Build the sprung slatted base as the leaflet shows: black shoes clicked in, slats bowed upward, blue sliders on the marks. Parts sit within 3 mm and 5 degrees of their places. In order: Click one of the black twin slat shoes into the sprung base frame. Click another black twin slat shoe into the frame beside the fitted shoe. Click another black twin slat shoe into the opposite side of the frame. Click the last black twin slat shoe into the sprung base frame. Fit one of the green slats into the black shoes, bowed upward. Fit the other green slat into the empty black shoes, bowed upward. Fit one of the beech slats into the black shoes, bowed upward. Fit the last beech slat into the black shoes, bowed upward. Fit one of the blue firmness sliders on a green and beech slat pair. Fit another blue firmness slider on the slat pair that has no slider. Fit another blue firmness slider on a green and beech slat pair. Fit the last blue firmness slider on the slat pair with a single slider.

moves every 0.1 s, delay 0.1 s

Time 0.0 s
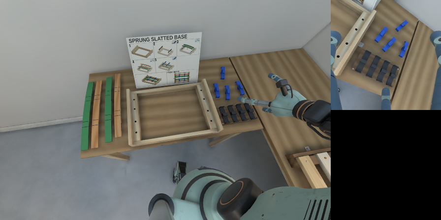C565 R596613317484568572598501521142t500418647i571541647m429541647e560504240 E512565

hold
R500503500
R500509499e499509500
R499517499e497519498
R499522498e496525499
R500524499500500500500e500524501
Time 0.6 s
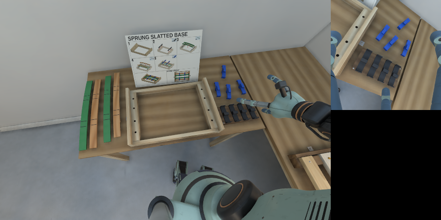C565 R595614316484568571598501521142t500418647i571541647m429541647e560504240 E512565

R500523501e501522502
R501521502e499520500
R500518501e498520499
R500519500e499520500
R500518500e499520500
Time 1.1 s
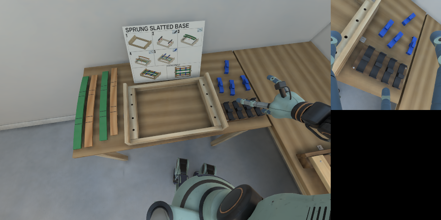C565 R595614316484568571598502521142t500418647i571541647m429541647e560503240 E512565

R501519501e499519501
R500518501e499519501
R500517500e498519500
R500513500e495518498
R500506500e496511498
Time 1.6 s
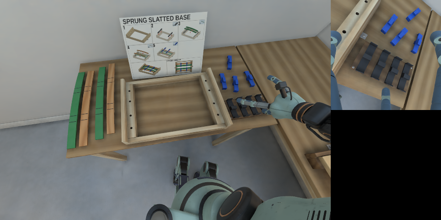C565 R595613315484568571598502521142t500418647i571541647m429541647e558504239 E512565

R500501500501500500500
hold
hold
hold
hold
B500502503
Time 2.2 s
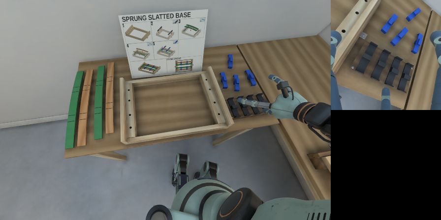C565 R595613315484568572598501521142t500418647i571541647m429541647e558504238 E512565

B499507510
B499513518
B498519526
B498524532
B497528538
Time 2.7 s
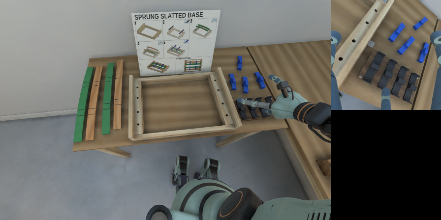C565 R595613315484568572598502521142t500418647i571541647m429541647e558504238 E512565

B496531543
B496533546
B496534547
B496534547
B496534547
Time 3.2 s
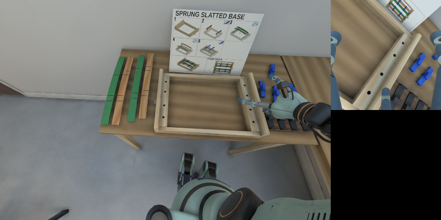C565 R595613315484568572598502521142t500418647i571541647m429541647e560504238 E512565

B496532544
B496530541
B497526536
B498522531
B499516523
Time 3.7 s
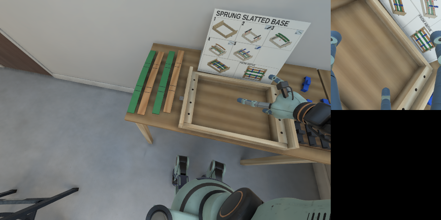C565 R595613315484568572598501521142t500418647i571541647m429541647e559504238 E512565

B499511515
B499505507
hold
hold
hold
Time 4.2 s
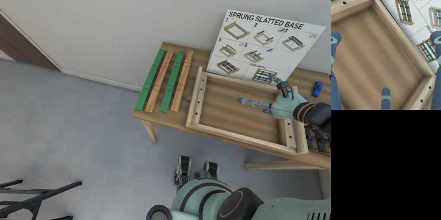C565 R595613315484568572598501521142t500418647i571541647m429541647e558504239 E512565

hold
R504500498t500502500i498499500m502499500
R509500496t500512500i490494500m510494500
R513500494i490494500m510494500
R517500493499500499500t500510499i491495499m509495499
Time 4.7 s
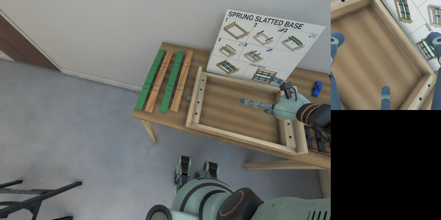C565 R599613314484568572598502521127t500428647i562536647m438536647e559504239 E512565

R520500492497501496500t500507499i491495499m509495499
R521500491494503493500t500505500i490495500m510495500
R521499490492504490500t500505500i489494500m511494500
R521499491490505487500t500506500i489494500m511494500
R519499492488506486500t500508500i490494500m510494500
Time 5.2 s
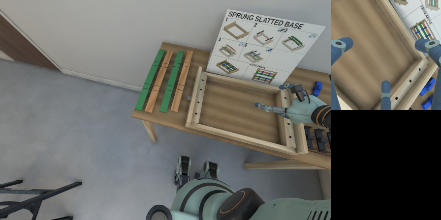C565 R609613309495576565598492517102t500437646i549529647m451529647e559504239 E512565

R517499493487506486500t500508500i490494500m510494500
R516499494488507486500t500509500i490494500m510494500
R516499494489508487500t500509500i490494500m510494500
R516499493490508488500t500509500i490494500m510494500
R517500493491508488500t500512500i490494500m510494500
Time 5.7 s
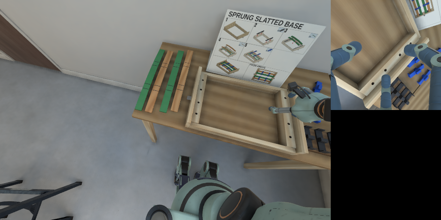C565 R620613304523586546595470509070t500450646i534520647m466520647e553503234 E512565

R519500493493508490500t500512500i490494500m510494500
R522500492495508492500t500512500i491495500m509495500
R524500490496509495500t500512500i495497500m505497500
R525500489498509497500t500512500i496498500m504498500
R525500488499508498500t500503499i494497498m506497498
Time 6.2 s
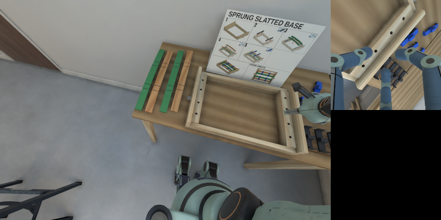C565 R633613299542585531590456498036t500471647i522513647m478513647e555504236 E512565

R526501488500508499500t500514494i479488489m521488489
R526501488500508500500t500505499i495497498m505497498
R526501488500507500500t500513496i488493494m512493494
R526501488500507499500t500496502i508504504m492504504
R525502488500507500500t500495503i511506505m489506505
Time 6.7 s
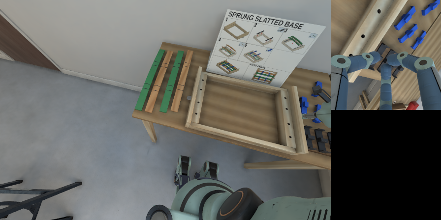C565 R646613293546585525589456487008t500483643i508505641m492505641e560505240 E512565

R525503489499507501500
R526505489498507502500t500498502
R526505489497507506500
R525505490495507510500
R525507490493505514500
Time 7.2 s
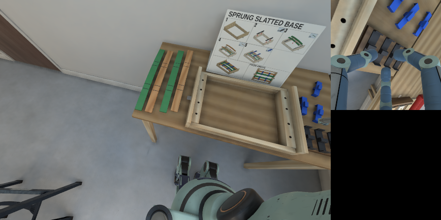C565 R661616287541590514590463476031t500476647i520512647m480512647e572508246 E512565

R525509491493504516500
R524512491494503517500
R522514491494501517500
R520516492495500516500
R517519494497500514500
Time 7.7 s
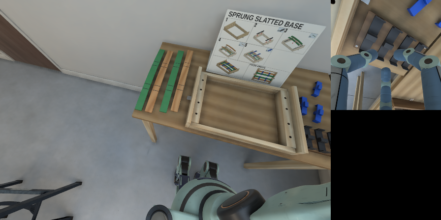C565 R673623282511599502596490475031t500476647i520512647m480512647e594519253 E512565

R513521495498500510500
R510520496499500505500
R506518498
R502516499500500501500
R501513500
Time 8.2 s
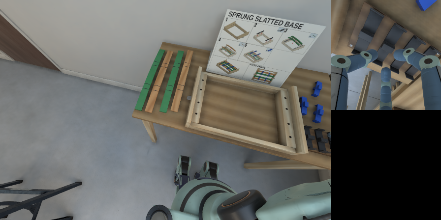C565 R677633280500600500597500475031t500476647i520512647m480512647e605527255 E512565

R501510500
R500505500
hold
hold
hold
E492498
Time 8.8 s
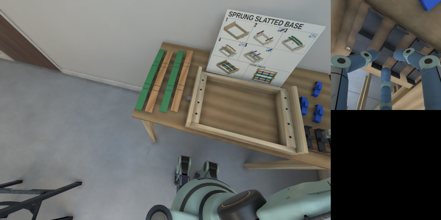C565 R677636280500600500597500475031t500476647i520512647m480512647e607528255 E512565

E469492
E442486
E425481
E431483
E455489
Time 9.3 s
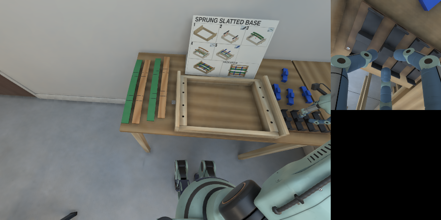C561 R658637325500600500600500502031t500476647i520512647m480512647e597529282 E496561

hold
hold
hold
hold
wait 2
R500505500
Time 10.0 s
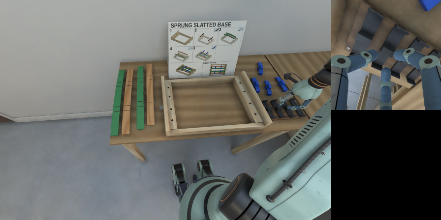C560 R651637336500600500600500510031t500476647i520512647m480512647e593530289 E492560

R501510500500500499500
R501512500
R501513499
R501514499
R500515500
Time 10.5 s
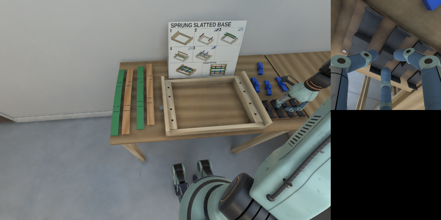C560 R651643336500600500600500510031t500476647i520512647m480512647e594532291 E492560

R500512500
R500508500
R500504500
hold
hold
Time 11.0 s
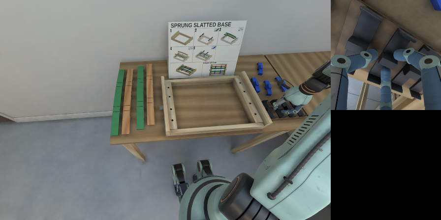C560 R651648336500600500600500510031t500476647i520512647m480512647e595534292 E492560

Rt500506500i496498500m504498500
hold
Rt500506500i496497500m504497500
Rt500505500i495497500m504497500
Rt500501500i497498500m503499500
Rt500510495i488493493m513493493
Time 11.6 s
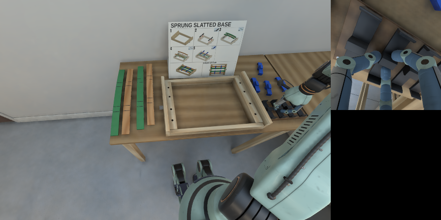C560 R651648336500600500600500510021t500483647i516509647m484509647e595534292 E492560

R500499500t500519489i477487484m523487484
R500494500t500521487i474486481m526485481
R500488500i474486482
R500483500t500522487i472484479m528485479
R498479500t500522486i471484478m529484478
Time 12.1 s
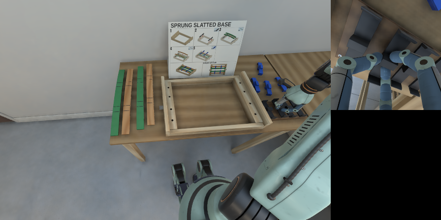C560 R651645336501600500600499510015t500486645i514508646m486508646e595533291 E492560

R493469499
R487462499
R476465498
R465472498500500499500
R456482497
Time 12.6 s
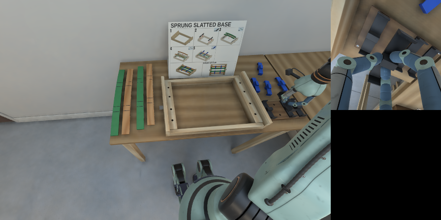C560 R643627336501600500600499510015t500486645i514508646m486508645e582521284 E492560

R451492497
R449501497
R451508498500501500500
R462515499
R475520499
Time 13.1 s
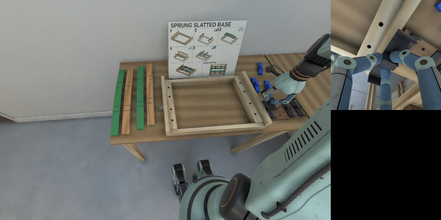C560 R619625334503600500600497509015t500486645i514508646m486508645e570515278 E492560

R489521499
R497519500
R500512500t500522487i470484477m530485477
hold
R500500500
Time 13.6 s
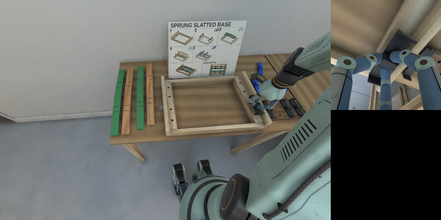C560 R612635334502600500600498509015t500486645i514508646m486508645e569516280 E492560

hold
R500501500
R502504500
R503508500500500499500
R502510500
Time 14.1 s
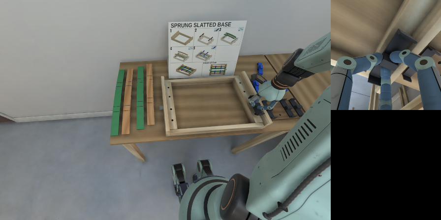C560 R613636334503600500600497509015t500486645i514508646m486508645e570516281 E492560

R500510500
R500509500
R500509500
R499510500
R499510500
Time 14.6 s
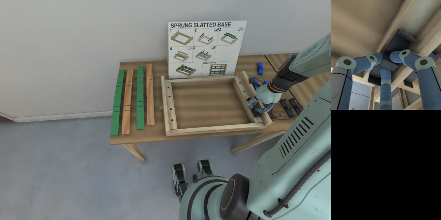C560 R613641334503600500600497509015t500486645i514508645m486508645e572518284 E492560

R500513500
R500515500t500522486i471484478m529484479
R499515500
R499514500
R499509500
R500504500
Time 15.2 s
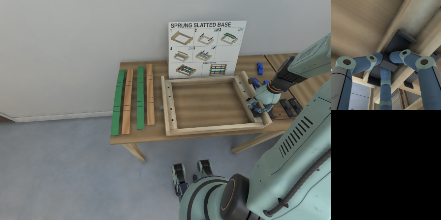C560 R613642334504600501599496509015t500486644i514508644m486508644e572518285 E492560

R500500500
R500497500
R500497500
hold
hold
R500500500
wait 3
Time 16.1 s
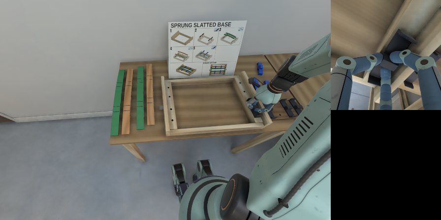C560 R613642334503600500600497509015t500486644i514508645m486508645e572518284 E492560

R500499500t500514493i481489489m519489489
R500498500t500502499i496498499m504498499
R500497500t500498500i501501500m499501500
Rt500497500i503502500m497502500
Rt500498499i502501499m498501499
hold
Rt500499500
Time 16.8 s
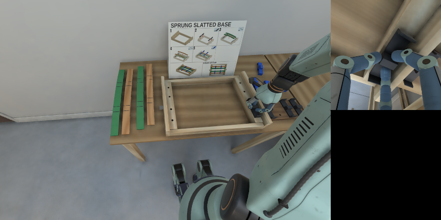C560 R613641334503600500600497509022t500483645i517510646m483510646e572518283 E492560

Rt500497501i501501500m499501500
Rt500496502i502501501m498501501
Rt500496501i502501501m498501501
R500497500t500497501i502501501m498501501
R500488500
R503481500
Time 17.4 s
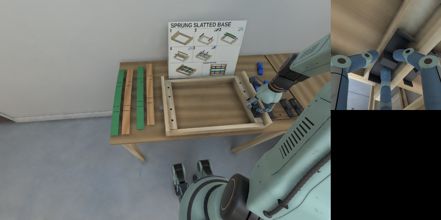C560 R613640334503600500600497509029t500478646i520511646m480511646e571518283 E492560

R512479500501500498500t500499500
R523481501505500494500
R535486501512499487500
R543490501514499483500
R543495502509500486500
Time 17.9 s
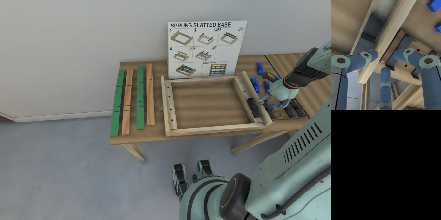C560 R626630334516598512598483509030t500477646i520511646m480511646e569514277 E492560

R539498503504500491500
R535500503502500494500
R534501502499500499500
R542503503494500506500
R548509504490500512500
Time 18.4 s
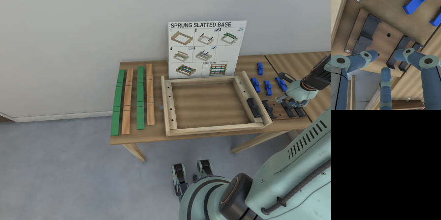C560 R647629336525595516596473508030t500477646i520511646m480511646e576516279 E492560

R546516505488500518500
R536520503489500519500
R520522501494500511500
R507518501
R501509501
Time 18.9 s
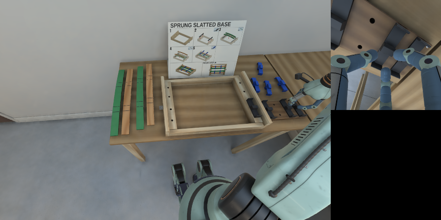C560 R664640337500600499599501510030t500477646i520511646m480511646e602538291 E492560

hold
hold
hold
R499505501
R499510501501501500500
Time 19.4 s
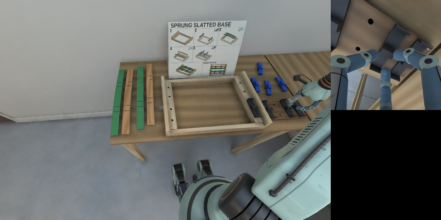C560 R665641337500600500599500510030t500477646i520511646m480511646e602538291 E492560

R500514501
R500514500
R500511500
R500507500t500504500i496498500m504498500
R500504499
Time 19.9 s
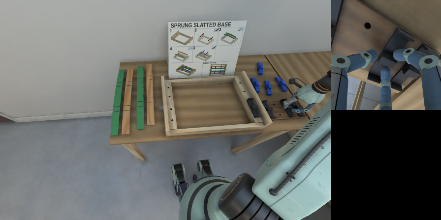C560 R664647338500600501600500509030t500477646i520511646m480511646e603540292 E492560

Rt500504500i496498500
Rt500504500i496498500m504498500
Rt500504500i496498500m504498500
Rt500502500i499500500m501500500
Rt500508496i487493493m512493493
Rt500518490i476486484m524487484
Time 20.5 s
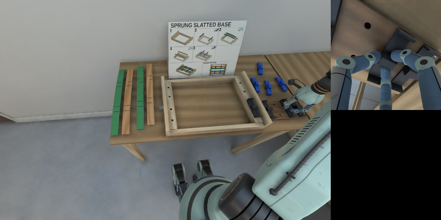C560 R664648337500600501600500509020t500483647i516509647m484509647e603541293 E492560

R500499500t500524485i469483476m531483476
R500494500m530484478
R500487500
R499480501t500521487
R496473502501500498500
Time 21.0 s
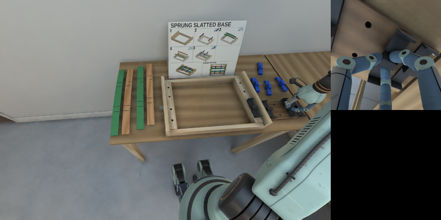C560 R664644337500600501600500509015t500486645i514507645m486507645e602538291 E492560

R486467507506500489500
R475464513511500479500
R463469517516500476500
R456479522518499478500
R453487526514499488500
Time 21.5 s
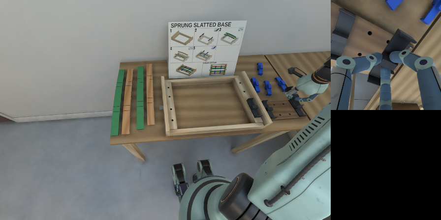C560 R653627344530593519595468506015t500486645i514507645m486507645e578519282 E492560

R450493529509499499500
R451498529503499506500
R452501530497499510500
R454504531486500518500
R457507530478500523500
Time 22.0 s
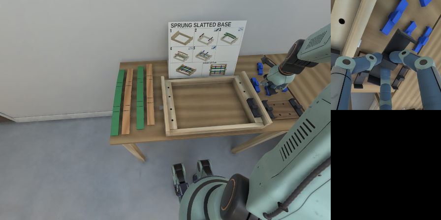C560 R628625359529592528595469505015t500486645i514507645m486507645e569517282 E492560

R462513526480500519500
R471519519488500511500t500520488m530485478
R483521510495500505500
R495520503
R500513500
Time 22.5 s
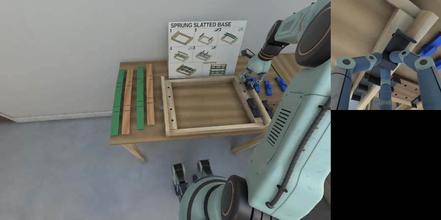C560 R609634369504600501600496509015t500486645i514507645m486508645e573531299 E492560

hold
hold
hold
R502504500499499501500i469485477m530486478
R503507500
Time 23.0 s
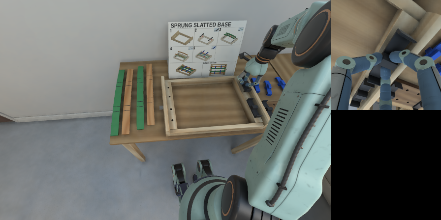C560 R609636369504600501600496509015t500486645i514507645m486508645e574531300 E492560

R502508500
R501508500
R500509500
R500509500
R500510500
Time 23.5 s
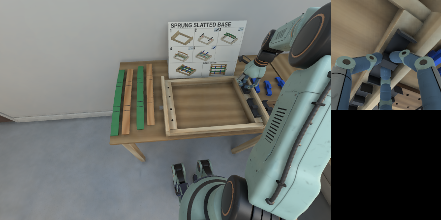C560 R610641369503600500599497510015t500486644i514508645m486508645e575534302 E492560

R500510500
R500513500
R500515500499500500500t500521488i471484478m529484479
hold
hold
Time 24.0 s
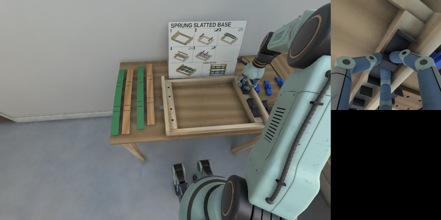C560 R610642370504600501599496510015t500486644i514507645m486507644e575534303 E492560

R500509500
R500504500
R500500500
R501497500
hold
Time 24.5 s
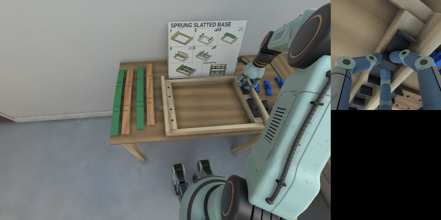C560 R610641369503600500599497510015t500486645i514507645m486507645e575534302 E492560

R500497500
hold
hold
R500500500
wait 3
R500499500t500513493i481490489m519490489
R500498500t500502499i496498499m504498499
Rt500498500i501501500m499501500
Rt500497500i503502500m497502500
Rt500497499
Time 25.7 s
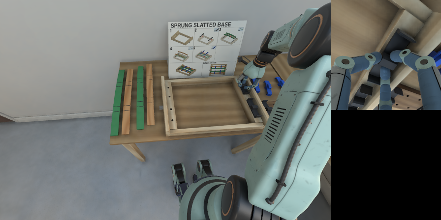C560 R610641370503600500599497510020t500483645i516509646m483509646e575534302 E492560

Ri501501499m499501499
Rt500499500
Rt500498501i502501500m499501500
Rt500497502i502502501m498502501
Ri502502501
R500496499t500498501
R500487499i501501501
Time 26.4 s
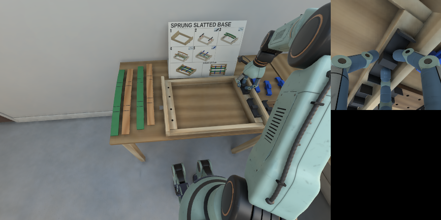C560 R610641369503600500599497510028t500478646i519511646m481511646e575534302 E492560

R504480498t500499500
R513480494502500499500t500499500
R523483489507500495500
R533488483516500486500
R541492478523500480500
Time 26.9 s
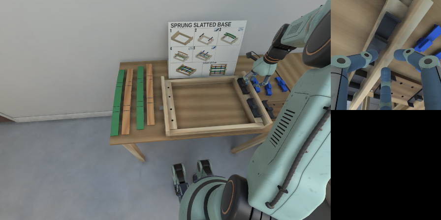C560 R618632366509599508599490509030t500477646i520512647m481511646e574528296 E492560

R544494475523499479500
R546497476517500481500
R549499476507501486500
R551500476498501492500
R553501477492502497500
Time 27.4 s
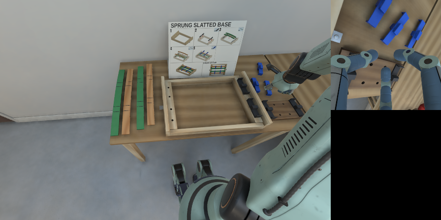C560 R647629353539586534590457503030t500477646i520512647m480511646e576519283 E492560

R553503477487502504500
R550505480482502516500
R547508482480501525500
R544513483483500527500
R534518486488500521500
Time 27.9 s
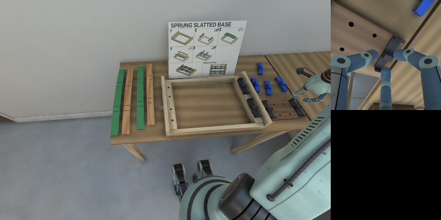C560 R671632342515599508598485510030t500477646i520512647m480511646e595531289 E492560

R520520491494500511500
R508518496
R502509499500500500500
hold
R500500500
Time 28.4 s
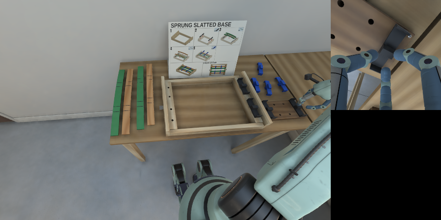C560 R678640339499600500599501510030t500477646i520512647m480511646e611548292 E492560

hold
R499502501
R499507501
R500511501
R500513500
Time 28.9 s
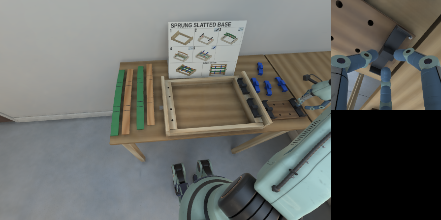C560 R678642339500600500599500510030t500477646i520512647m480511646e611548292 E492560

R500513500
R500510500
R500507500t500505500i495497499m503498500
hold
Rt500505500i496497500m504498500
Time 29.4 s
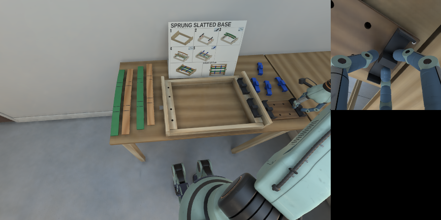C560 R678648339500600500599500510024t500480646i517510646m482510646e612550293 E492560

Rt500505500i496498500m504498500
Rt500502499i498499499m502499499
Rt500511495i485492492m515492492
Rt500520488i474485482m526485482
Rt500524485i470483476m530483477
R500498500i471484477m529484478
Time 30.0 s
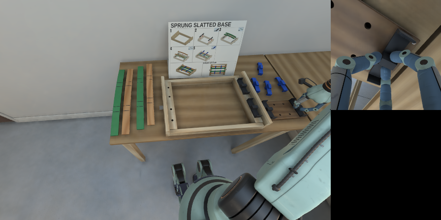C560 R678648339500600500599500510016t500485645i514508646m485508645e612550293 E492560

R500492500t500521487i471484478
R498485500
R495480500
R487478499501500499500
R473477497501500498500
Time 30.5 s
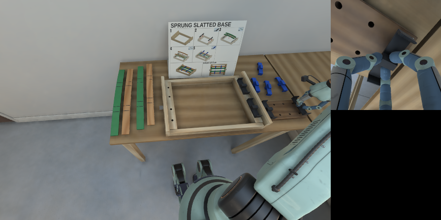C560 R676641339500600500599500510015t500486645i514508645m485508645e608544292 E492560

R460478497502500496500
R450482496504500492500
R444486495507498488500
R441489494509493485500
R441493493508485484500
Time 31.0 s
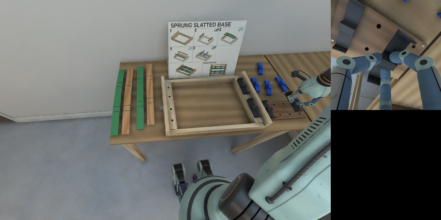C560 R652631337516598509598483512015t500486645i514508645m485508645e581520282 E492560

R443496493505475484500
R447497495501467485500
R453498495497464487500
R457499496494464489500
R459499496491463490500m530485479
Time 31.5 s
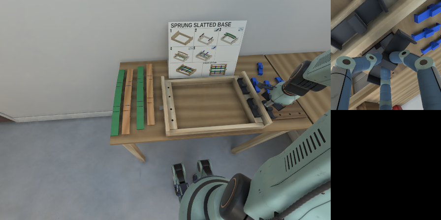C560 R623628334532590528569457558015t500486645i514508645m485508645e562509268 E492560

R460499497490463491500
R462500497490464492500
R464500497491465493500
R466500497492468494500
R469499498492471494500
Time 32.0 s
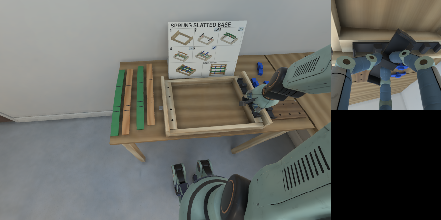C560 R602628332525591533507464593015t500486645i514508645m485508645e554507260 E492560

R471500498492472495500
R472500499492473496500
R471500498493472496500
R469500498495470494500
R466500497495467493500
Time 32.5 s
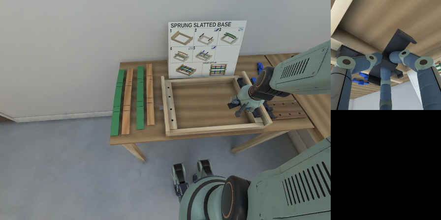C560 R587628331517593532459477588015t500486645i514508645m485508645e552506256 E492560

R462500497495463493500
R461500497494462494500
R460500498493462494500
R458500498492463495500t500520488i471485478m530486478
R456501497491465498500
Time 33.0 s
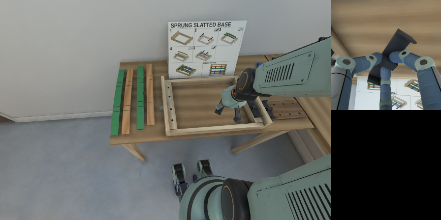C560 R567628329508595531410493543015t500486645i514508645m485508645e551505251 E492560

R453501497489469500500
R448501498487475502500
R444501498486485503500
R442502497487493502500
R442503496490497501500
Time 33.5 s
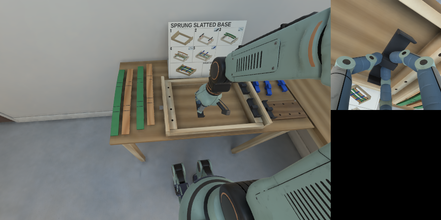C560 R540628327496599511400497493015t500486645i514508645m485508645e551506257 E492560

R444504496492499501500
R449506497
R460509498
R479515498
R493516500
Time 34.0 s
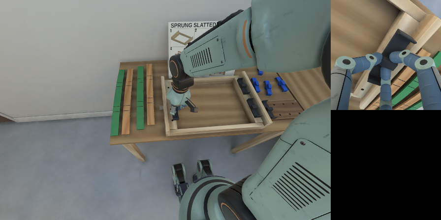C560 R511632324497600499401496490015t500486645i514508645m485508645e544510269 E492560

R499509500i470486478
R500502500
hold
hold
R501504501499500500500
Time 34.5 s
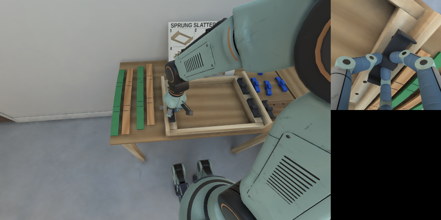C560 R510635324496600499401496491015t500486645i514508645m485508645e543511271 E492560

R502508501499500499500
R502509501
R501508500
R500508500
R500509500
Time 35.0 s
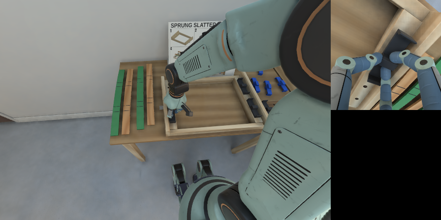C560 R511639324497600498400496491015t500486645i514508645m485508645e542512273 E492560

R500510500
R500510500
R500513500
R500515500t500521488i472484479m528484480
hold
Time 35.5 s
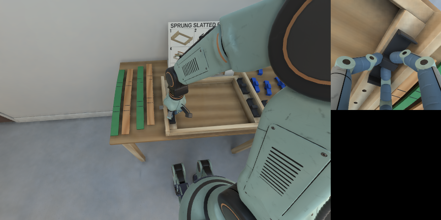C560 R510642325496600499401496491015t500486644i514508644m486508644e541513276 E492560

hold
R500509500
R500504500
R500500500
R500497500
hold
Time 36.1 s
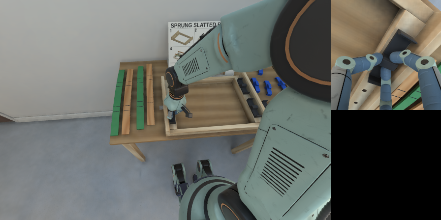C560 R511641324497600498400496491015t500486644i514508644m486508645e541513275 E492560

hold
Rt500516491i478487485m522487485
Rt500506497i492495496m508495496
Rt500499500i501500500m499500500
Rt500497500i502501500m498501500
Rt500497500i502501500m498501500
hold
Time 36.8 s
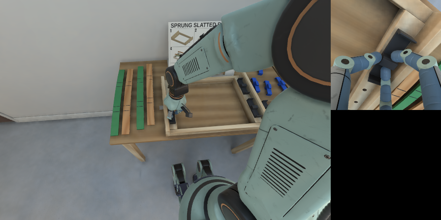C560 R511641324497600498400496491021t500483645i517509645m483509645e541513275 E492560

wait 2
Rt500498500i501501500m499501500
Rt500496501i502502501m498501501
R500498500i502502501m498502501
R500490500t500497501
R502483500t500498501i501501501
R512482501i501501500
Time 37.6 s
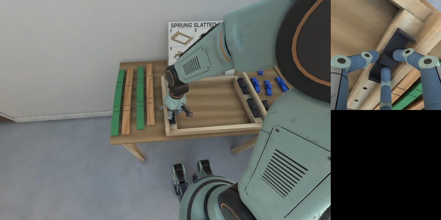C560 R511638324497600499400496491029t500478646i519511646m481511646e543511272 E492560

R523485502m499500500
R537488502503500500500
R548491503507499501500
R553493503512500500500
R555495502515501498500
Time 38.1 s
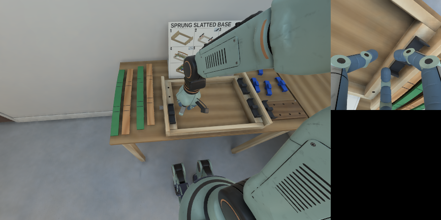C560 R526631326495600504401495490030t500477647i520512646m480511646e549508264 E492560

R554497502517501496500
R555498503517501494500
R555498503513501492500
R554499503508501491500
R549500504504501492500
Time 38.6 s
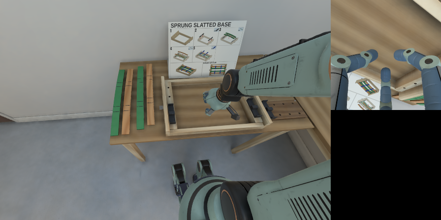C560 R559629328503595533401506491031t500477647i520512646m480511646e551505250 E492560

R543500504502502492500
R538500503501502493500
R536500503501501493500
R540501503500501493500
R545501503498501494500
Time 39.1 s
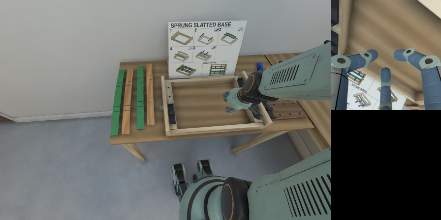C560 R579629330514592536402518494031t500477647i520512646m480511646e551505253 E492560

R552501505495502495500
R555502505491502498500
R557503505486501503500
R558504506483501507500
R557506506484501510500
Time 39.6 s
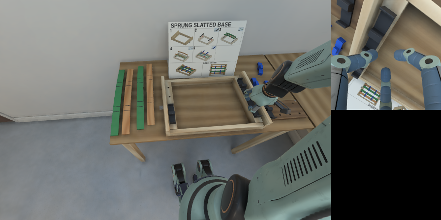C560 R610630333516597519402518492031t500477647i520512646m480511646e564511272 E492560

R556508505486500511500
R553512505490500509500
R545515504494500506500
R530518502
R514518501
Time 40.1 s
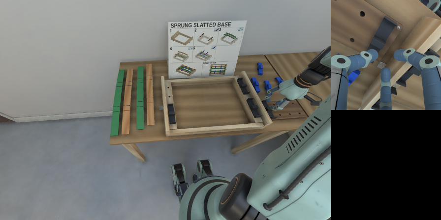C560 R635635335500600500400499490031t500477647i520512646m480511646e583523286 E492560

R504511501
hold
hold
hold
R499505501
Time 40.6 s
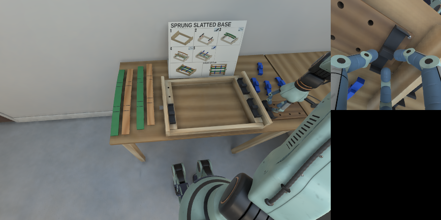C560 R639640335500600500400500490031t500477647i520512646m480511646e587526288 E492560

R499510501
R500513501
R500514500
R500511500
R500507500t500505500i497498500m504498500
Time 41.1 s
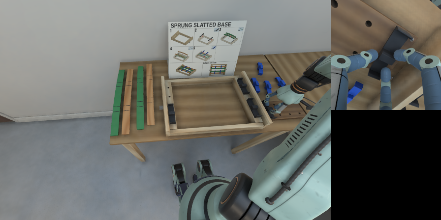C560 R639646335500600500400500490031t500477647i520512646m480511646e588529290 E492560

R500504500
Rt500505500i497498500m504498500
Rt500505500i496498500m504498500
Ri496498500m504498500
Rt500501499i499499499m501499499
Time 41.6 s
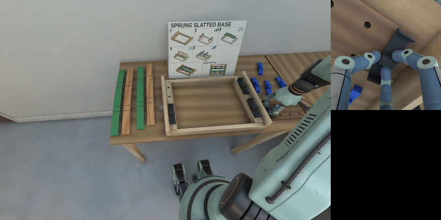C560 R639648335500600500400500490021t500483647i517510647m484509647e589529291 E492560

Rt500510495i488492493m513493493
Rt500519489i477486484m523487484
R500499500t500525485i470483478m530483478
R500494500m529484478
R499488500
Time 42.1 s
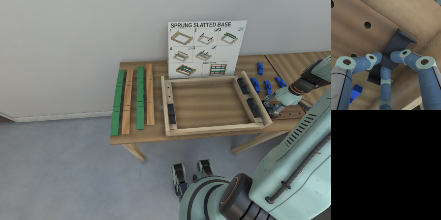C560 R639647335500600500400500490015t500486645i515508645m486507645e588529290 E492560

R498481500
R497476501501500499500
R489468502501500498500
R479463503502500497500
R465467505507500493500
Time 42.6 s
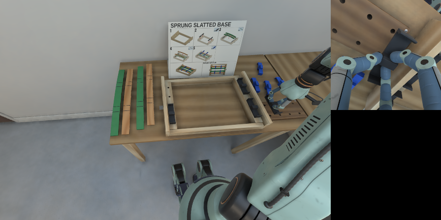C560 R635634336502600501401502490015t500486645i515508645m486507645e583523286 E492560

R454476507511500489500
R447485508515500487500
R445493509519500488500
R445498509519499492500
R445500509516498497500
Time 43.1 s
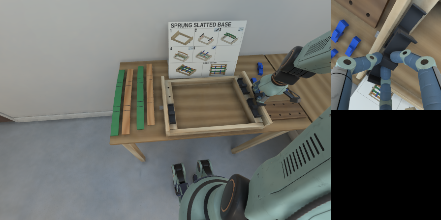C560 R607624342524592531404527495015t500486645i515508645m486508645e558508266 E492560

R446500510511498502500
R445500511507498506500
R445501511505498508500
R445501511503498509500
R445500512502498509500
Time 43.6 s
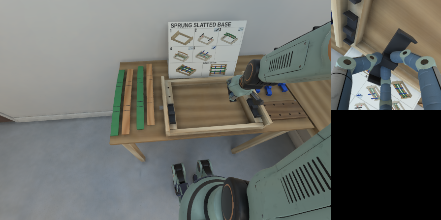C560 R577624347515589544402519495015t500486645i515508645m486508645e553506260 E492560

R445500512501498509500
R445500512498497509500
R445500512495498510500
R445500512489498509500
R444500513482498508500
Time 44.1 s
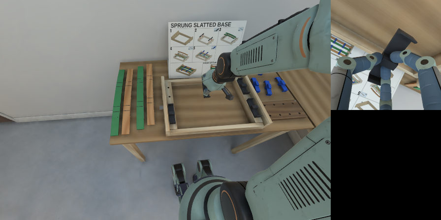C560 R549624352501591540400504492015t500486645i515508645m486508645e551507262 E492560

R445501514478499505500i470485478m529485478
R444502515477499503500
R445504514480499501500
R447508512485499500500
R457514509492499500500
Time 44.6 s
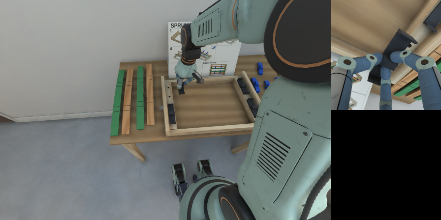C560 R516626358496600502401496491015t500486645i514509645m486508645e542518285 E492560

R470519507497500500500
R485521504
R495520501500500501500
R500512500
hold
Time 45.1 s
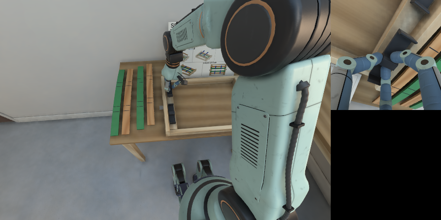C560 R508636360496600499401496491015t500486645i514509645m486508645e537524293 E492560

hold
R500500500
R500501500
R499504501500499499500
R498507501500498497500
R498509501
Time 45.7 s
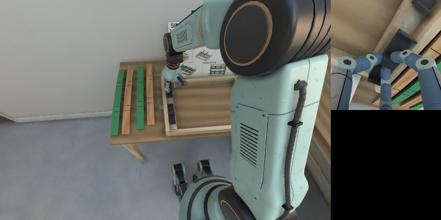C560 R507637360497600499401497490015t500486645i514509645m486508645e536525294 E492560

R499509500
R500508500
R500509500
R500510500
R500510500
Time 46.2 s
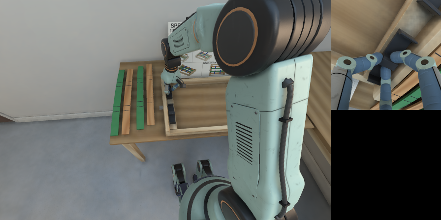C560 R507641360499600500401499489015t500486645i514509645m486508645e535527295 E492560

R500513500t500521487m530486478
R500515500t500522487i472483480m528484479
R500515500
R499514500
R499509501
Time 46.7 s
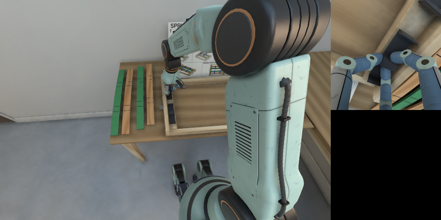C560 R507642361498600500401498489015t500486645i514509644m486507644e535527296 E492560

R500504500
R500500500
R500498500
R500498500
hold
R500498500
hold
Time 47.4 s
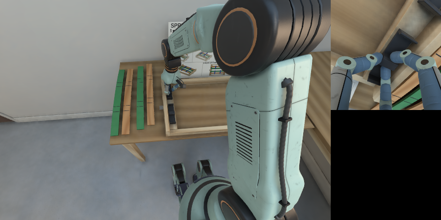C560 R507641360499600499401499489015t500486645i515509645m486507645e535527295 E492560

Rt500517490i478487485m523487485
Rt500506497i492495496m508495496
Rt500499500i501500500m499500500
Rt500497500i502501500m498501500
Rt500497500i503502500m497502500
R500500500
hold
Rt500497500m499501500
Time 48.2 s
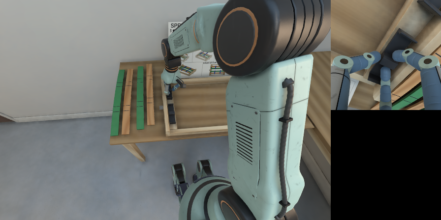C560 R507641360499600500401498489024t500482645i519511646m482510646e535527295 E492560

Rt500496501m499501501
Rt500496501i501501501m498502501
R500498500
R500491500
R498483500
R492479500501500501500
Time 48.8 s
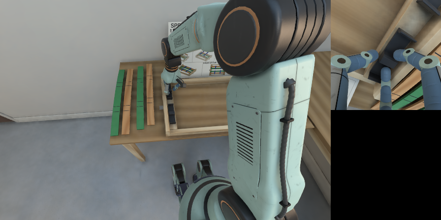C560 R507638360499600500401498489030t500477646i520512646m480511647e536525293 E492560

R484480501505500503500t500494500i505503500m495503500
R472485502513500508500t500484500i514508500m486508500
R461489502520500512500t500485500
R460493502517500511500
R462497503509500508500
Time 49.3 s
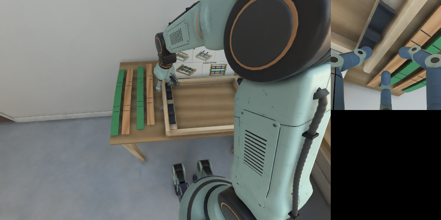C560 R495630362488598517401490488054t500464647i530517647m470517647e536520286 E492560

R467500504503500505500
R469501503
R463504504494500498500
R456510506487500493500
R459519507484500488500
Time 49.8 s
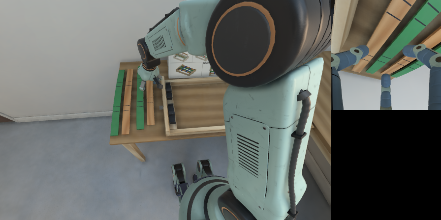C560 R473630364484597519402486488062t500461646i534520647m466519647e524528292 E492560

R468525505484500486500
R482526502489500490500
R493522501
R499512500
hold
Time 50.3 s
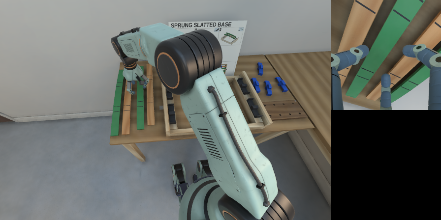C560 R462642365501600500401501489062t500461646i534520647m466519647e512545302 E492560

hold
hold
R500506501
R500512502500499500500
R500514502
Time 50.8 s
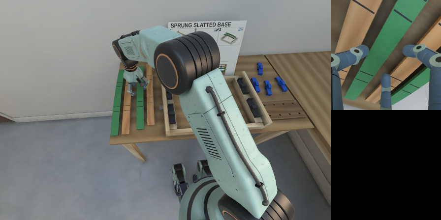C560 R462645365500600500401500489062t500461646i534520647m466519647e511546302 E492560

R500514501
R500512500
R500508500t500506500i495497500m505497500
Rt500512500i490494500m510494500
R501501500t500512500i490494500m510494500
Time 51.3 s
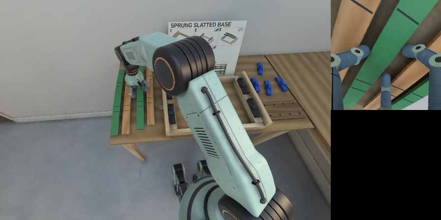C560 R462651365500600500401500489056t500464647i531518647m469518647e510549304 E492560

Rt500501500i499499500m501499500
Rt500514494i483488492m517489492
Rt500529485i467478478m533479478
R500499500t500539477i460473467m540474467
R500492500t500540477i473475476m527475476
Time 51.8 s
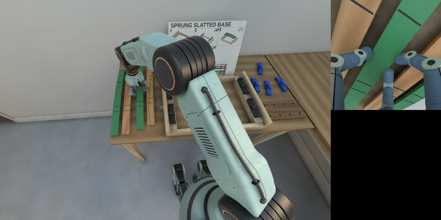C560 R462651365500600500401500489029t500467646i510514640m490514640e510549304 E492560

R501484499t500542477i478478481m522478481
R504476495i480479483m521479482
R510471491
R521469483i480478480m521478479
R531472475500501500500
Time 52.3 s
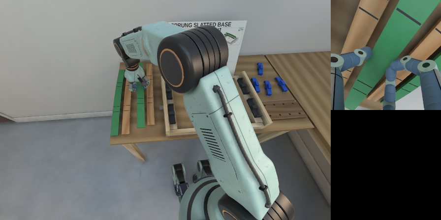C560 R467638361500600500401500489025t500467646i505513638m495513638e516538298 E492560

R538477470499506500500
R541482469498513500500
R539487472497520499500
R536491476496524499500
R533494478496527499500
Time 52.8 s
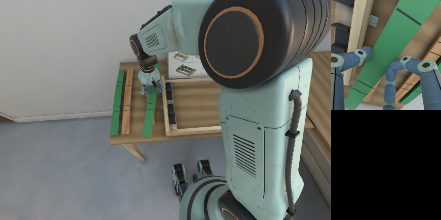C560 R486629347500600498401500511025t500467646i505513638m495513638e528523287 E492560

R532495481496527498500
R532496483496527498500
R532497484496527498500
R532497484496527497500
R532497485497527497500
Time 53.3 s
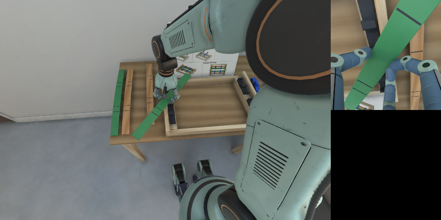C560 R504627337500600492420505559025t500467646i505513638m495513638e538515279 E492560

R533498487497526496500
R534499489497526496500
R535500491497527496500
R536500492497526496500
R539500494497524496500
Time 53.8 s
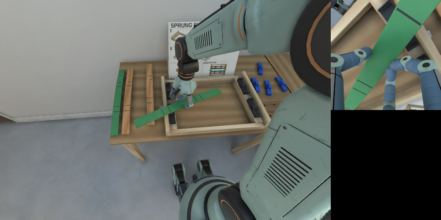C560 R522626330501599486460513591025t500467646i505513638m495513638e545512273 E492560

R543500498497522496500
R549501503498516496500
R553502509499509497500
R551504515
R545505520500501499500
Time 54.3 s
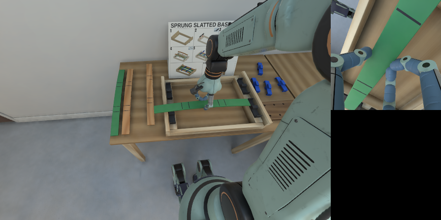C560 R548627332501598482490518598025t500467646i505513638m495513638e550511273 E492560

R532508519
R520510514500499499500
R509507507
hold
hold
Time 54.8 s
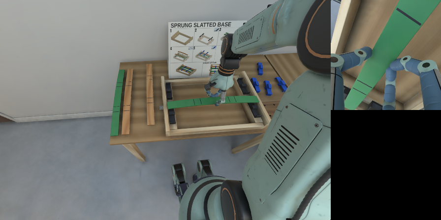C560 R561631339502598482490518598025t500467646i505513638m495513638e554515281 E492560

hold
R500503501500501499500
R501507501500501498500
R500509500
R500510500500500499500
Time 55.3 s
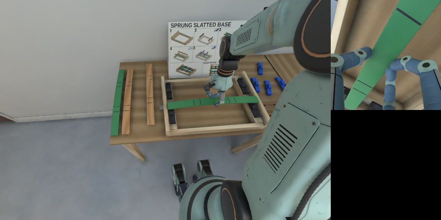C560 R561633339504598482491518598025t500467646i505513638m495513638e553516282 E492560

R500509500
R500509500
R500508500
R500507500
R500507499
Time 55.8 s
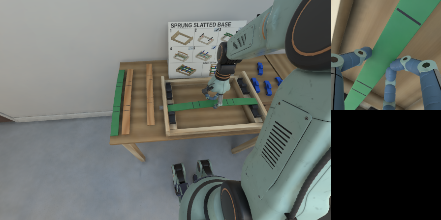C560 R561638339504598482492519598025t500467646i505513638m495513638e553518286 E492560

R500506500i479480480m522479479
R500503500t500532485i487485489m514484488
Rt500512496i507497503m493496503
Rt500496500i525507508m476507508
Rt500494500i529509508m471509508
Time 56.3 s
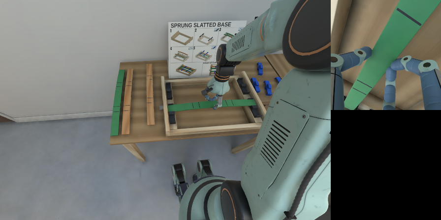C560 R561639339504598482491519598033t500466646i511516641m489516642e554518286 E492560

Rt500494500i529508506m471508505
Ri515502502m485502501
Rt500499500i503499500m497499500
Ri497498500m503498500
R500499500t500501500
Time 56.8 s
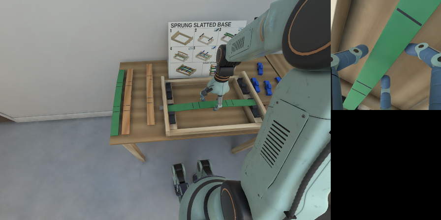C560 R561640339504598482491519598067t500460646i537521647m463521647e554518287 E492560

R500498500i498499500
hold
R500499500
hold
hold
hold
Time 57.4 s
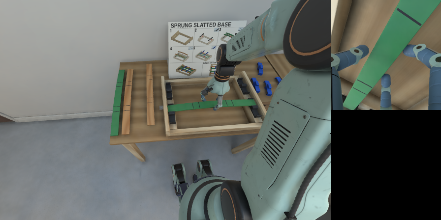C560 R561639339504598482491518598063t500461646i534520647m466520647e553518286 E492560

R499491500
R497482501
R489480501
R478484503501500500500
R463488505506500501500
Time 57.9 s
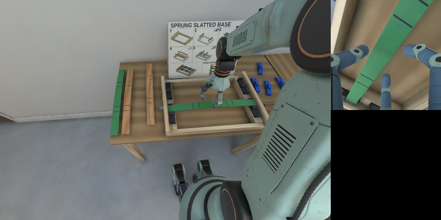C560 R558632339504598482491518598063t500461646i534520647m466520647e553516283 E492560

R453490506513501502500
R447493505521503505500
R446495505527507509500
R446496505527515513500
R446497506523522518500
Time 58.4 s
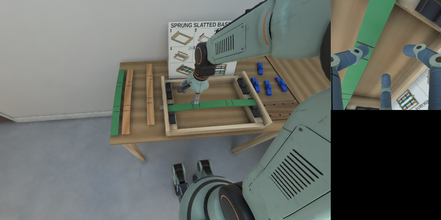C560 R528628344494597522504479598063t500461646i534520647m466520647e548509267 E492560

R447499506514527521500
R448499507504529521500
R453499507498527519500
R459500506495524517500
R464500505494520514500
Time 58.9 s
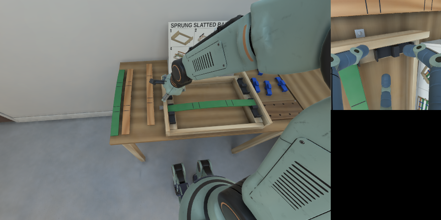C560 R503627347480591537554479581063t500461646i534520647m466520647e546509267 E492560

R466500505493519512500
R462501506491522513500
R456502507488525513500
R449502508485528511500
R446502509483530508500
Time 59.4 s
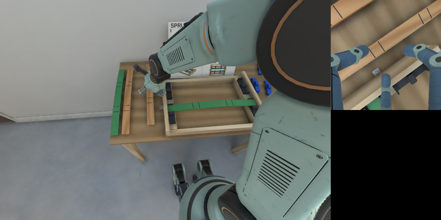C560 R478628351475592529589510545063t500461646i534520647m466520647e535515278 E492560

R445503509482526502500
R444505510481520495500
R444509510483513490500
R445512510487506488500
R450517509491502489500
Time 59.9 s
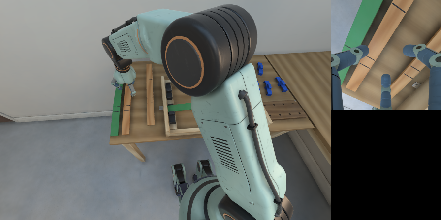C560 R448632355493600505599506510063t500461646i534520647m466520647e510538294 E492560

R457521507494500493500
R473523505498500497500
R488521503
R497512501
hold
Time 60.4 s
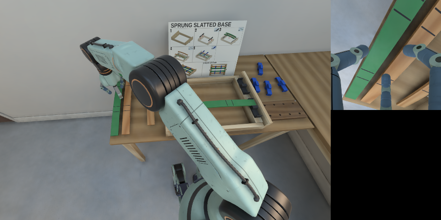C560 R436643357501600500600499510063t500461646i534520647m466520647e497557299 E492560

hold
hold
hold
hold
R499506501500499500500
R499513501
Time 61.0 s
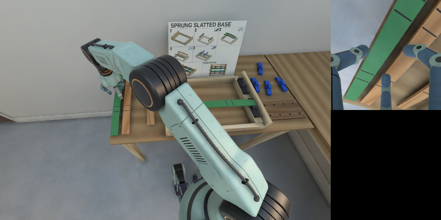C560 R436643357500600500600500510063t500461646i534520647m466520647e497558299 E492560

R499515500
R500514500
R500512500
R500508500t500506500i494497500m505497500
Rt500512500i489494500m511494500
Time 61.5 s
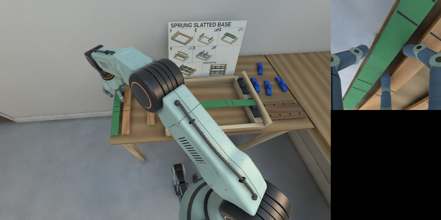C560 R435650357500600500599500510063t500461646i534520647m466520647e496561300 E492560

R500501500t500512500i489494500m511494500
Rt500506498i492495497m508495497
Rt500521491i476483486m523484487
Rt500534481i463475471m536475472
R500499500t500539477i465474471m535474471
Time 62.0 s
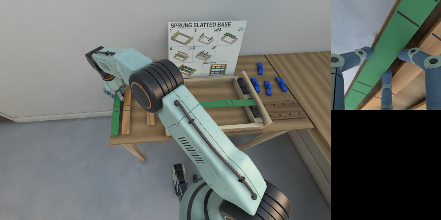C560 R435651357500600500599500510036t500467647i517515643m483515643e496561300 E492560

R501492500t500541475i481476482m520476481
R502483500t500540477i493479492m508479491
R506473500i494478493m507478492
R513467500i495477493m506477492
R528466501t500540476i496476491m506476490
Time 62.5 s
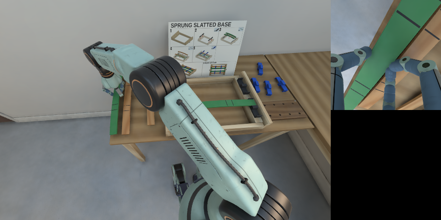C560 R437644357500600500599500510024t500466647i504512637m495512638e498557299 E492560

R541469501499499500500i497475491m505475489
R550476501499495500500i498474492m504474490
R554482501499490499500i499474492m503474490
R553488501498482499500t500542476i501474493m502474491
R550492501497476499500
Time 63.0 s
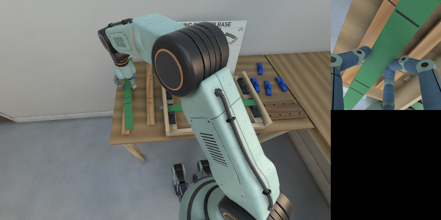C560 R459630358500600499598500518023t500464646i504511638m494511638e513538296 E492560

R546495501496473499500t500543475i503475494m500474492
R543496501496472500500
R542497502497473500500
R541498502497473500500
R541499501496472500500
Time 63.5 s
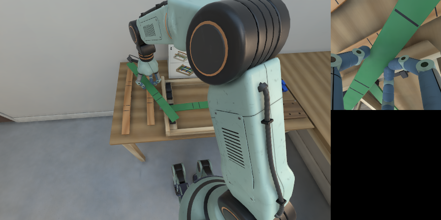C560 R487626358501600493574504567023t500464646i505510638m494510639e528528294 E492560

R542500501496472501500
R542500501496472502500
R542499501496472502500
R542500501497473502500
R543500502497473502500
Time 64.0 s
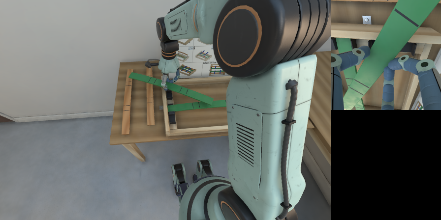C560 R510626359502599487530512595023t500464646i505510639m494510639e537525294 E492560

R546501501496475502500
R551501501497478502500
R555501502498485501500
R556502501499492500500
R555503501
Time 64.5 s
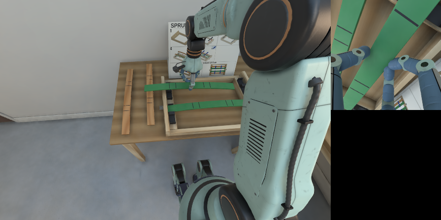C560 R537627360503598483492517598023t500464646i505510639m494510639e547524294 E492560

R552505501
R539508501
R525509501
R512506500
hold
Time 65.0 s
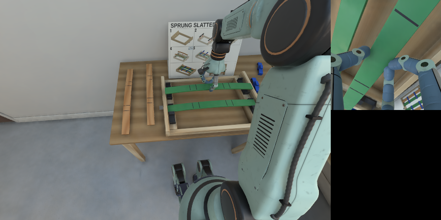C560 R559631360503598483491517598023t500464646i505510639m494510639e553524295 E492560

hold
hold
R499502502499499500500
R499504503498499500500
R499505503498499500500
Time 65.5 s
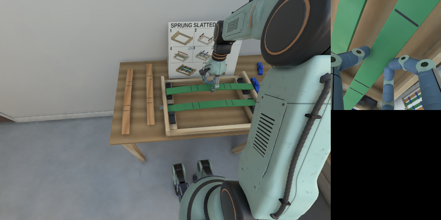C560 R559631360503598483490518598023t500464646i505510639m494510639e553525296 E492560

R499505502
R499506501
R500508500499500500500
R500509500
R500509500
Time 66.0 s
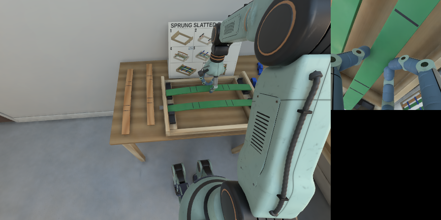C560 R559635361504598480489520597023t500464646i505510639m494510639e553527299 E492560

R500508500
R500508500
R500507500
R500506500t500535483i502482496m501481494
Rt500513496i499496499m501496499
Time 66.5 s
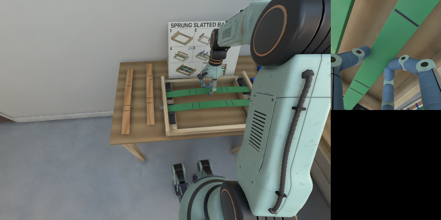C560 R559639361504598480489520597023t500464646i505510638m494510639e553529301 E492560

Rt500499500i501501500m499501500
Rt500497500i503502501m497502501
Rt500496500i505502501m495502501
Rt500493500i522509506m479508505
Ri528512507m474509506
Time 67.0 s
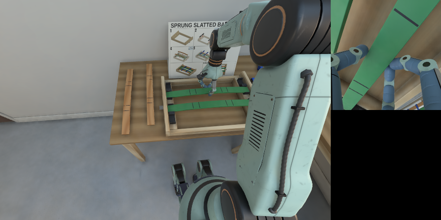C560 R559640361504598480489520597030t500460647i507512639m492512640e553530301 E492560

Rt500499500i521506506m480506505
Rt500505500
R500499500t500506500i503498501m497500501
R500498500
R500498500i501499500m499500501
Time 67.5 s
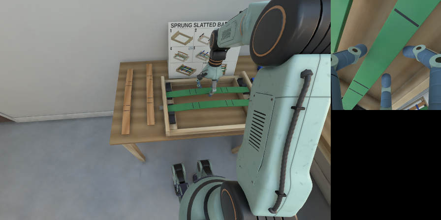C560 R559640361504598480489520597062t500459647i533520646m468520646e553529301 E492560

Ri501500500
hold
hold
R499489500
R497479500501500500500
R488478501502500500500
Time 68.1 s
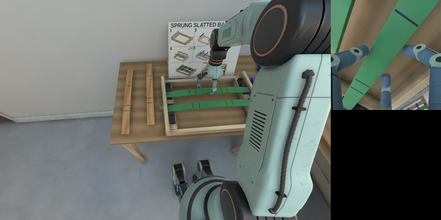C560 R559638361504598480489520597062t500460647i534519646m467520647e553528300 E492560

R477481502506500501500t500499500i501501500m499500500
R466485503519501502500
R459490502531504504500
R458493501535511508500
R460497502532519512500
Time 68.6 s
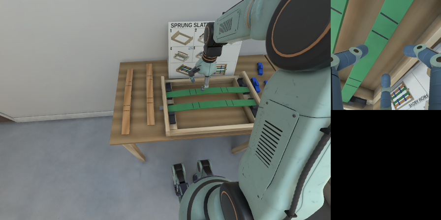C560 R542628363500599514494486599064t500460647i534520646m466520647e549515281 E492560

R462499504522528517500
R462500505511533521500
R460500506502535523500
R459501505497535524500
R460501505496534525500
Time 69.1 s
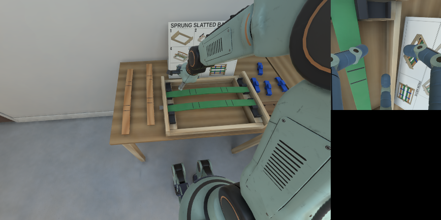C560 R523627366489590543550468581064t500460647i534520646m466520647e546513276 E492560

R461500505496534525500
R460500506491534522500
R459502507484532517500
R456506508476528507500
R455510509471521497500
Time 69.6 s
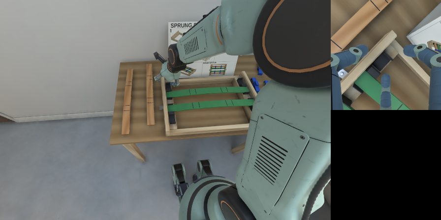C560 R500628369481590539594506532064t500460647i534520646m466520647e540517282 E492560

R458518509473512490500
R465526507478504489500
R478529504487500493500
R491525502
R498514500500500500500
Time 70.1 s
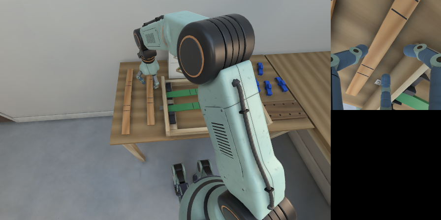C560 R481639371499600500600501510064t500460647i534520646m466520647e522540303 E492560

R500504500
hold
hold
hold
hold
R500506500
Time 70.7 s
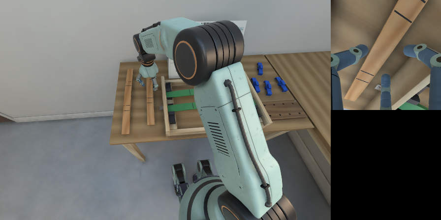C560 R480643372499600500600501510064t500460647i534520646m466520647e521542304 E492560

R501512499
R501515499500499499500
R500514500
R500512500501500500500
R500508500t500506500i495497500m505497500
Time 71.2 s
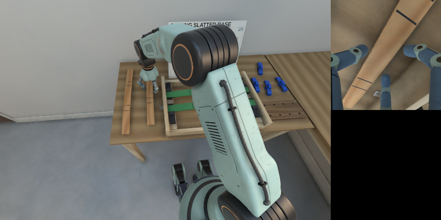C560 R480650371500600500599500511064t500460647i534520646m466520647e520545306 E492560

Rt500512500i490494500m511494500
R500501500t500512500i490494500m511494500
R500500500t500499500i490494500m506496500
Rt500515494i484489493m516489492
Rt500530485i470479480m531479479
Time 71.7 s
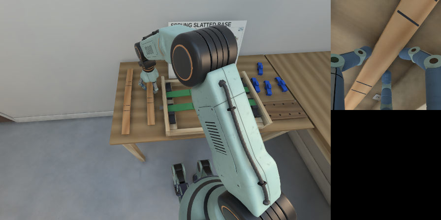C560 R480651371500600501599500510043t500465647i522515646m477515646e520545306 E492560

R500499500t500542476i464475469m538475467
R500492500t500542476i473476476m528475476
R500484500i478478480m522478480
R502473498i481479482m519479482
R505465494i480479482
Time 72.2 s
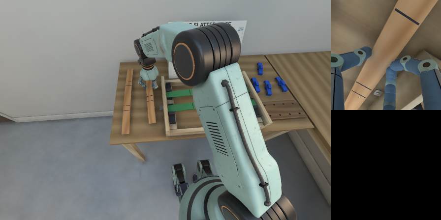C560 R480646371500600501599500510024t500467646i505513637m497513637e520543305 E492560

R513459487
R521459479i480478480m519478480
R530465472
R536474467
R539483464499503500500
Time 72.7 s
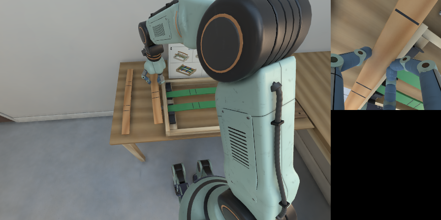C560 R494625359499600501599500510024t500467646i505513638m497513638e532523290 E492560

R540491464500507500500
R540496467501515500500
R537499470501522500500
R532500475501525501500
R528500479502527501500
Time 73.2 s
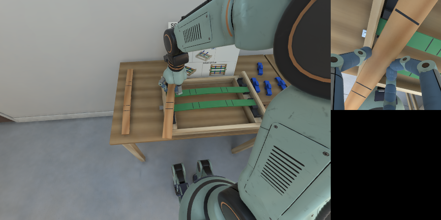C560 R514622342499600504598502479024t500467646i505513638m497513638e544511272 E492560

R527500480502527501500
R528500480502527502500t500542477i480478479m519477479
R528500482502527503500
R528500483502527503500
R527500484502526502500
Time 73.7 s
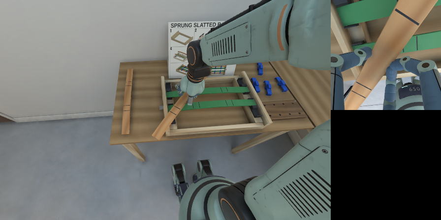C560 R528622333498600509577507437024t500467646i505513638m497513638e549507262 E492560

R528500484502526503500
R529500484502526503500
R530500486502526503500
R532500487502526504500
R535502487502524504500
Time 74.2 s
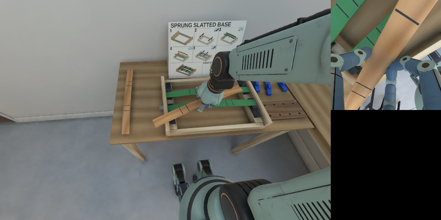C560 R546623324497599515531515406024t500467646i505513638m497513638e552504248 E492560

R539507488502519503500
R540512489501514502500i480477478
R529517493500508500500
R515519497
R505512500
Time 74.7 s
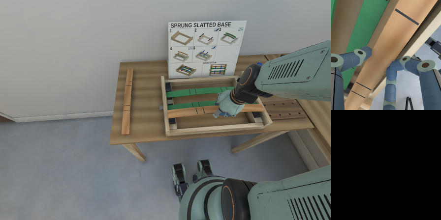C560 R562630319497598517508518402024t500467646i505513638m497513638e551504250 E492560

hold
hold
R500504499501501498500
R499509499501502496500
R498510500501501497500t500542478m519476478
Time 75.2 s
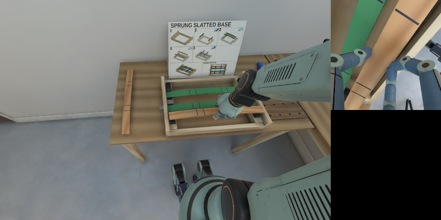C560 R563632319499598518508518402024t500467646i505513638m497513638e551505251 E492560

R499509500
R500509500
R500509500
R500508500
R500507500
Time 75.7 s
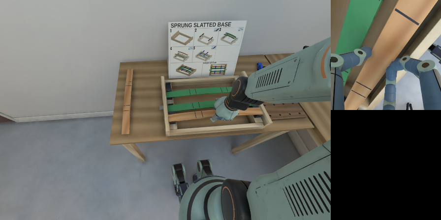C560 R562637319501598519508518402024t500466647i505513638m497513638e552505255 E492560

R500507500
R500506500t500533485i482485484m517484484
Rt500512497i494493496m506493496
R500502500t500499500i501500500m499500500
Rt500497500i502501501m497501501
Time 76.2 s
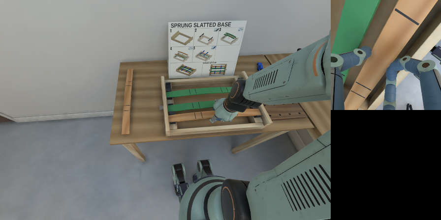C560 R562639319501598519508519402025t500465647i505513638m497513638e552506258 E492560

Rt500496500i504502501m495502501
Rt500492499i517507505m482508505
Rt500492500i524507507m477510507
Rt500499500i523504506m477504507
Ri513501503
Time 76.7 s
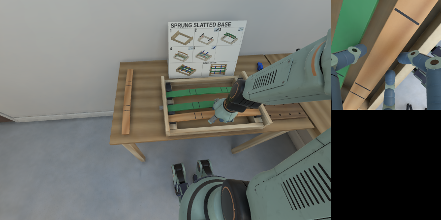C560 R562640319501598519508518402057t500458647i527520645m474522645e552506259 E492560

Rt500502500i506500501m493498501
Rt500501500m497499500
R500499500t500502500
hold
R500499500
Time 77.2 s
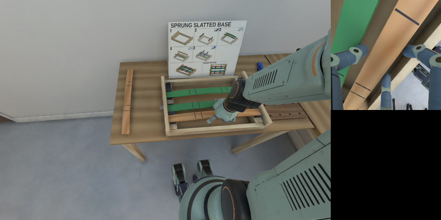C560 R562640319501598519508518402062t500460647i533520646m467520646e552506259 E492560

R500499500
R500499500
hold
hold
R500490500
R499479500
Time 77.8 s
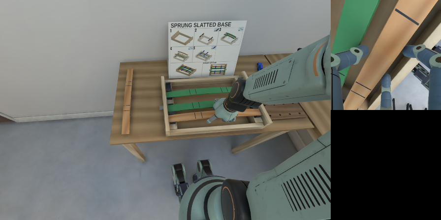C560 R562639319501598518508518402061t500461647i533520646m467520646e552506256 E492560

R492475502500497499500
R483477505500494499500t500499500i502500500m498500500
R469484511500488498500
R457492516500482498500
R450497518501478499500
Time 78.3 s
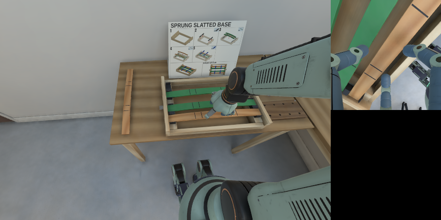C560 R555628322502598519518518403063t500460647i534520646m466520646e552504249 E492560

R446500519502475500500
R445501519503473501500
R445500520504472501500
R444500520502472500500
R444500520498473498500
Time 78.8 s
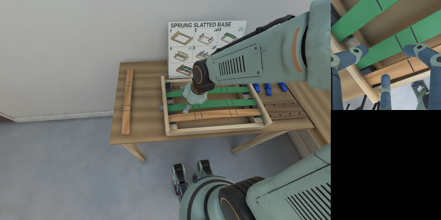C560 R523627333493597522564521427064t500460647i535520646m465520646e549507261 E492560

R444501521495474497500
R444501521495475496500
R444501520497476497500
R446500519499477499500
R446500519503478501500
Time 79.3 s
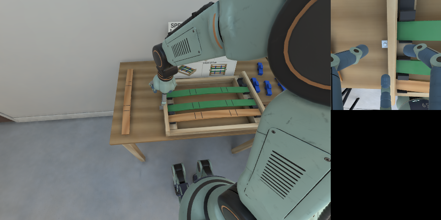C560 R495627342492599512591512460064t500460647i535520646m465520646e538514276 E492560

R445500519506479502500
R445500520503480500500
R447501520498482497500
R450504519495485494500
R456508516494489493500
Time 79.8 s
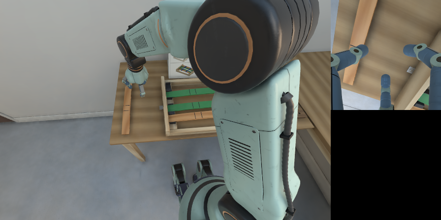C560 R463628354491599508600509500064t500460647i535520646m465520646e518530291 E492560

R467520512495493494500
R479531508496496495500
R490532505
R496526503
R500514501
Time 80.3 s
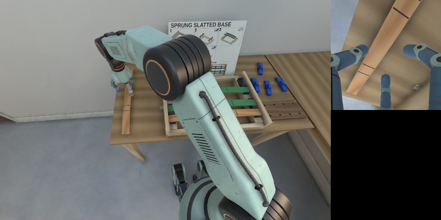C560 R450641358500600500600500510064t500460647i535520646m465520646e506548299 E492560

R500504500500500500500
hold
R500500500
R501501500
R500505501
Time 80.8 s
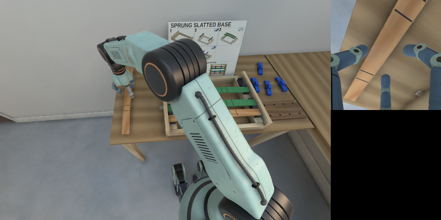C560 R450643359500600500600500510064t500460647i535520646m465520646e505548300 E492560

R499510501
R499514501
R500515500
R501512500
R500507500t500506500i495497500m505498500
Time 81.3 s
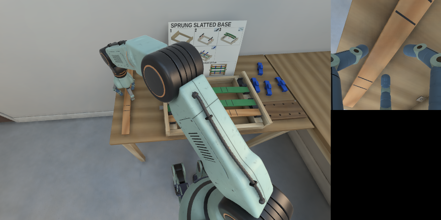C560 R449649359500600500600500510064t500460647i535520646m465520646e504551301 E492560

R500503500t500512500i490494500m510495500
R500501500t500512500i490494500m510495500
Rt500499500i490494500m510494500
Rt500515494i484489493m515490494
Rt500531485i469480480m530480481
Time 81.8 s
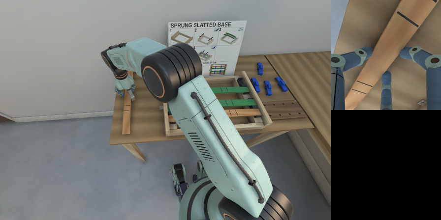C560 R450651359500600500600500510048t500466648i527517647m474517647e504551301 E492560

R500499500t500543475i463475468m537476469
R500492500i473475476m527475476
R501483500t500543476i478477479m521478480
R505472500i478478480
R512465501500501500500
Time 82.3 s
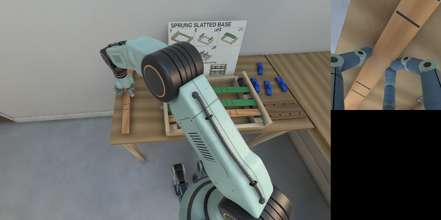C560 R450647359500600500600500510025t500467646i506513638m494513638e505550301 E492560

R526466504500499500500
R539471506499495500500
R548480507498487500500
R551489507497479500500
R548495507497474500500
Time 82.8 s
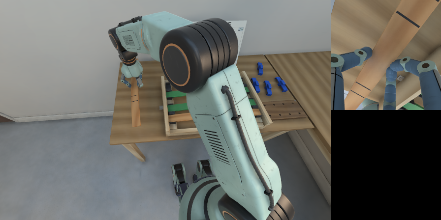C560 R466631361499600499598501519025t500467646i504514638m496514637e516537298 E492560

R543499506497472500500
R540500505497472500500
R539500506498472500500
R540500506498471501500
R541500506497471501500
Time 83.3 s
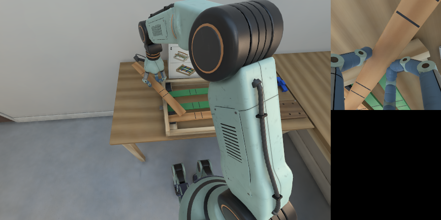C560 R490630365500600493576504565025t500467646i504514638m496514638e528532298 E492560

R541500506497472501500
R541500506497472502500
R541500506497472502500
R541500506497472502500
R542500506497472503500
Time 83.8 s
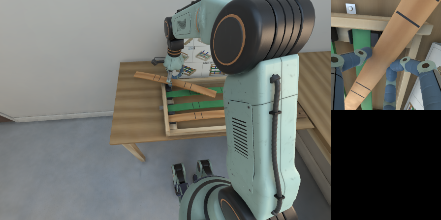C560 R513630368500599488531512594025t500467646i504514638m496514637e537531300 E492560

R544500507497473503500
R549500507497477502500
R553500507497483502500
R556499508498493501500
R553500508499502499500
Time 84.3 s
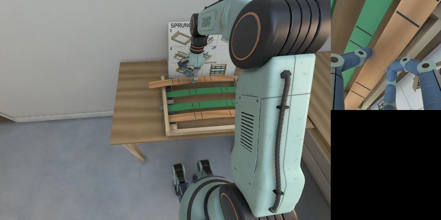C560 R542630372500598482485518597025t500467646i504514638m496514637e549533304 E492560

R541502505500505498500
R527502504500504498500
R513501502500503499500
hold
R501500500
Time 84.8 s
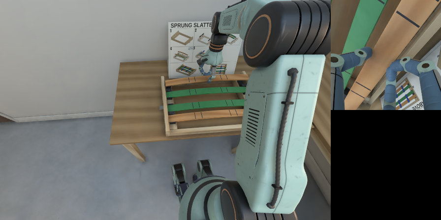C560 R558631374500598481492519598025t500467646i504514638m496514638e554534306 E492560

hold
R500500500
R499504500498499501500
R498507500496498502500
R499510501
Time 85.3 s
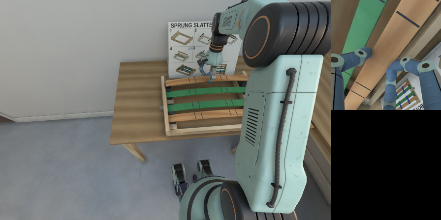C560 R558632374500598480491520597025t500467646i504514638m496514637e554535307 E492560

R499510501
R499509500
R500509500
R500508500
R500507500
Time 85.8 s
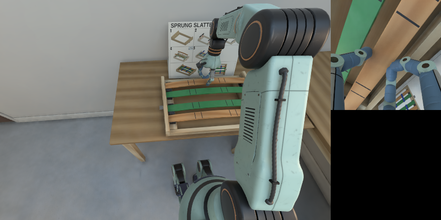C560 R558637374499598478490522597025t500467646i504514638m496514637e554538309 E492560

R500507499
R500506499t500542477i481479481m519480482
R500503500t500532485i489484490m511485491
Rt500511496i508496503m492496504
Rt500496500i526506508m475506509
Rt500494500i531508508m469509509
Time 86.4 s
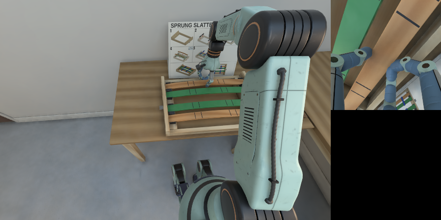C560 R558640375499598478490521597027t500466646i506515639m494514639e554539310 E492560

Rt500494500i530509506m470509506
Ri518503502m484503501
Rt500499500i504499500m496499500
Ri497497500m502497500
R500499500m504498500
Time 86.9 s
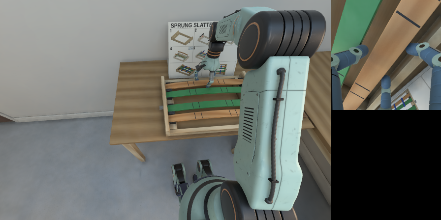C560 R557640374499598478490522597069t500460646i539521647m462521647e554539310 E492560

R500498500i497499500
R500498500
hold
hold
R500490500
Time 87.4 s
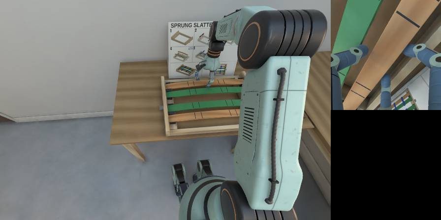C560 R557640374499598478490522597063t500460646i534520647m466520647e554539310 E492560

R503480500
R512478500501500500500
R522482501505499499500t500506500i494497500m505497500
R533487501518499496500t500503500i495497499m505497499
R538491500530497494500t500516495i479488492m521488492
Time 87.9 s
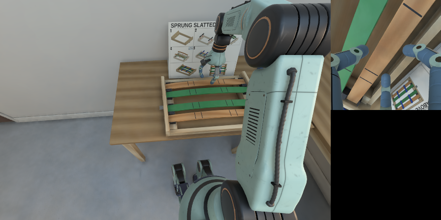C560 R565631375500599485489515598057t500463646i532518647m468518647e557531302 E492560

R538493499535492491500t500505500i496498500m504497500
R535496499534486487500i499499502m501499502
R534497500527479483500t500500502i504502503m496502503
R536498501518473480500t500511497i486492495m514492495
R540499502505470478500t500502500i499500500m501500500
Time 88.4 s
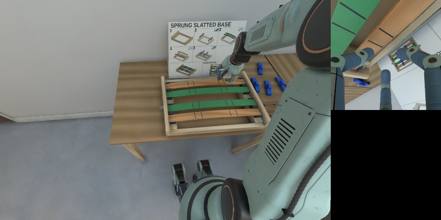C560 R583628377514591539467467588041t500470646i525514646m475514646e558517285 E492560

R543500503496469476500i503502501m497502501
R545501504491467475500
R545501504488467476500t500498501
R545502504484468480500
R545504504480470485500
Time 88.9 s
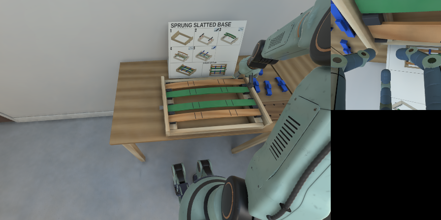C560 R607628379524586546414497550039t500472646i524514646m476514646e565519287 E492560

R545506505475476496500
R544509506471482506500
R542515506474490512500
R539521505479496514500
R528524503487499511500
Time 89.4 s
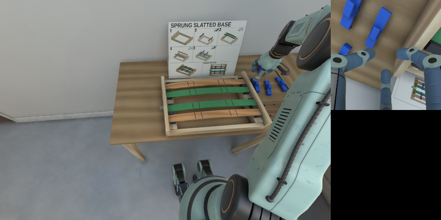C560 R632634381507599509400506507040t500472647i524514646m476514646e588546307 E492560

R514525502
R504516501
R500506500
hold
hold
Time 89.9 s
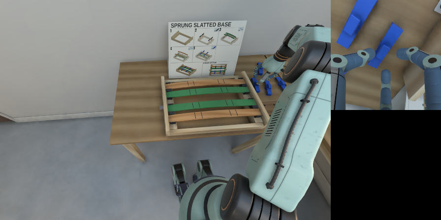C560 R638643381500600501400500506040t500472647i524514646m476514646e593555311 E492560

R499504501499500500500
R500508502
R500512502
R500514501
R500512500
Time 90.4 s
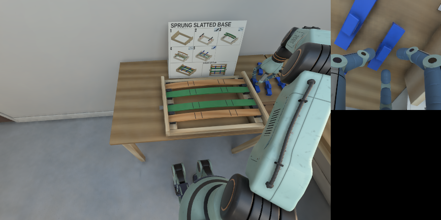C560 R638647382500600500400500506040t500472647i524514646m476514646e593558312 E492560

R500508500t500506500i496497500m505497500
Rt500512500i490494500m510494500
R500501500t500512500i490494500m510494500
Rt500503499i496498499m504498499
Rt500512493i486491491m514491491
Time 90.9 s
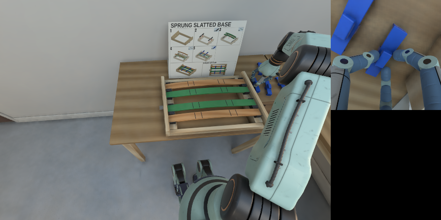C560 R638650382500600500400500506024t500480648i517511647m483511647e593558312 E492560

Rt500521487i476484482m524484482
R500499500t500525485i473483479m527483479
R500491500i482485485m519484484
R499480499501501499500t500525486i482484485m519484484
R496466496505501495500
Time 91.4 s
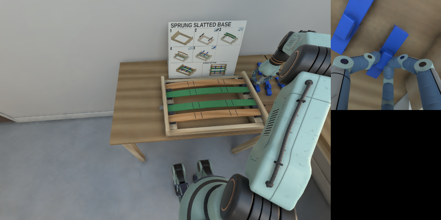C560 R638647382500600500400500506009t500483645i506509641m494509641e592556311 E492560

R491456492510500491500i482484484
R485459487516499486500
R481468482520499482500
R476473477520498482500
R467479469518496487500
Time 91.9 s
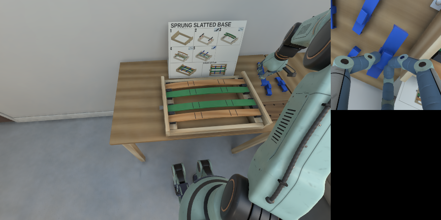C560 R633629377520595524402519509009t500483645i506509641m495509641e578529297 E492560

R460486463513495492500
R457493460505494497500
R457499460497494501500
R457501461491495504500
R458502462485495509500
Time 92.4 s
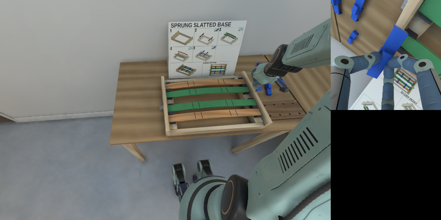C560 R612621358529585543405531504009t500483645i506509641m495509641e561511273 E492560

R459503462477496516500
R459505464473497520500
R460510466474498519500
R466515471480499515500
R478519481489499508500
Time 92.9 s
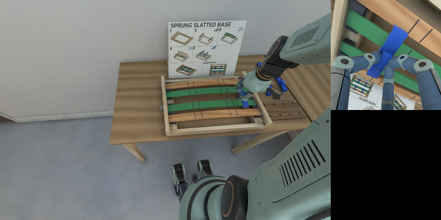C560 R589623336503600509400504491009t500483645i506509641m495509641e557509267 E492560

R489518491
R496510497
hold
R500500500
hold
R500501500500501500500
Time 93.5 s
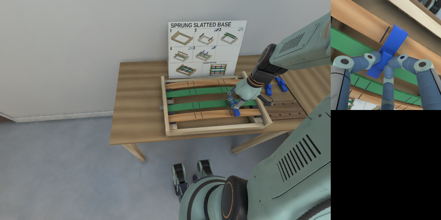C560 R582630331496600499401496490009t500483645i506509641m495509641e558510271 E492560

R499504501500503498500
R499506502500503497500
R499507502
R500507500
R500507500
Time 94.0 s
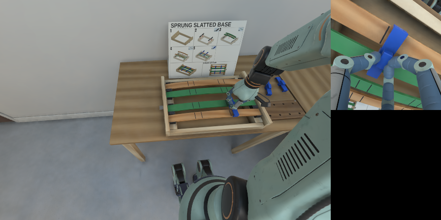C560 R582632331499600499400499493009t500483645i506509641m495509641e558511272 E492560

R500507500
R500506500
R500504500t500515492i488490491m512489491
R500501500t500503499i498498499m502498499
R500500500t500498500i501501500m499501500
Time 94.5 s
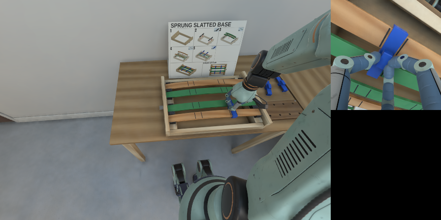C560 R582635331499600499400499493010t500482645i506509641m495509641e559511274 E492560

R500499500t500496500i503502500m497502500
R500498500t500494500i507503501m492503501
R500498500t500492500i511503503m489503503
R500498500t500495501i511502504m488502504
Ri509501503m491501503
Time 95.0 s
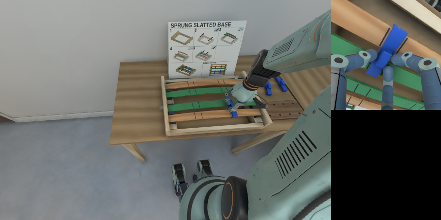C560 R582634331499600499400499493030t500473646i517513644m483513644e558511273 E492560

Ri506501502m494501502
hold
Ri502501501m498500501
R500496500
R500487499i501500500m499500500
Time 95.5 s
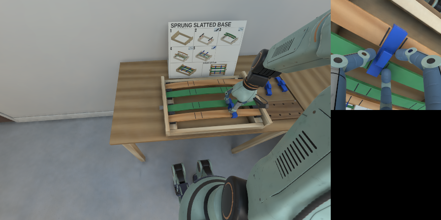C560 R582634331499600499400499493037t500473647i522514647m477513647e558511273 E492560

R503479500
R510476502502501499500
R518479504508505496500
R526487505519511492500
R528494505526514489500t500499500i501500500m499501500
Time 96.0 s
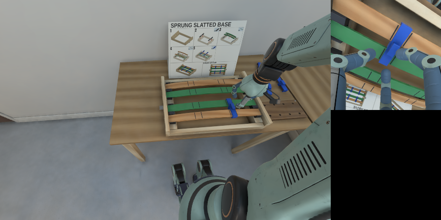C560 R588624333503600509400503499038t500473647i523514646m477513647e556508266 E492560

R524498504524512491500
R521500504519510494500
R520501505517508496500
R520502504512506496500
R522505503
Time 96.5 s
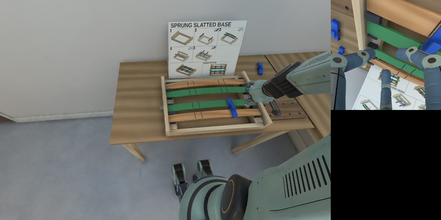C560 R601623337520588543403512522039t500472647i524514646m476514647e554506258 E492560

R515505503
R507502502
hold
hold
hold
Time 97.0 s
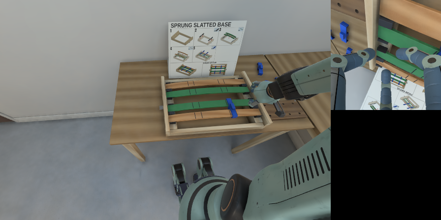C560 R607624338523587545404513524040t500472647i524514646m476514647e556507261 E492560

B502498500
B507492500
B514485500
B520479500
B525473500
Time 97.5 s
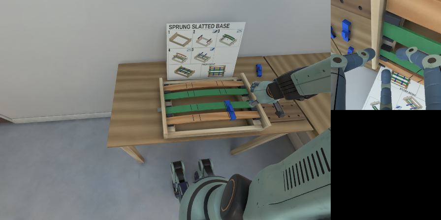C560 R607624338523586545404513524040t500472647i524514646m476514647e556507261 E492560

B528470500
B530468500
B529468500
B527470500
B524474500
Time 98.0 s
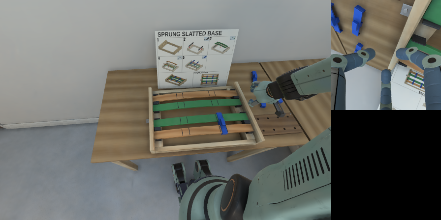C560 R606624338523587545404513524040t500472647i524514646m476514647e556507261 E492560

B519480500
B513487500
B506494500
hold
hold
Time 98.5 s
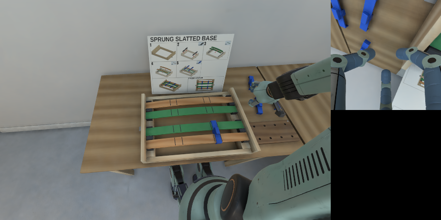C560 R606624338522587545404513524040t500472647i524514646m476514647e556507261 E492560

R510500502 B500500500
R521500507499500501500
R526500510494500503500
R527500509489500505500
R527501508486500507500
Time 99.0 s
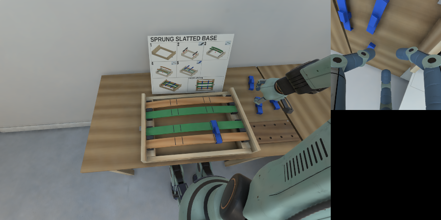C560 R615624341519590539403511523040t500472647i524514646m476514647e560508266 E492560

R528508509481500509500
R529517509477500511500
R523528508479500510500
R514535505485500507500
R506531502492500504500
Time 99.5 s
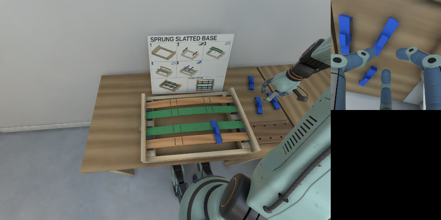C560 R628634344502600505402501521040t500472647i524514646m476514647e577520285 E492560

R502524501
R500514500
hold
hold
hold
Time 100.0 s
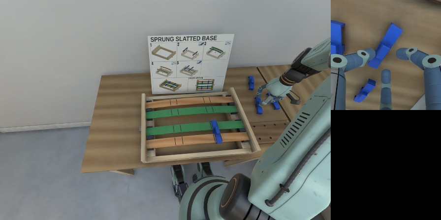C560 R629643344500600500402500520040t500472647i524514646m476514647e583527292 E492560

R501504502500499500500
R501509503
R501513502
R500514500
R500512500
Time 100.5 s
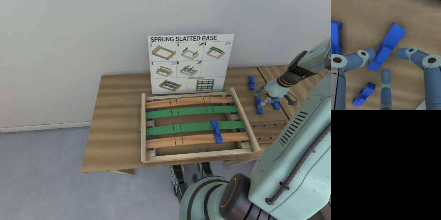C560 R630647345500600500402500520040t500472647i524514646m476514647e584530294 E492560

R500508500t500506500i495497500m505497500
R500504500t500512500i490494500m510494500
Rt500512500i490494500m510494500
Rt500506497i491495496m509495496
Rt500515492i482488488m518488488
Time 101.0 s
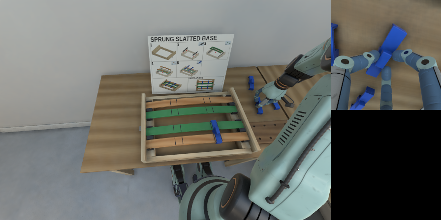C560 R630650345500600500402500520022t500480647i516511647m485511647e585531295 E492560

Rt500524485i473482479m526482479
R500499500t500525485i478483482m522483482
R500491500t500528483i484483486m515484487
R499481500t500526485i481484483m519484484
R494469499503500497500
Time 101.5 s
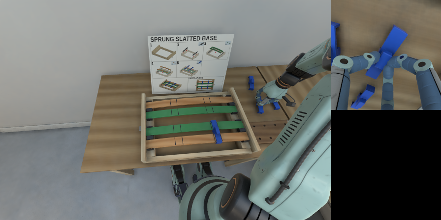C560 R629646345500600500402500520009t500482645i506508641m495508641e584529293 E492560

R486459497507500492500
R472457495514499485500
R460462493521497480500
R452471492520494484500
R447480492515491490500
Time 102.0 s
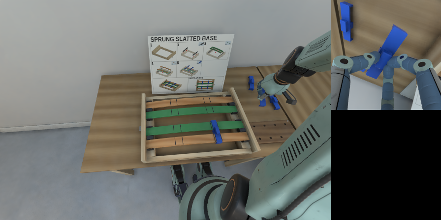C560 R616627343523594525404519519009t500482645i506508641m495508641e566513276 E492560

R446489493509490496500
R444494493504489501500
R444498494499489505500
R444501495494490507500
R444503496483492512500
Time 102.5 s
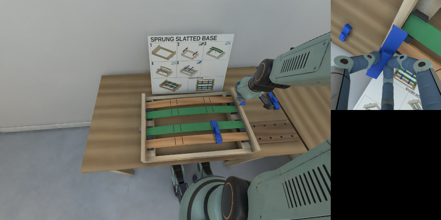C560 R586622339519590539402520502009t500482645i506508641m495508641e552506256 E492560

R444505497473494515500
R446508498473496513500
R452512497478498510500
R466516497487499506500
R481518499
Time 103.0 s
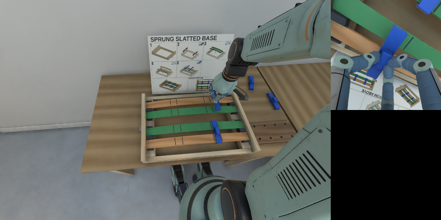C560 R558626336499600502400499491009t500482645i506508641m495508641e553508265 E492560

R493512500
R498504500
hold
hold
hold
hold
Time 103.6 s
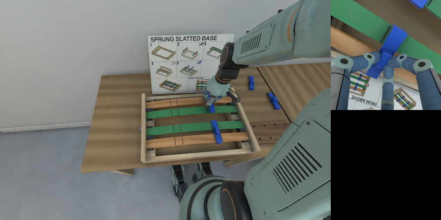C560 R554630335498600500400498491009t500482645i506508641m495508641e552510270 E492560

hold
R501500501
hold
R500500500
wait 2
R498502500499501498500
R497505500498502497500
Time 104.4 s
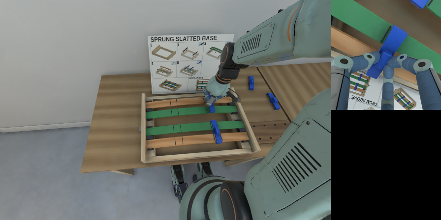C560 R555630336498600500400498491009t500482645i506508641m495508641e552510270 E492560

R498506500498502498500
R499507500
R500507500
R500507500
R500506500
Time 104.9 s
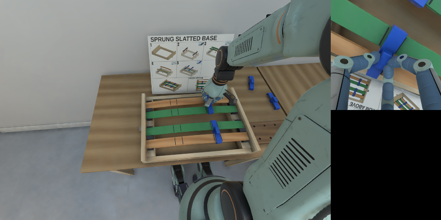C560 R554634336501600498400500493009t500482645i506508641m495508641e552511274 E492560

R500504500t500520490i485487488m515488488
Rt500507497i494495496m505495496
Rt500499500i501500500m499500500
R500499500t500497500i503502500m497502500
R500498500t500495500i504502500m496502500
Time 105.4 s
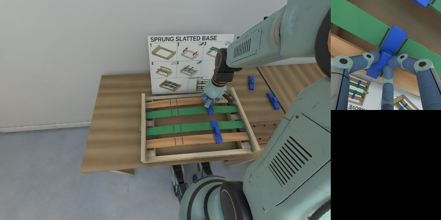C560 R554635335501600498400500493013t500479646i507509642m493509642e552512274 E492560

R500498500t500493500i510504503m489504503
R500498500i512503504m488503504
R500498500t500498501i511503504m489503504
Ri507502502m493501502
Ri504501501m496501501
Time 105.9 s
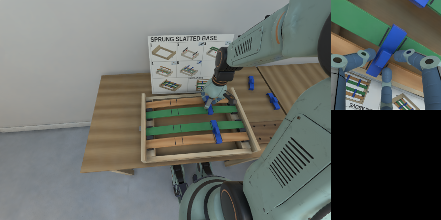C560 R554634335501600498400500493034t500473647i521513646m480513646e552511274 E492560

Rm497500501
R500499500
R500490500t500499500
R502482501i501500500
R511483506
R522487513502500500500
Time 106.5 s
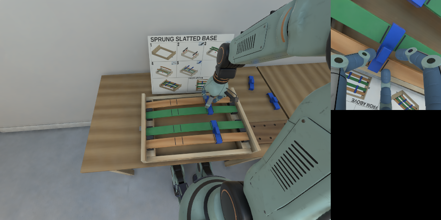C560 R555629336501600498400500493037t500473647i523513646m477513647e552510271 E492560

R534492521510500497500
R543495526520500494500t500499500i501501500m499501500
R547497527527503492500
R549498528528506490500
R548498530521508491500
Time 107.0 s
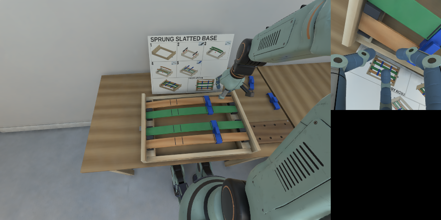C560 R576626350509595529401510498039t500472647i524514646m476514647e555509268 E492560

R548499531512510495500
R550501531507511497500
R550502531505511498500
R550502532501511500500
R550504532496511502500
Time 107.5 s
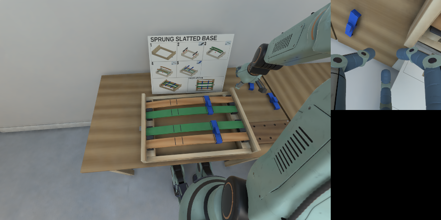C560 R603626367523588541403516519040t500472647i524514646m476514647e563516282 E492560

R546508530487508507500
R540510526480505512500
R536512524480503513500
R533518522483502512500
R529523520486500511500
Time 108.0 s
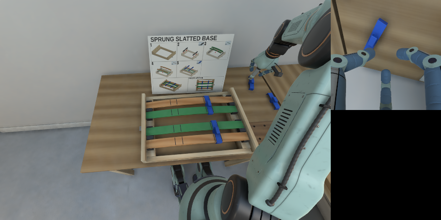C560 R624630380511598514404507527040t500472647i524514646m476514647e578534301 E492560

R519525513491500508500
R509524506497500503500
R503515503
hold
hold
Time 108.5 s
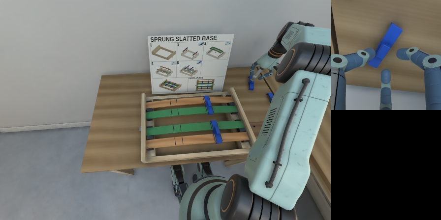C560 R633643386500600500404500526040t500472647i524514646m476514647e591558313 E492560

hold
hold
hold
R500505500
R500511500500500499500
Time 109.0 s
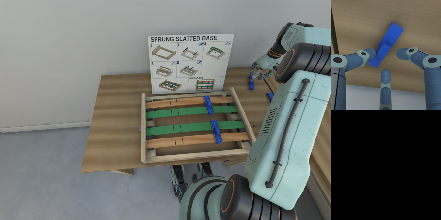C560 R633644386500600500404500526040t500472647i524514646m476514647e591558313 E492560

R500513501
R500513500
R500511500
R500508500t500507500i496497500m505497500
R500504500t500513500i490494500m511494500
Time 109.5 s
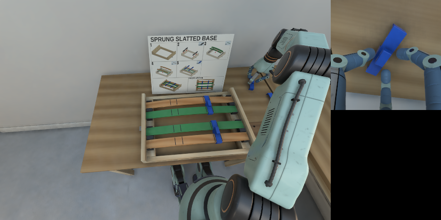C560 R633650386501600500404501526038t500473647i523514646m477513647e591560314 E492560

hold
R500500500t500504498i495497498m505497498
Rt500513493i485490491m515489490
Rt500522487i476483482m524483481
R500499500t500525485i473482479m527482478
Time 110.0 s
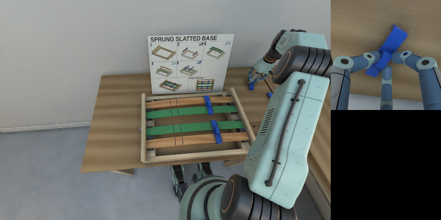C560 R633650386501600500404501526012t500482646i508508642m492508642e591560314 E492560

R500491500t500528484i481484485m520484484
R498481499t500526485i481484484m519484484
R491469498501500499500t500526485
R482460497503500498500m519483483
R468460495509500494500
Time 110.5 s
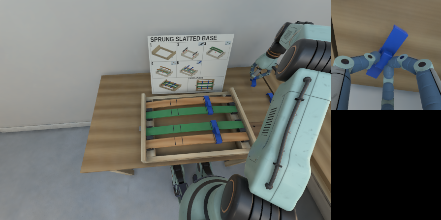C560 R629637386502600502404502527009t500483646i506509641m495509641e586550311 E492560

R456466491515499490500
R448474487520498488500
R445481484522497489500
R445488482520496492500
R445493481517494496500
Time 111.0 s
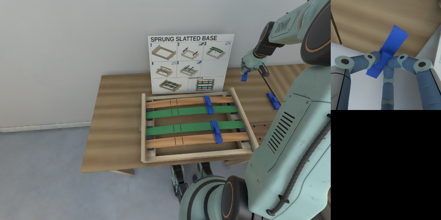C560 R605624381519592535404511525009t500483646i506509641m495509641e567523292 E492560

R446496481511492499500
R448497481505492501500
R455499482502493503500
R461500484500493503500
R465500485498494503500
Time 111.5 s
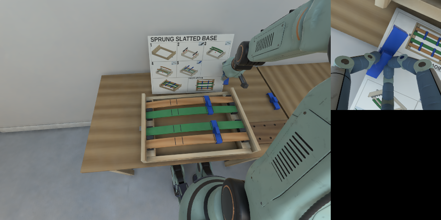C560 R578622370514585551401508514009t500483646i506509641m495509641e556512275 E492560

R465500485496495503500
R461501482496494503500
R455501479497492503500
R452501476494492503500
R450502473489493503500
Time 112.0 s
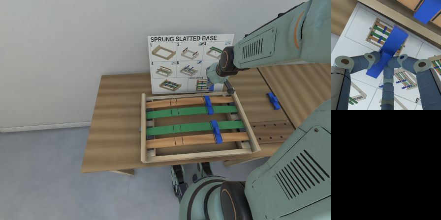C560 R553622358503589545400503500009t500483646i506509641m495509641e551508265 E492560

R449502473483494501500
R449503473478496499500
R449504472476498497500
R450506471477500495500
R452508471483501495500
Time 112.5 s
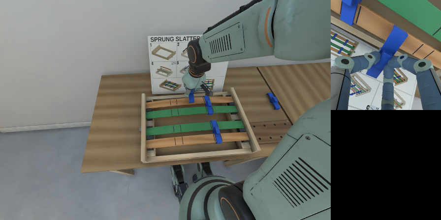C560 R525624342505599510400506493009t500483646i506509641m495509641e546510269 E492560

R457510472490500496500
R469513478495500498500
R482516487
R491511494
hold
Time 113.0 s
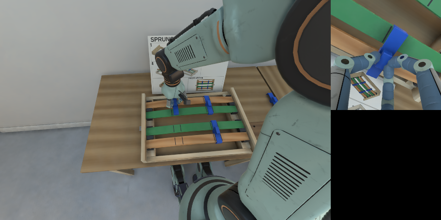C560 R511630331510599501401510492009t500483646i506509641m495509641e541512273 E492560

hold
hold
R501502501499499500500
R501505502
R500507502
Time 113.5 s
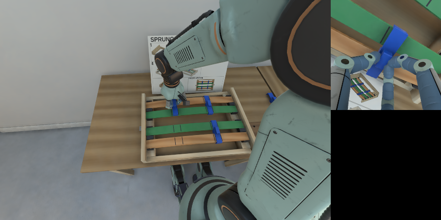C560 R511631331510600500401510492009t500483646i506509641m495509641e540512274 E492560

R500507500
R500507500
R500507500
R500506500
R500504500t500520489i485488488m515487488
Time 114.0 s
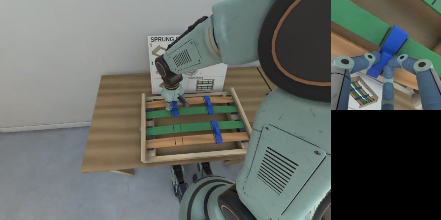C560 R511635332510600500401510492009t500483646i506509641m495509641e539514276 E492560

Rt500507497i495495497m505495497
Rt500499500i501500500m499500500
R500499500t500497500i503501500m497501500
R500498500t500495500i504502500m496502500
R500498500t500492500i510503503m489504503
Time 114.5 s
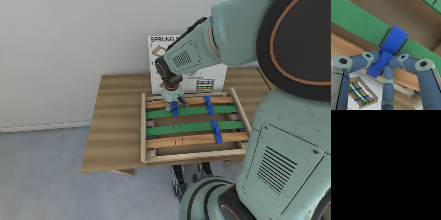C560 R511635332510600500401510492016t500478646i508510642m492510642e539514276 E492560

R500498500i512503504m487503504
Rt500497500i511503503m489502503
Ri507502502m493501502
Ri504501501m496501501
hold
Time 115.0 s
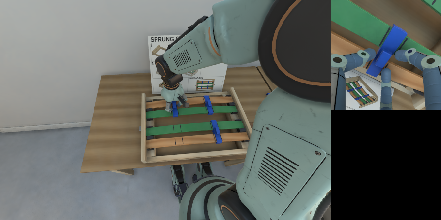C560 R511635332510600500401510492036t500473646i522514646m478513646e539514276 E492560

R500498500i502500501
R500490500
R502482500
R512483501
R524489503
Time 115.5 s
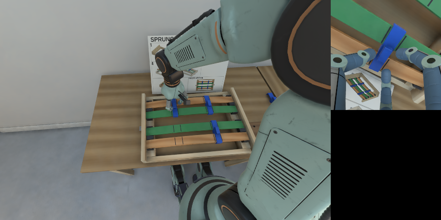C560 R513629332509600500401509492038t500473646i523514647m477514646e542512273 E492560

R538493505502499501500
R549495507506499502500t500499501i501500500m498500501
R554496506511500504500
R556497505516500504500
R557498505519499502500
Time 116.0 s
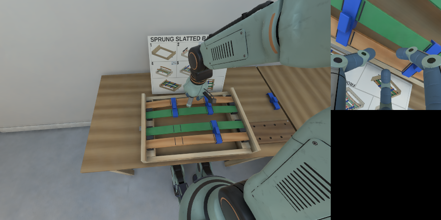C560 R536626335504599512400505492040t500472647i524514647m476513647e549508265 E492560

R556499506519500499500
R556500506516501496500
R556500507512501494500
R553499507507502492500
R549500506503503492500
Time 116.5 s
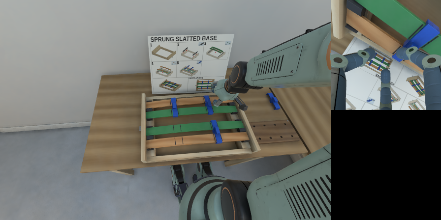C560 R566625340507592540401511494040t500472647i524514647m476513647e552505255 E492560

R544500506502502493500
R540500506501502493500
R539500505500502494500
R541501505499502494500
R547501507497502494500
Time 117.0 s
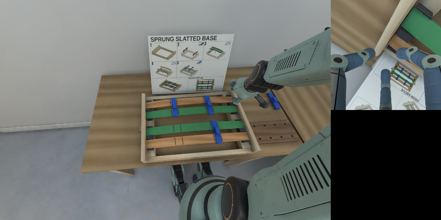C560 R589625343519589541402522498040t500472647i524514647m476513647e554507260 E492560

R553502508496503495500
R558503508492503497500
R558504508488502501500
R558505509485502506500
R558506509483502510500
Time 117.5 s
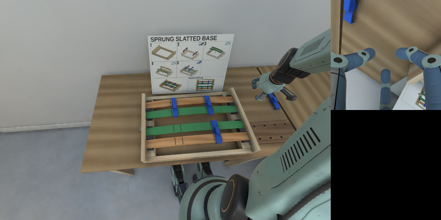C560 R622627348521595523403522497040t500472647i524514647m476513647e567514278 E492560

R557509509483501513500
R555513509485500514500
R550519508490500510500
R544524507495500506500
R528525504
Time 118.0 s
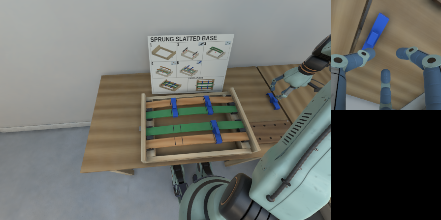C560 R650637351500600500400500495040t500472647i524514647m476513647e594537296 E492560

R512522502500500500500
R502512501
R500504501
hold
hold
R499505500
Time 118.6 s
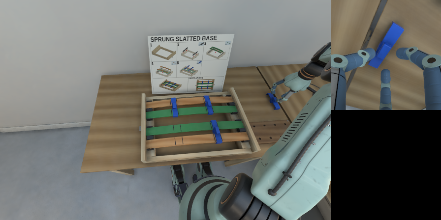C560 R653643352500600499400500495040t500472647i524514647m476513647e597541298 E492560

R499510500
R499513500
R500514500
R500511500
R500507500t500507500i494497500m506497500
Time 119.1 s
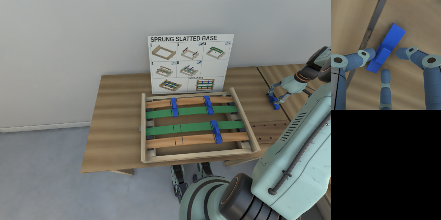C560 R653648352500600499400500495040t500472647i524514647m476513647e598543299 E492560

R500504500t500507499i495498499m505498499
Rt500509497i489494496m512494496
Rt500505500i496498500m505497500
Rt500499501i497498501m500500501
Ri498498501m496501501
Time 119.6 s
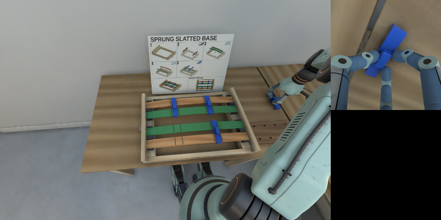C560 R653650352500600500400500495024t500479647i517511646m484510646e598544299 E492560

Ri496497500m497501500
Rt500513495i488492493m514491493
Rt500523489i477486484m527484484
Rt500529483i472482476m532480476
R500498500i480483482m520484484
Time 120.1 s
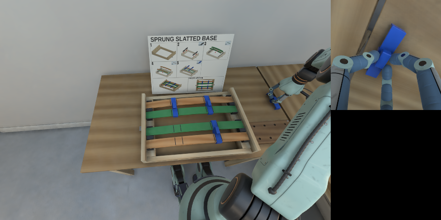C560 R653650352500600500400500495011t500481646i507508643m492508643e598544299 E492560

R500490500t500528484i479484482m521483482
R498481499501500499500t500527485
R490470496
R480462491501500498500t500526485m521483481
R466462486504500494500
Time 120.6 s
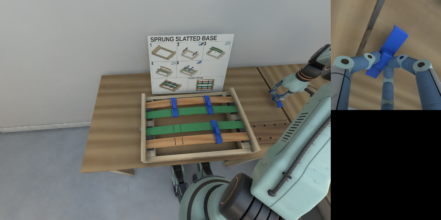C560 R650640351501600501400501495009t500482646i505508642m495508642e592534294 E492560

R456469482508500490500
R449476480512500487500
R447483478514500486500
R445488477514499489500
R445491477512499492500
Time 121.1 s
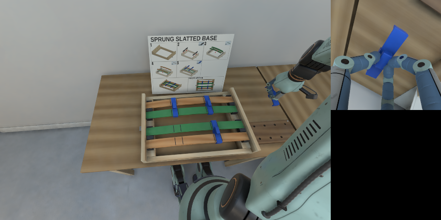C560 R625625341523595521403524498009t500482646i505508642m495508642e564511272 E492560

R445493477509499497500
R445495477506498502500
R447498478503498505500
R450499480501498506500
R457499483498498507500
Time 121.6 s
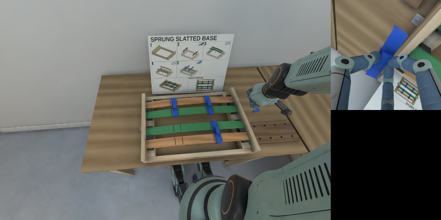C560 R598622330525590535404527499009t500482646i505508642m495508642e551505253 E492560

R464500486495499508500
R468501488492499508500
R467501488492499508500
R459500486492499509500
R452501482492499508500
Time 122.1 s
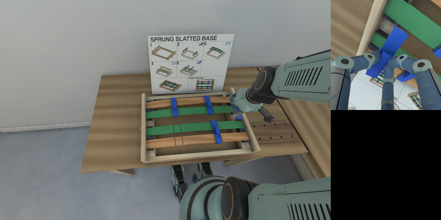C560 R575622320512596526401513495009t500482646i505508642m495508642e549504240 E492560

R448501481491499507500
R445502480488499506500
R443502480487499503500
R443503480489500500500
R443504479491500498500
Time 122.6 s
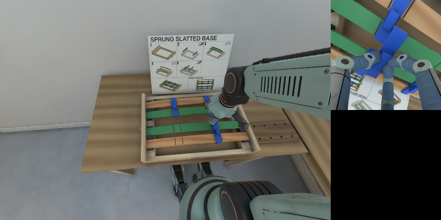C560 R549622310504599510400505492009t500482646i505508642m495508642e554503237 E492560

R444505479493500497500
R446508480
R450511481498500500500
R462514485
R477515491
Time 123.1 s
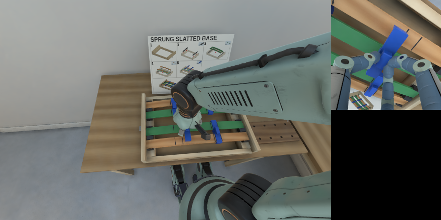C560 R520626298510600502401510492009t500482646i505508642m495508642e556504248 E492560

R489510496
hold
hold
hold
R501503501500499499500
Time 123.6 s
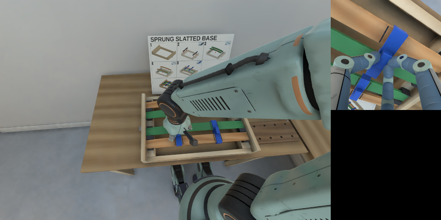C560 R514630296509600501401509492009t500482646i505508642m495508642e552505253 E492560

R501506501500498498500
R501507500
R500507500
R500507500
R500506500
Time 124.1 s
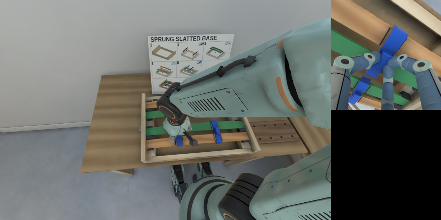C560 R514633296511599501401511490009t500482646i505509642m495508642e550505255 E492560

R500505500
R500504500t500520490i484487487m516487487
Rt500507497i494495496m506495496
Rt500499500i501500500m499500500
R500500500t500497500i503502500m497502500
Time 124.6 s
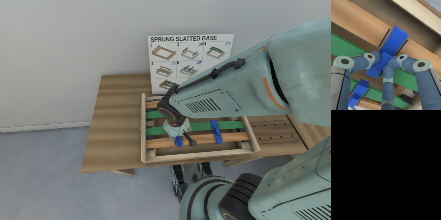C560 R514635296511599502401511490010t500482646i506509642m494509642e549506257 E492560

R500499500t500495500i504502500m496502500
R500498500t500491500i511504502m489504502
R500497500t500493500i512503503m487503503
Rt500497500i511502503m489502503
Ri507501502m493501502
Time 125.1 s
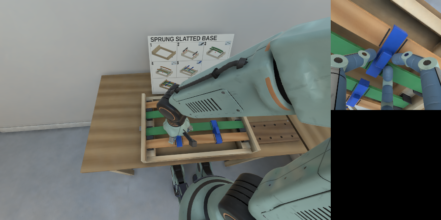C560 R514634296511599501401511490029t500473646i515512644m484512644e549506256 E492560

hold
Ri502501501m498501501
R500499500i502500501
R500491500
R500482500i501500500m499500500
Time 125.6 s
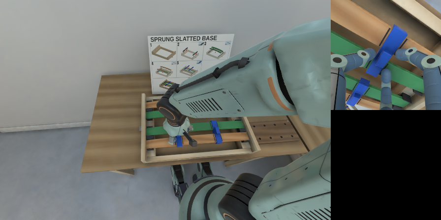C560 R514633296511599502401511490038t500473646i523513647m477514647e551505255 E492560

R500475501
R499470504501500500500
R496463511504501503500
R493460518509501507500t500494500i506503500m494503500
R489463527517502514500t500489500i509506500m490505500
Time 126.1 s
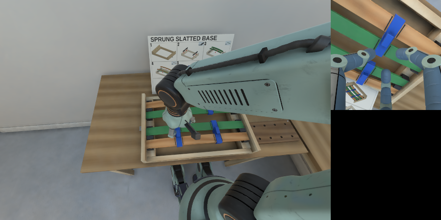C560 R513617299507600506401507491039t500472646i524513647m477514647e558504247 E492560

R486470535523503519500
R485479540524503520500t500495500i505503500m495503500
R483487543522502519500
R484493544514501513500
R487498541507501506500
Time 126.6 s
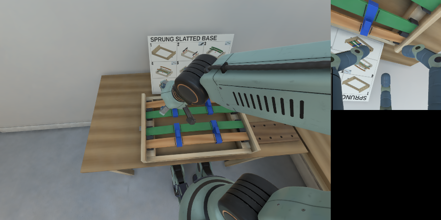C560 R503604324475587544403476493059t500462646i533519647m467519647e563504237 E492560

R493503531
R499506518
R501505507
R501502502
hold
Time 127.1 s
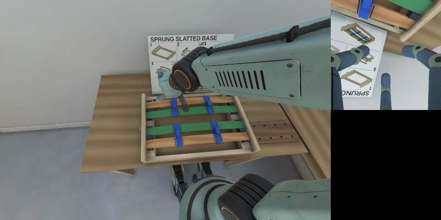C560 R501606333474585546403475493060t500462646i533519647m467519647e558504243 E492560

hold
hold
hold
hold
hold
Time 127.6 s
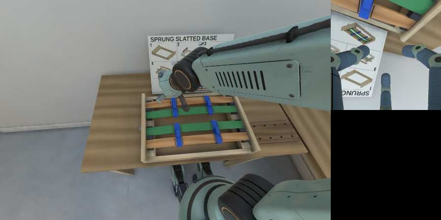C560 R501606333474585546403475493060t500462646i533519647m467519647e558504243 E492560

hold
hold
hold
hold
hold
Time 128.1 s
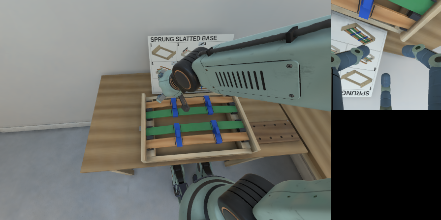C560 R501606333474585546403475493060t500462646i533519647m467519647e558504243 E492560

done
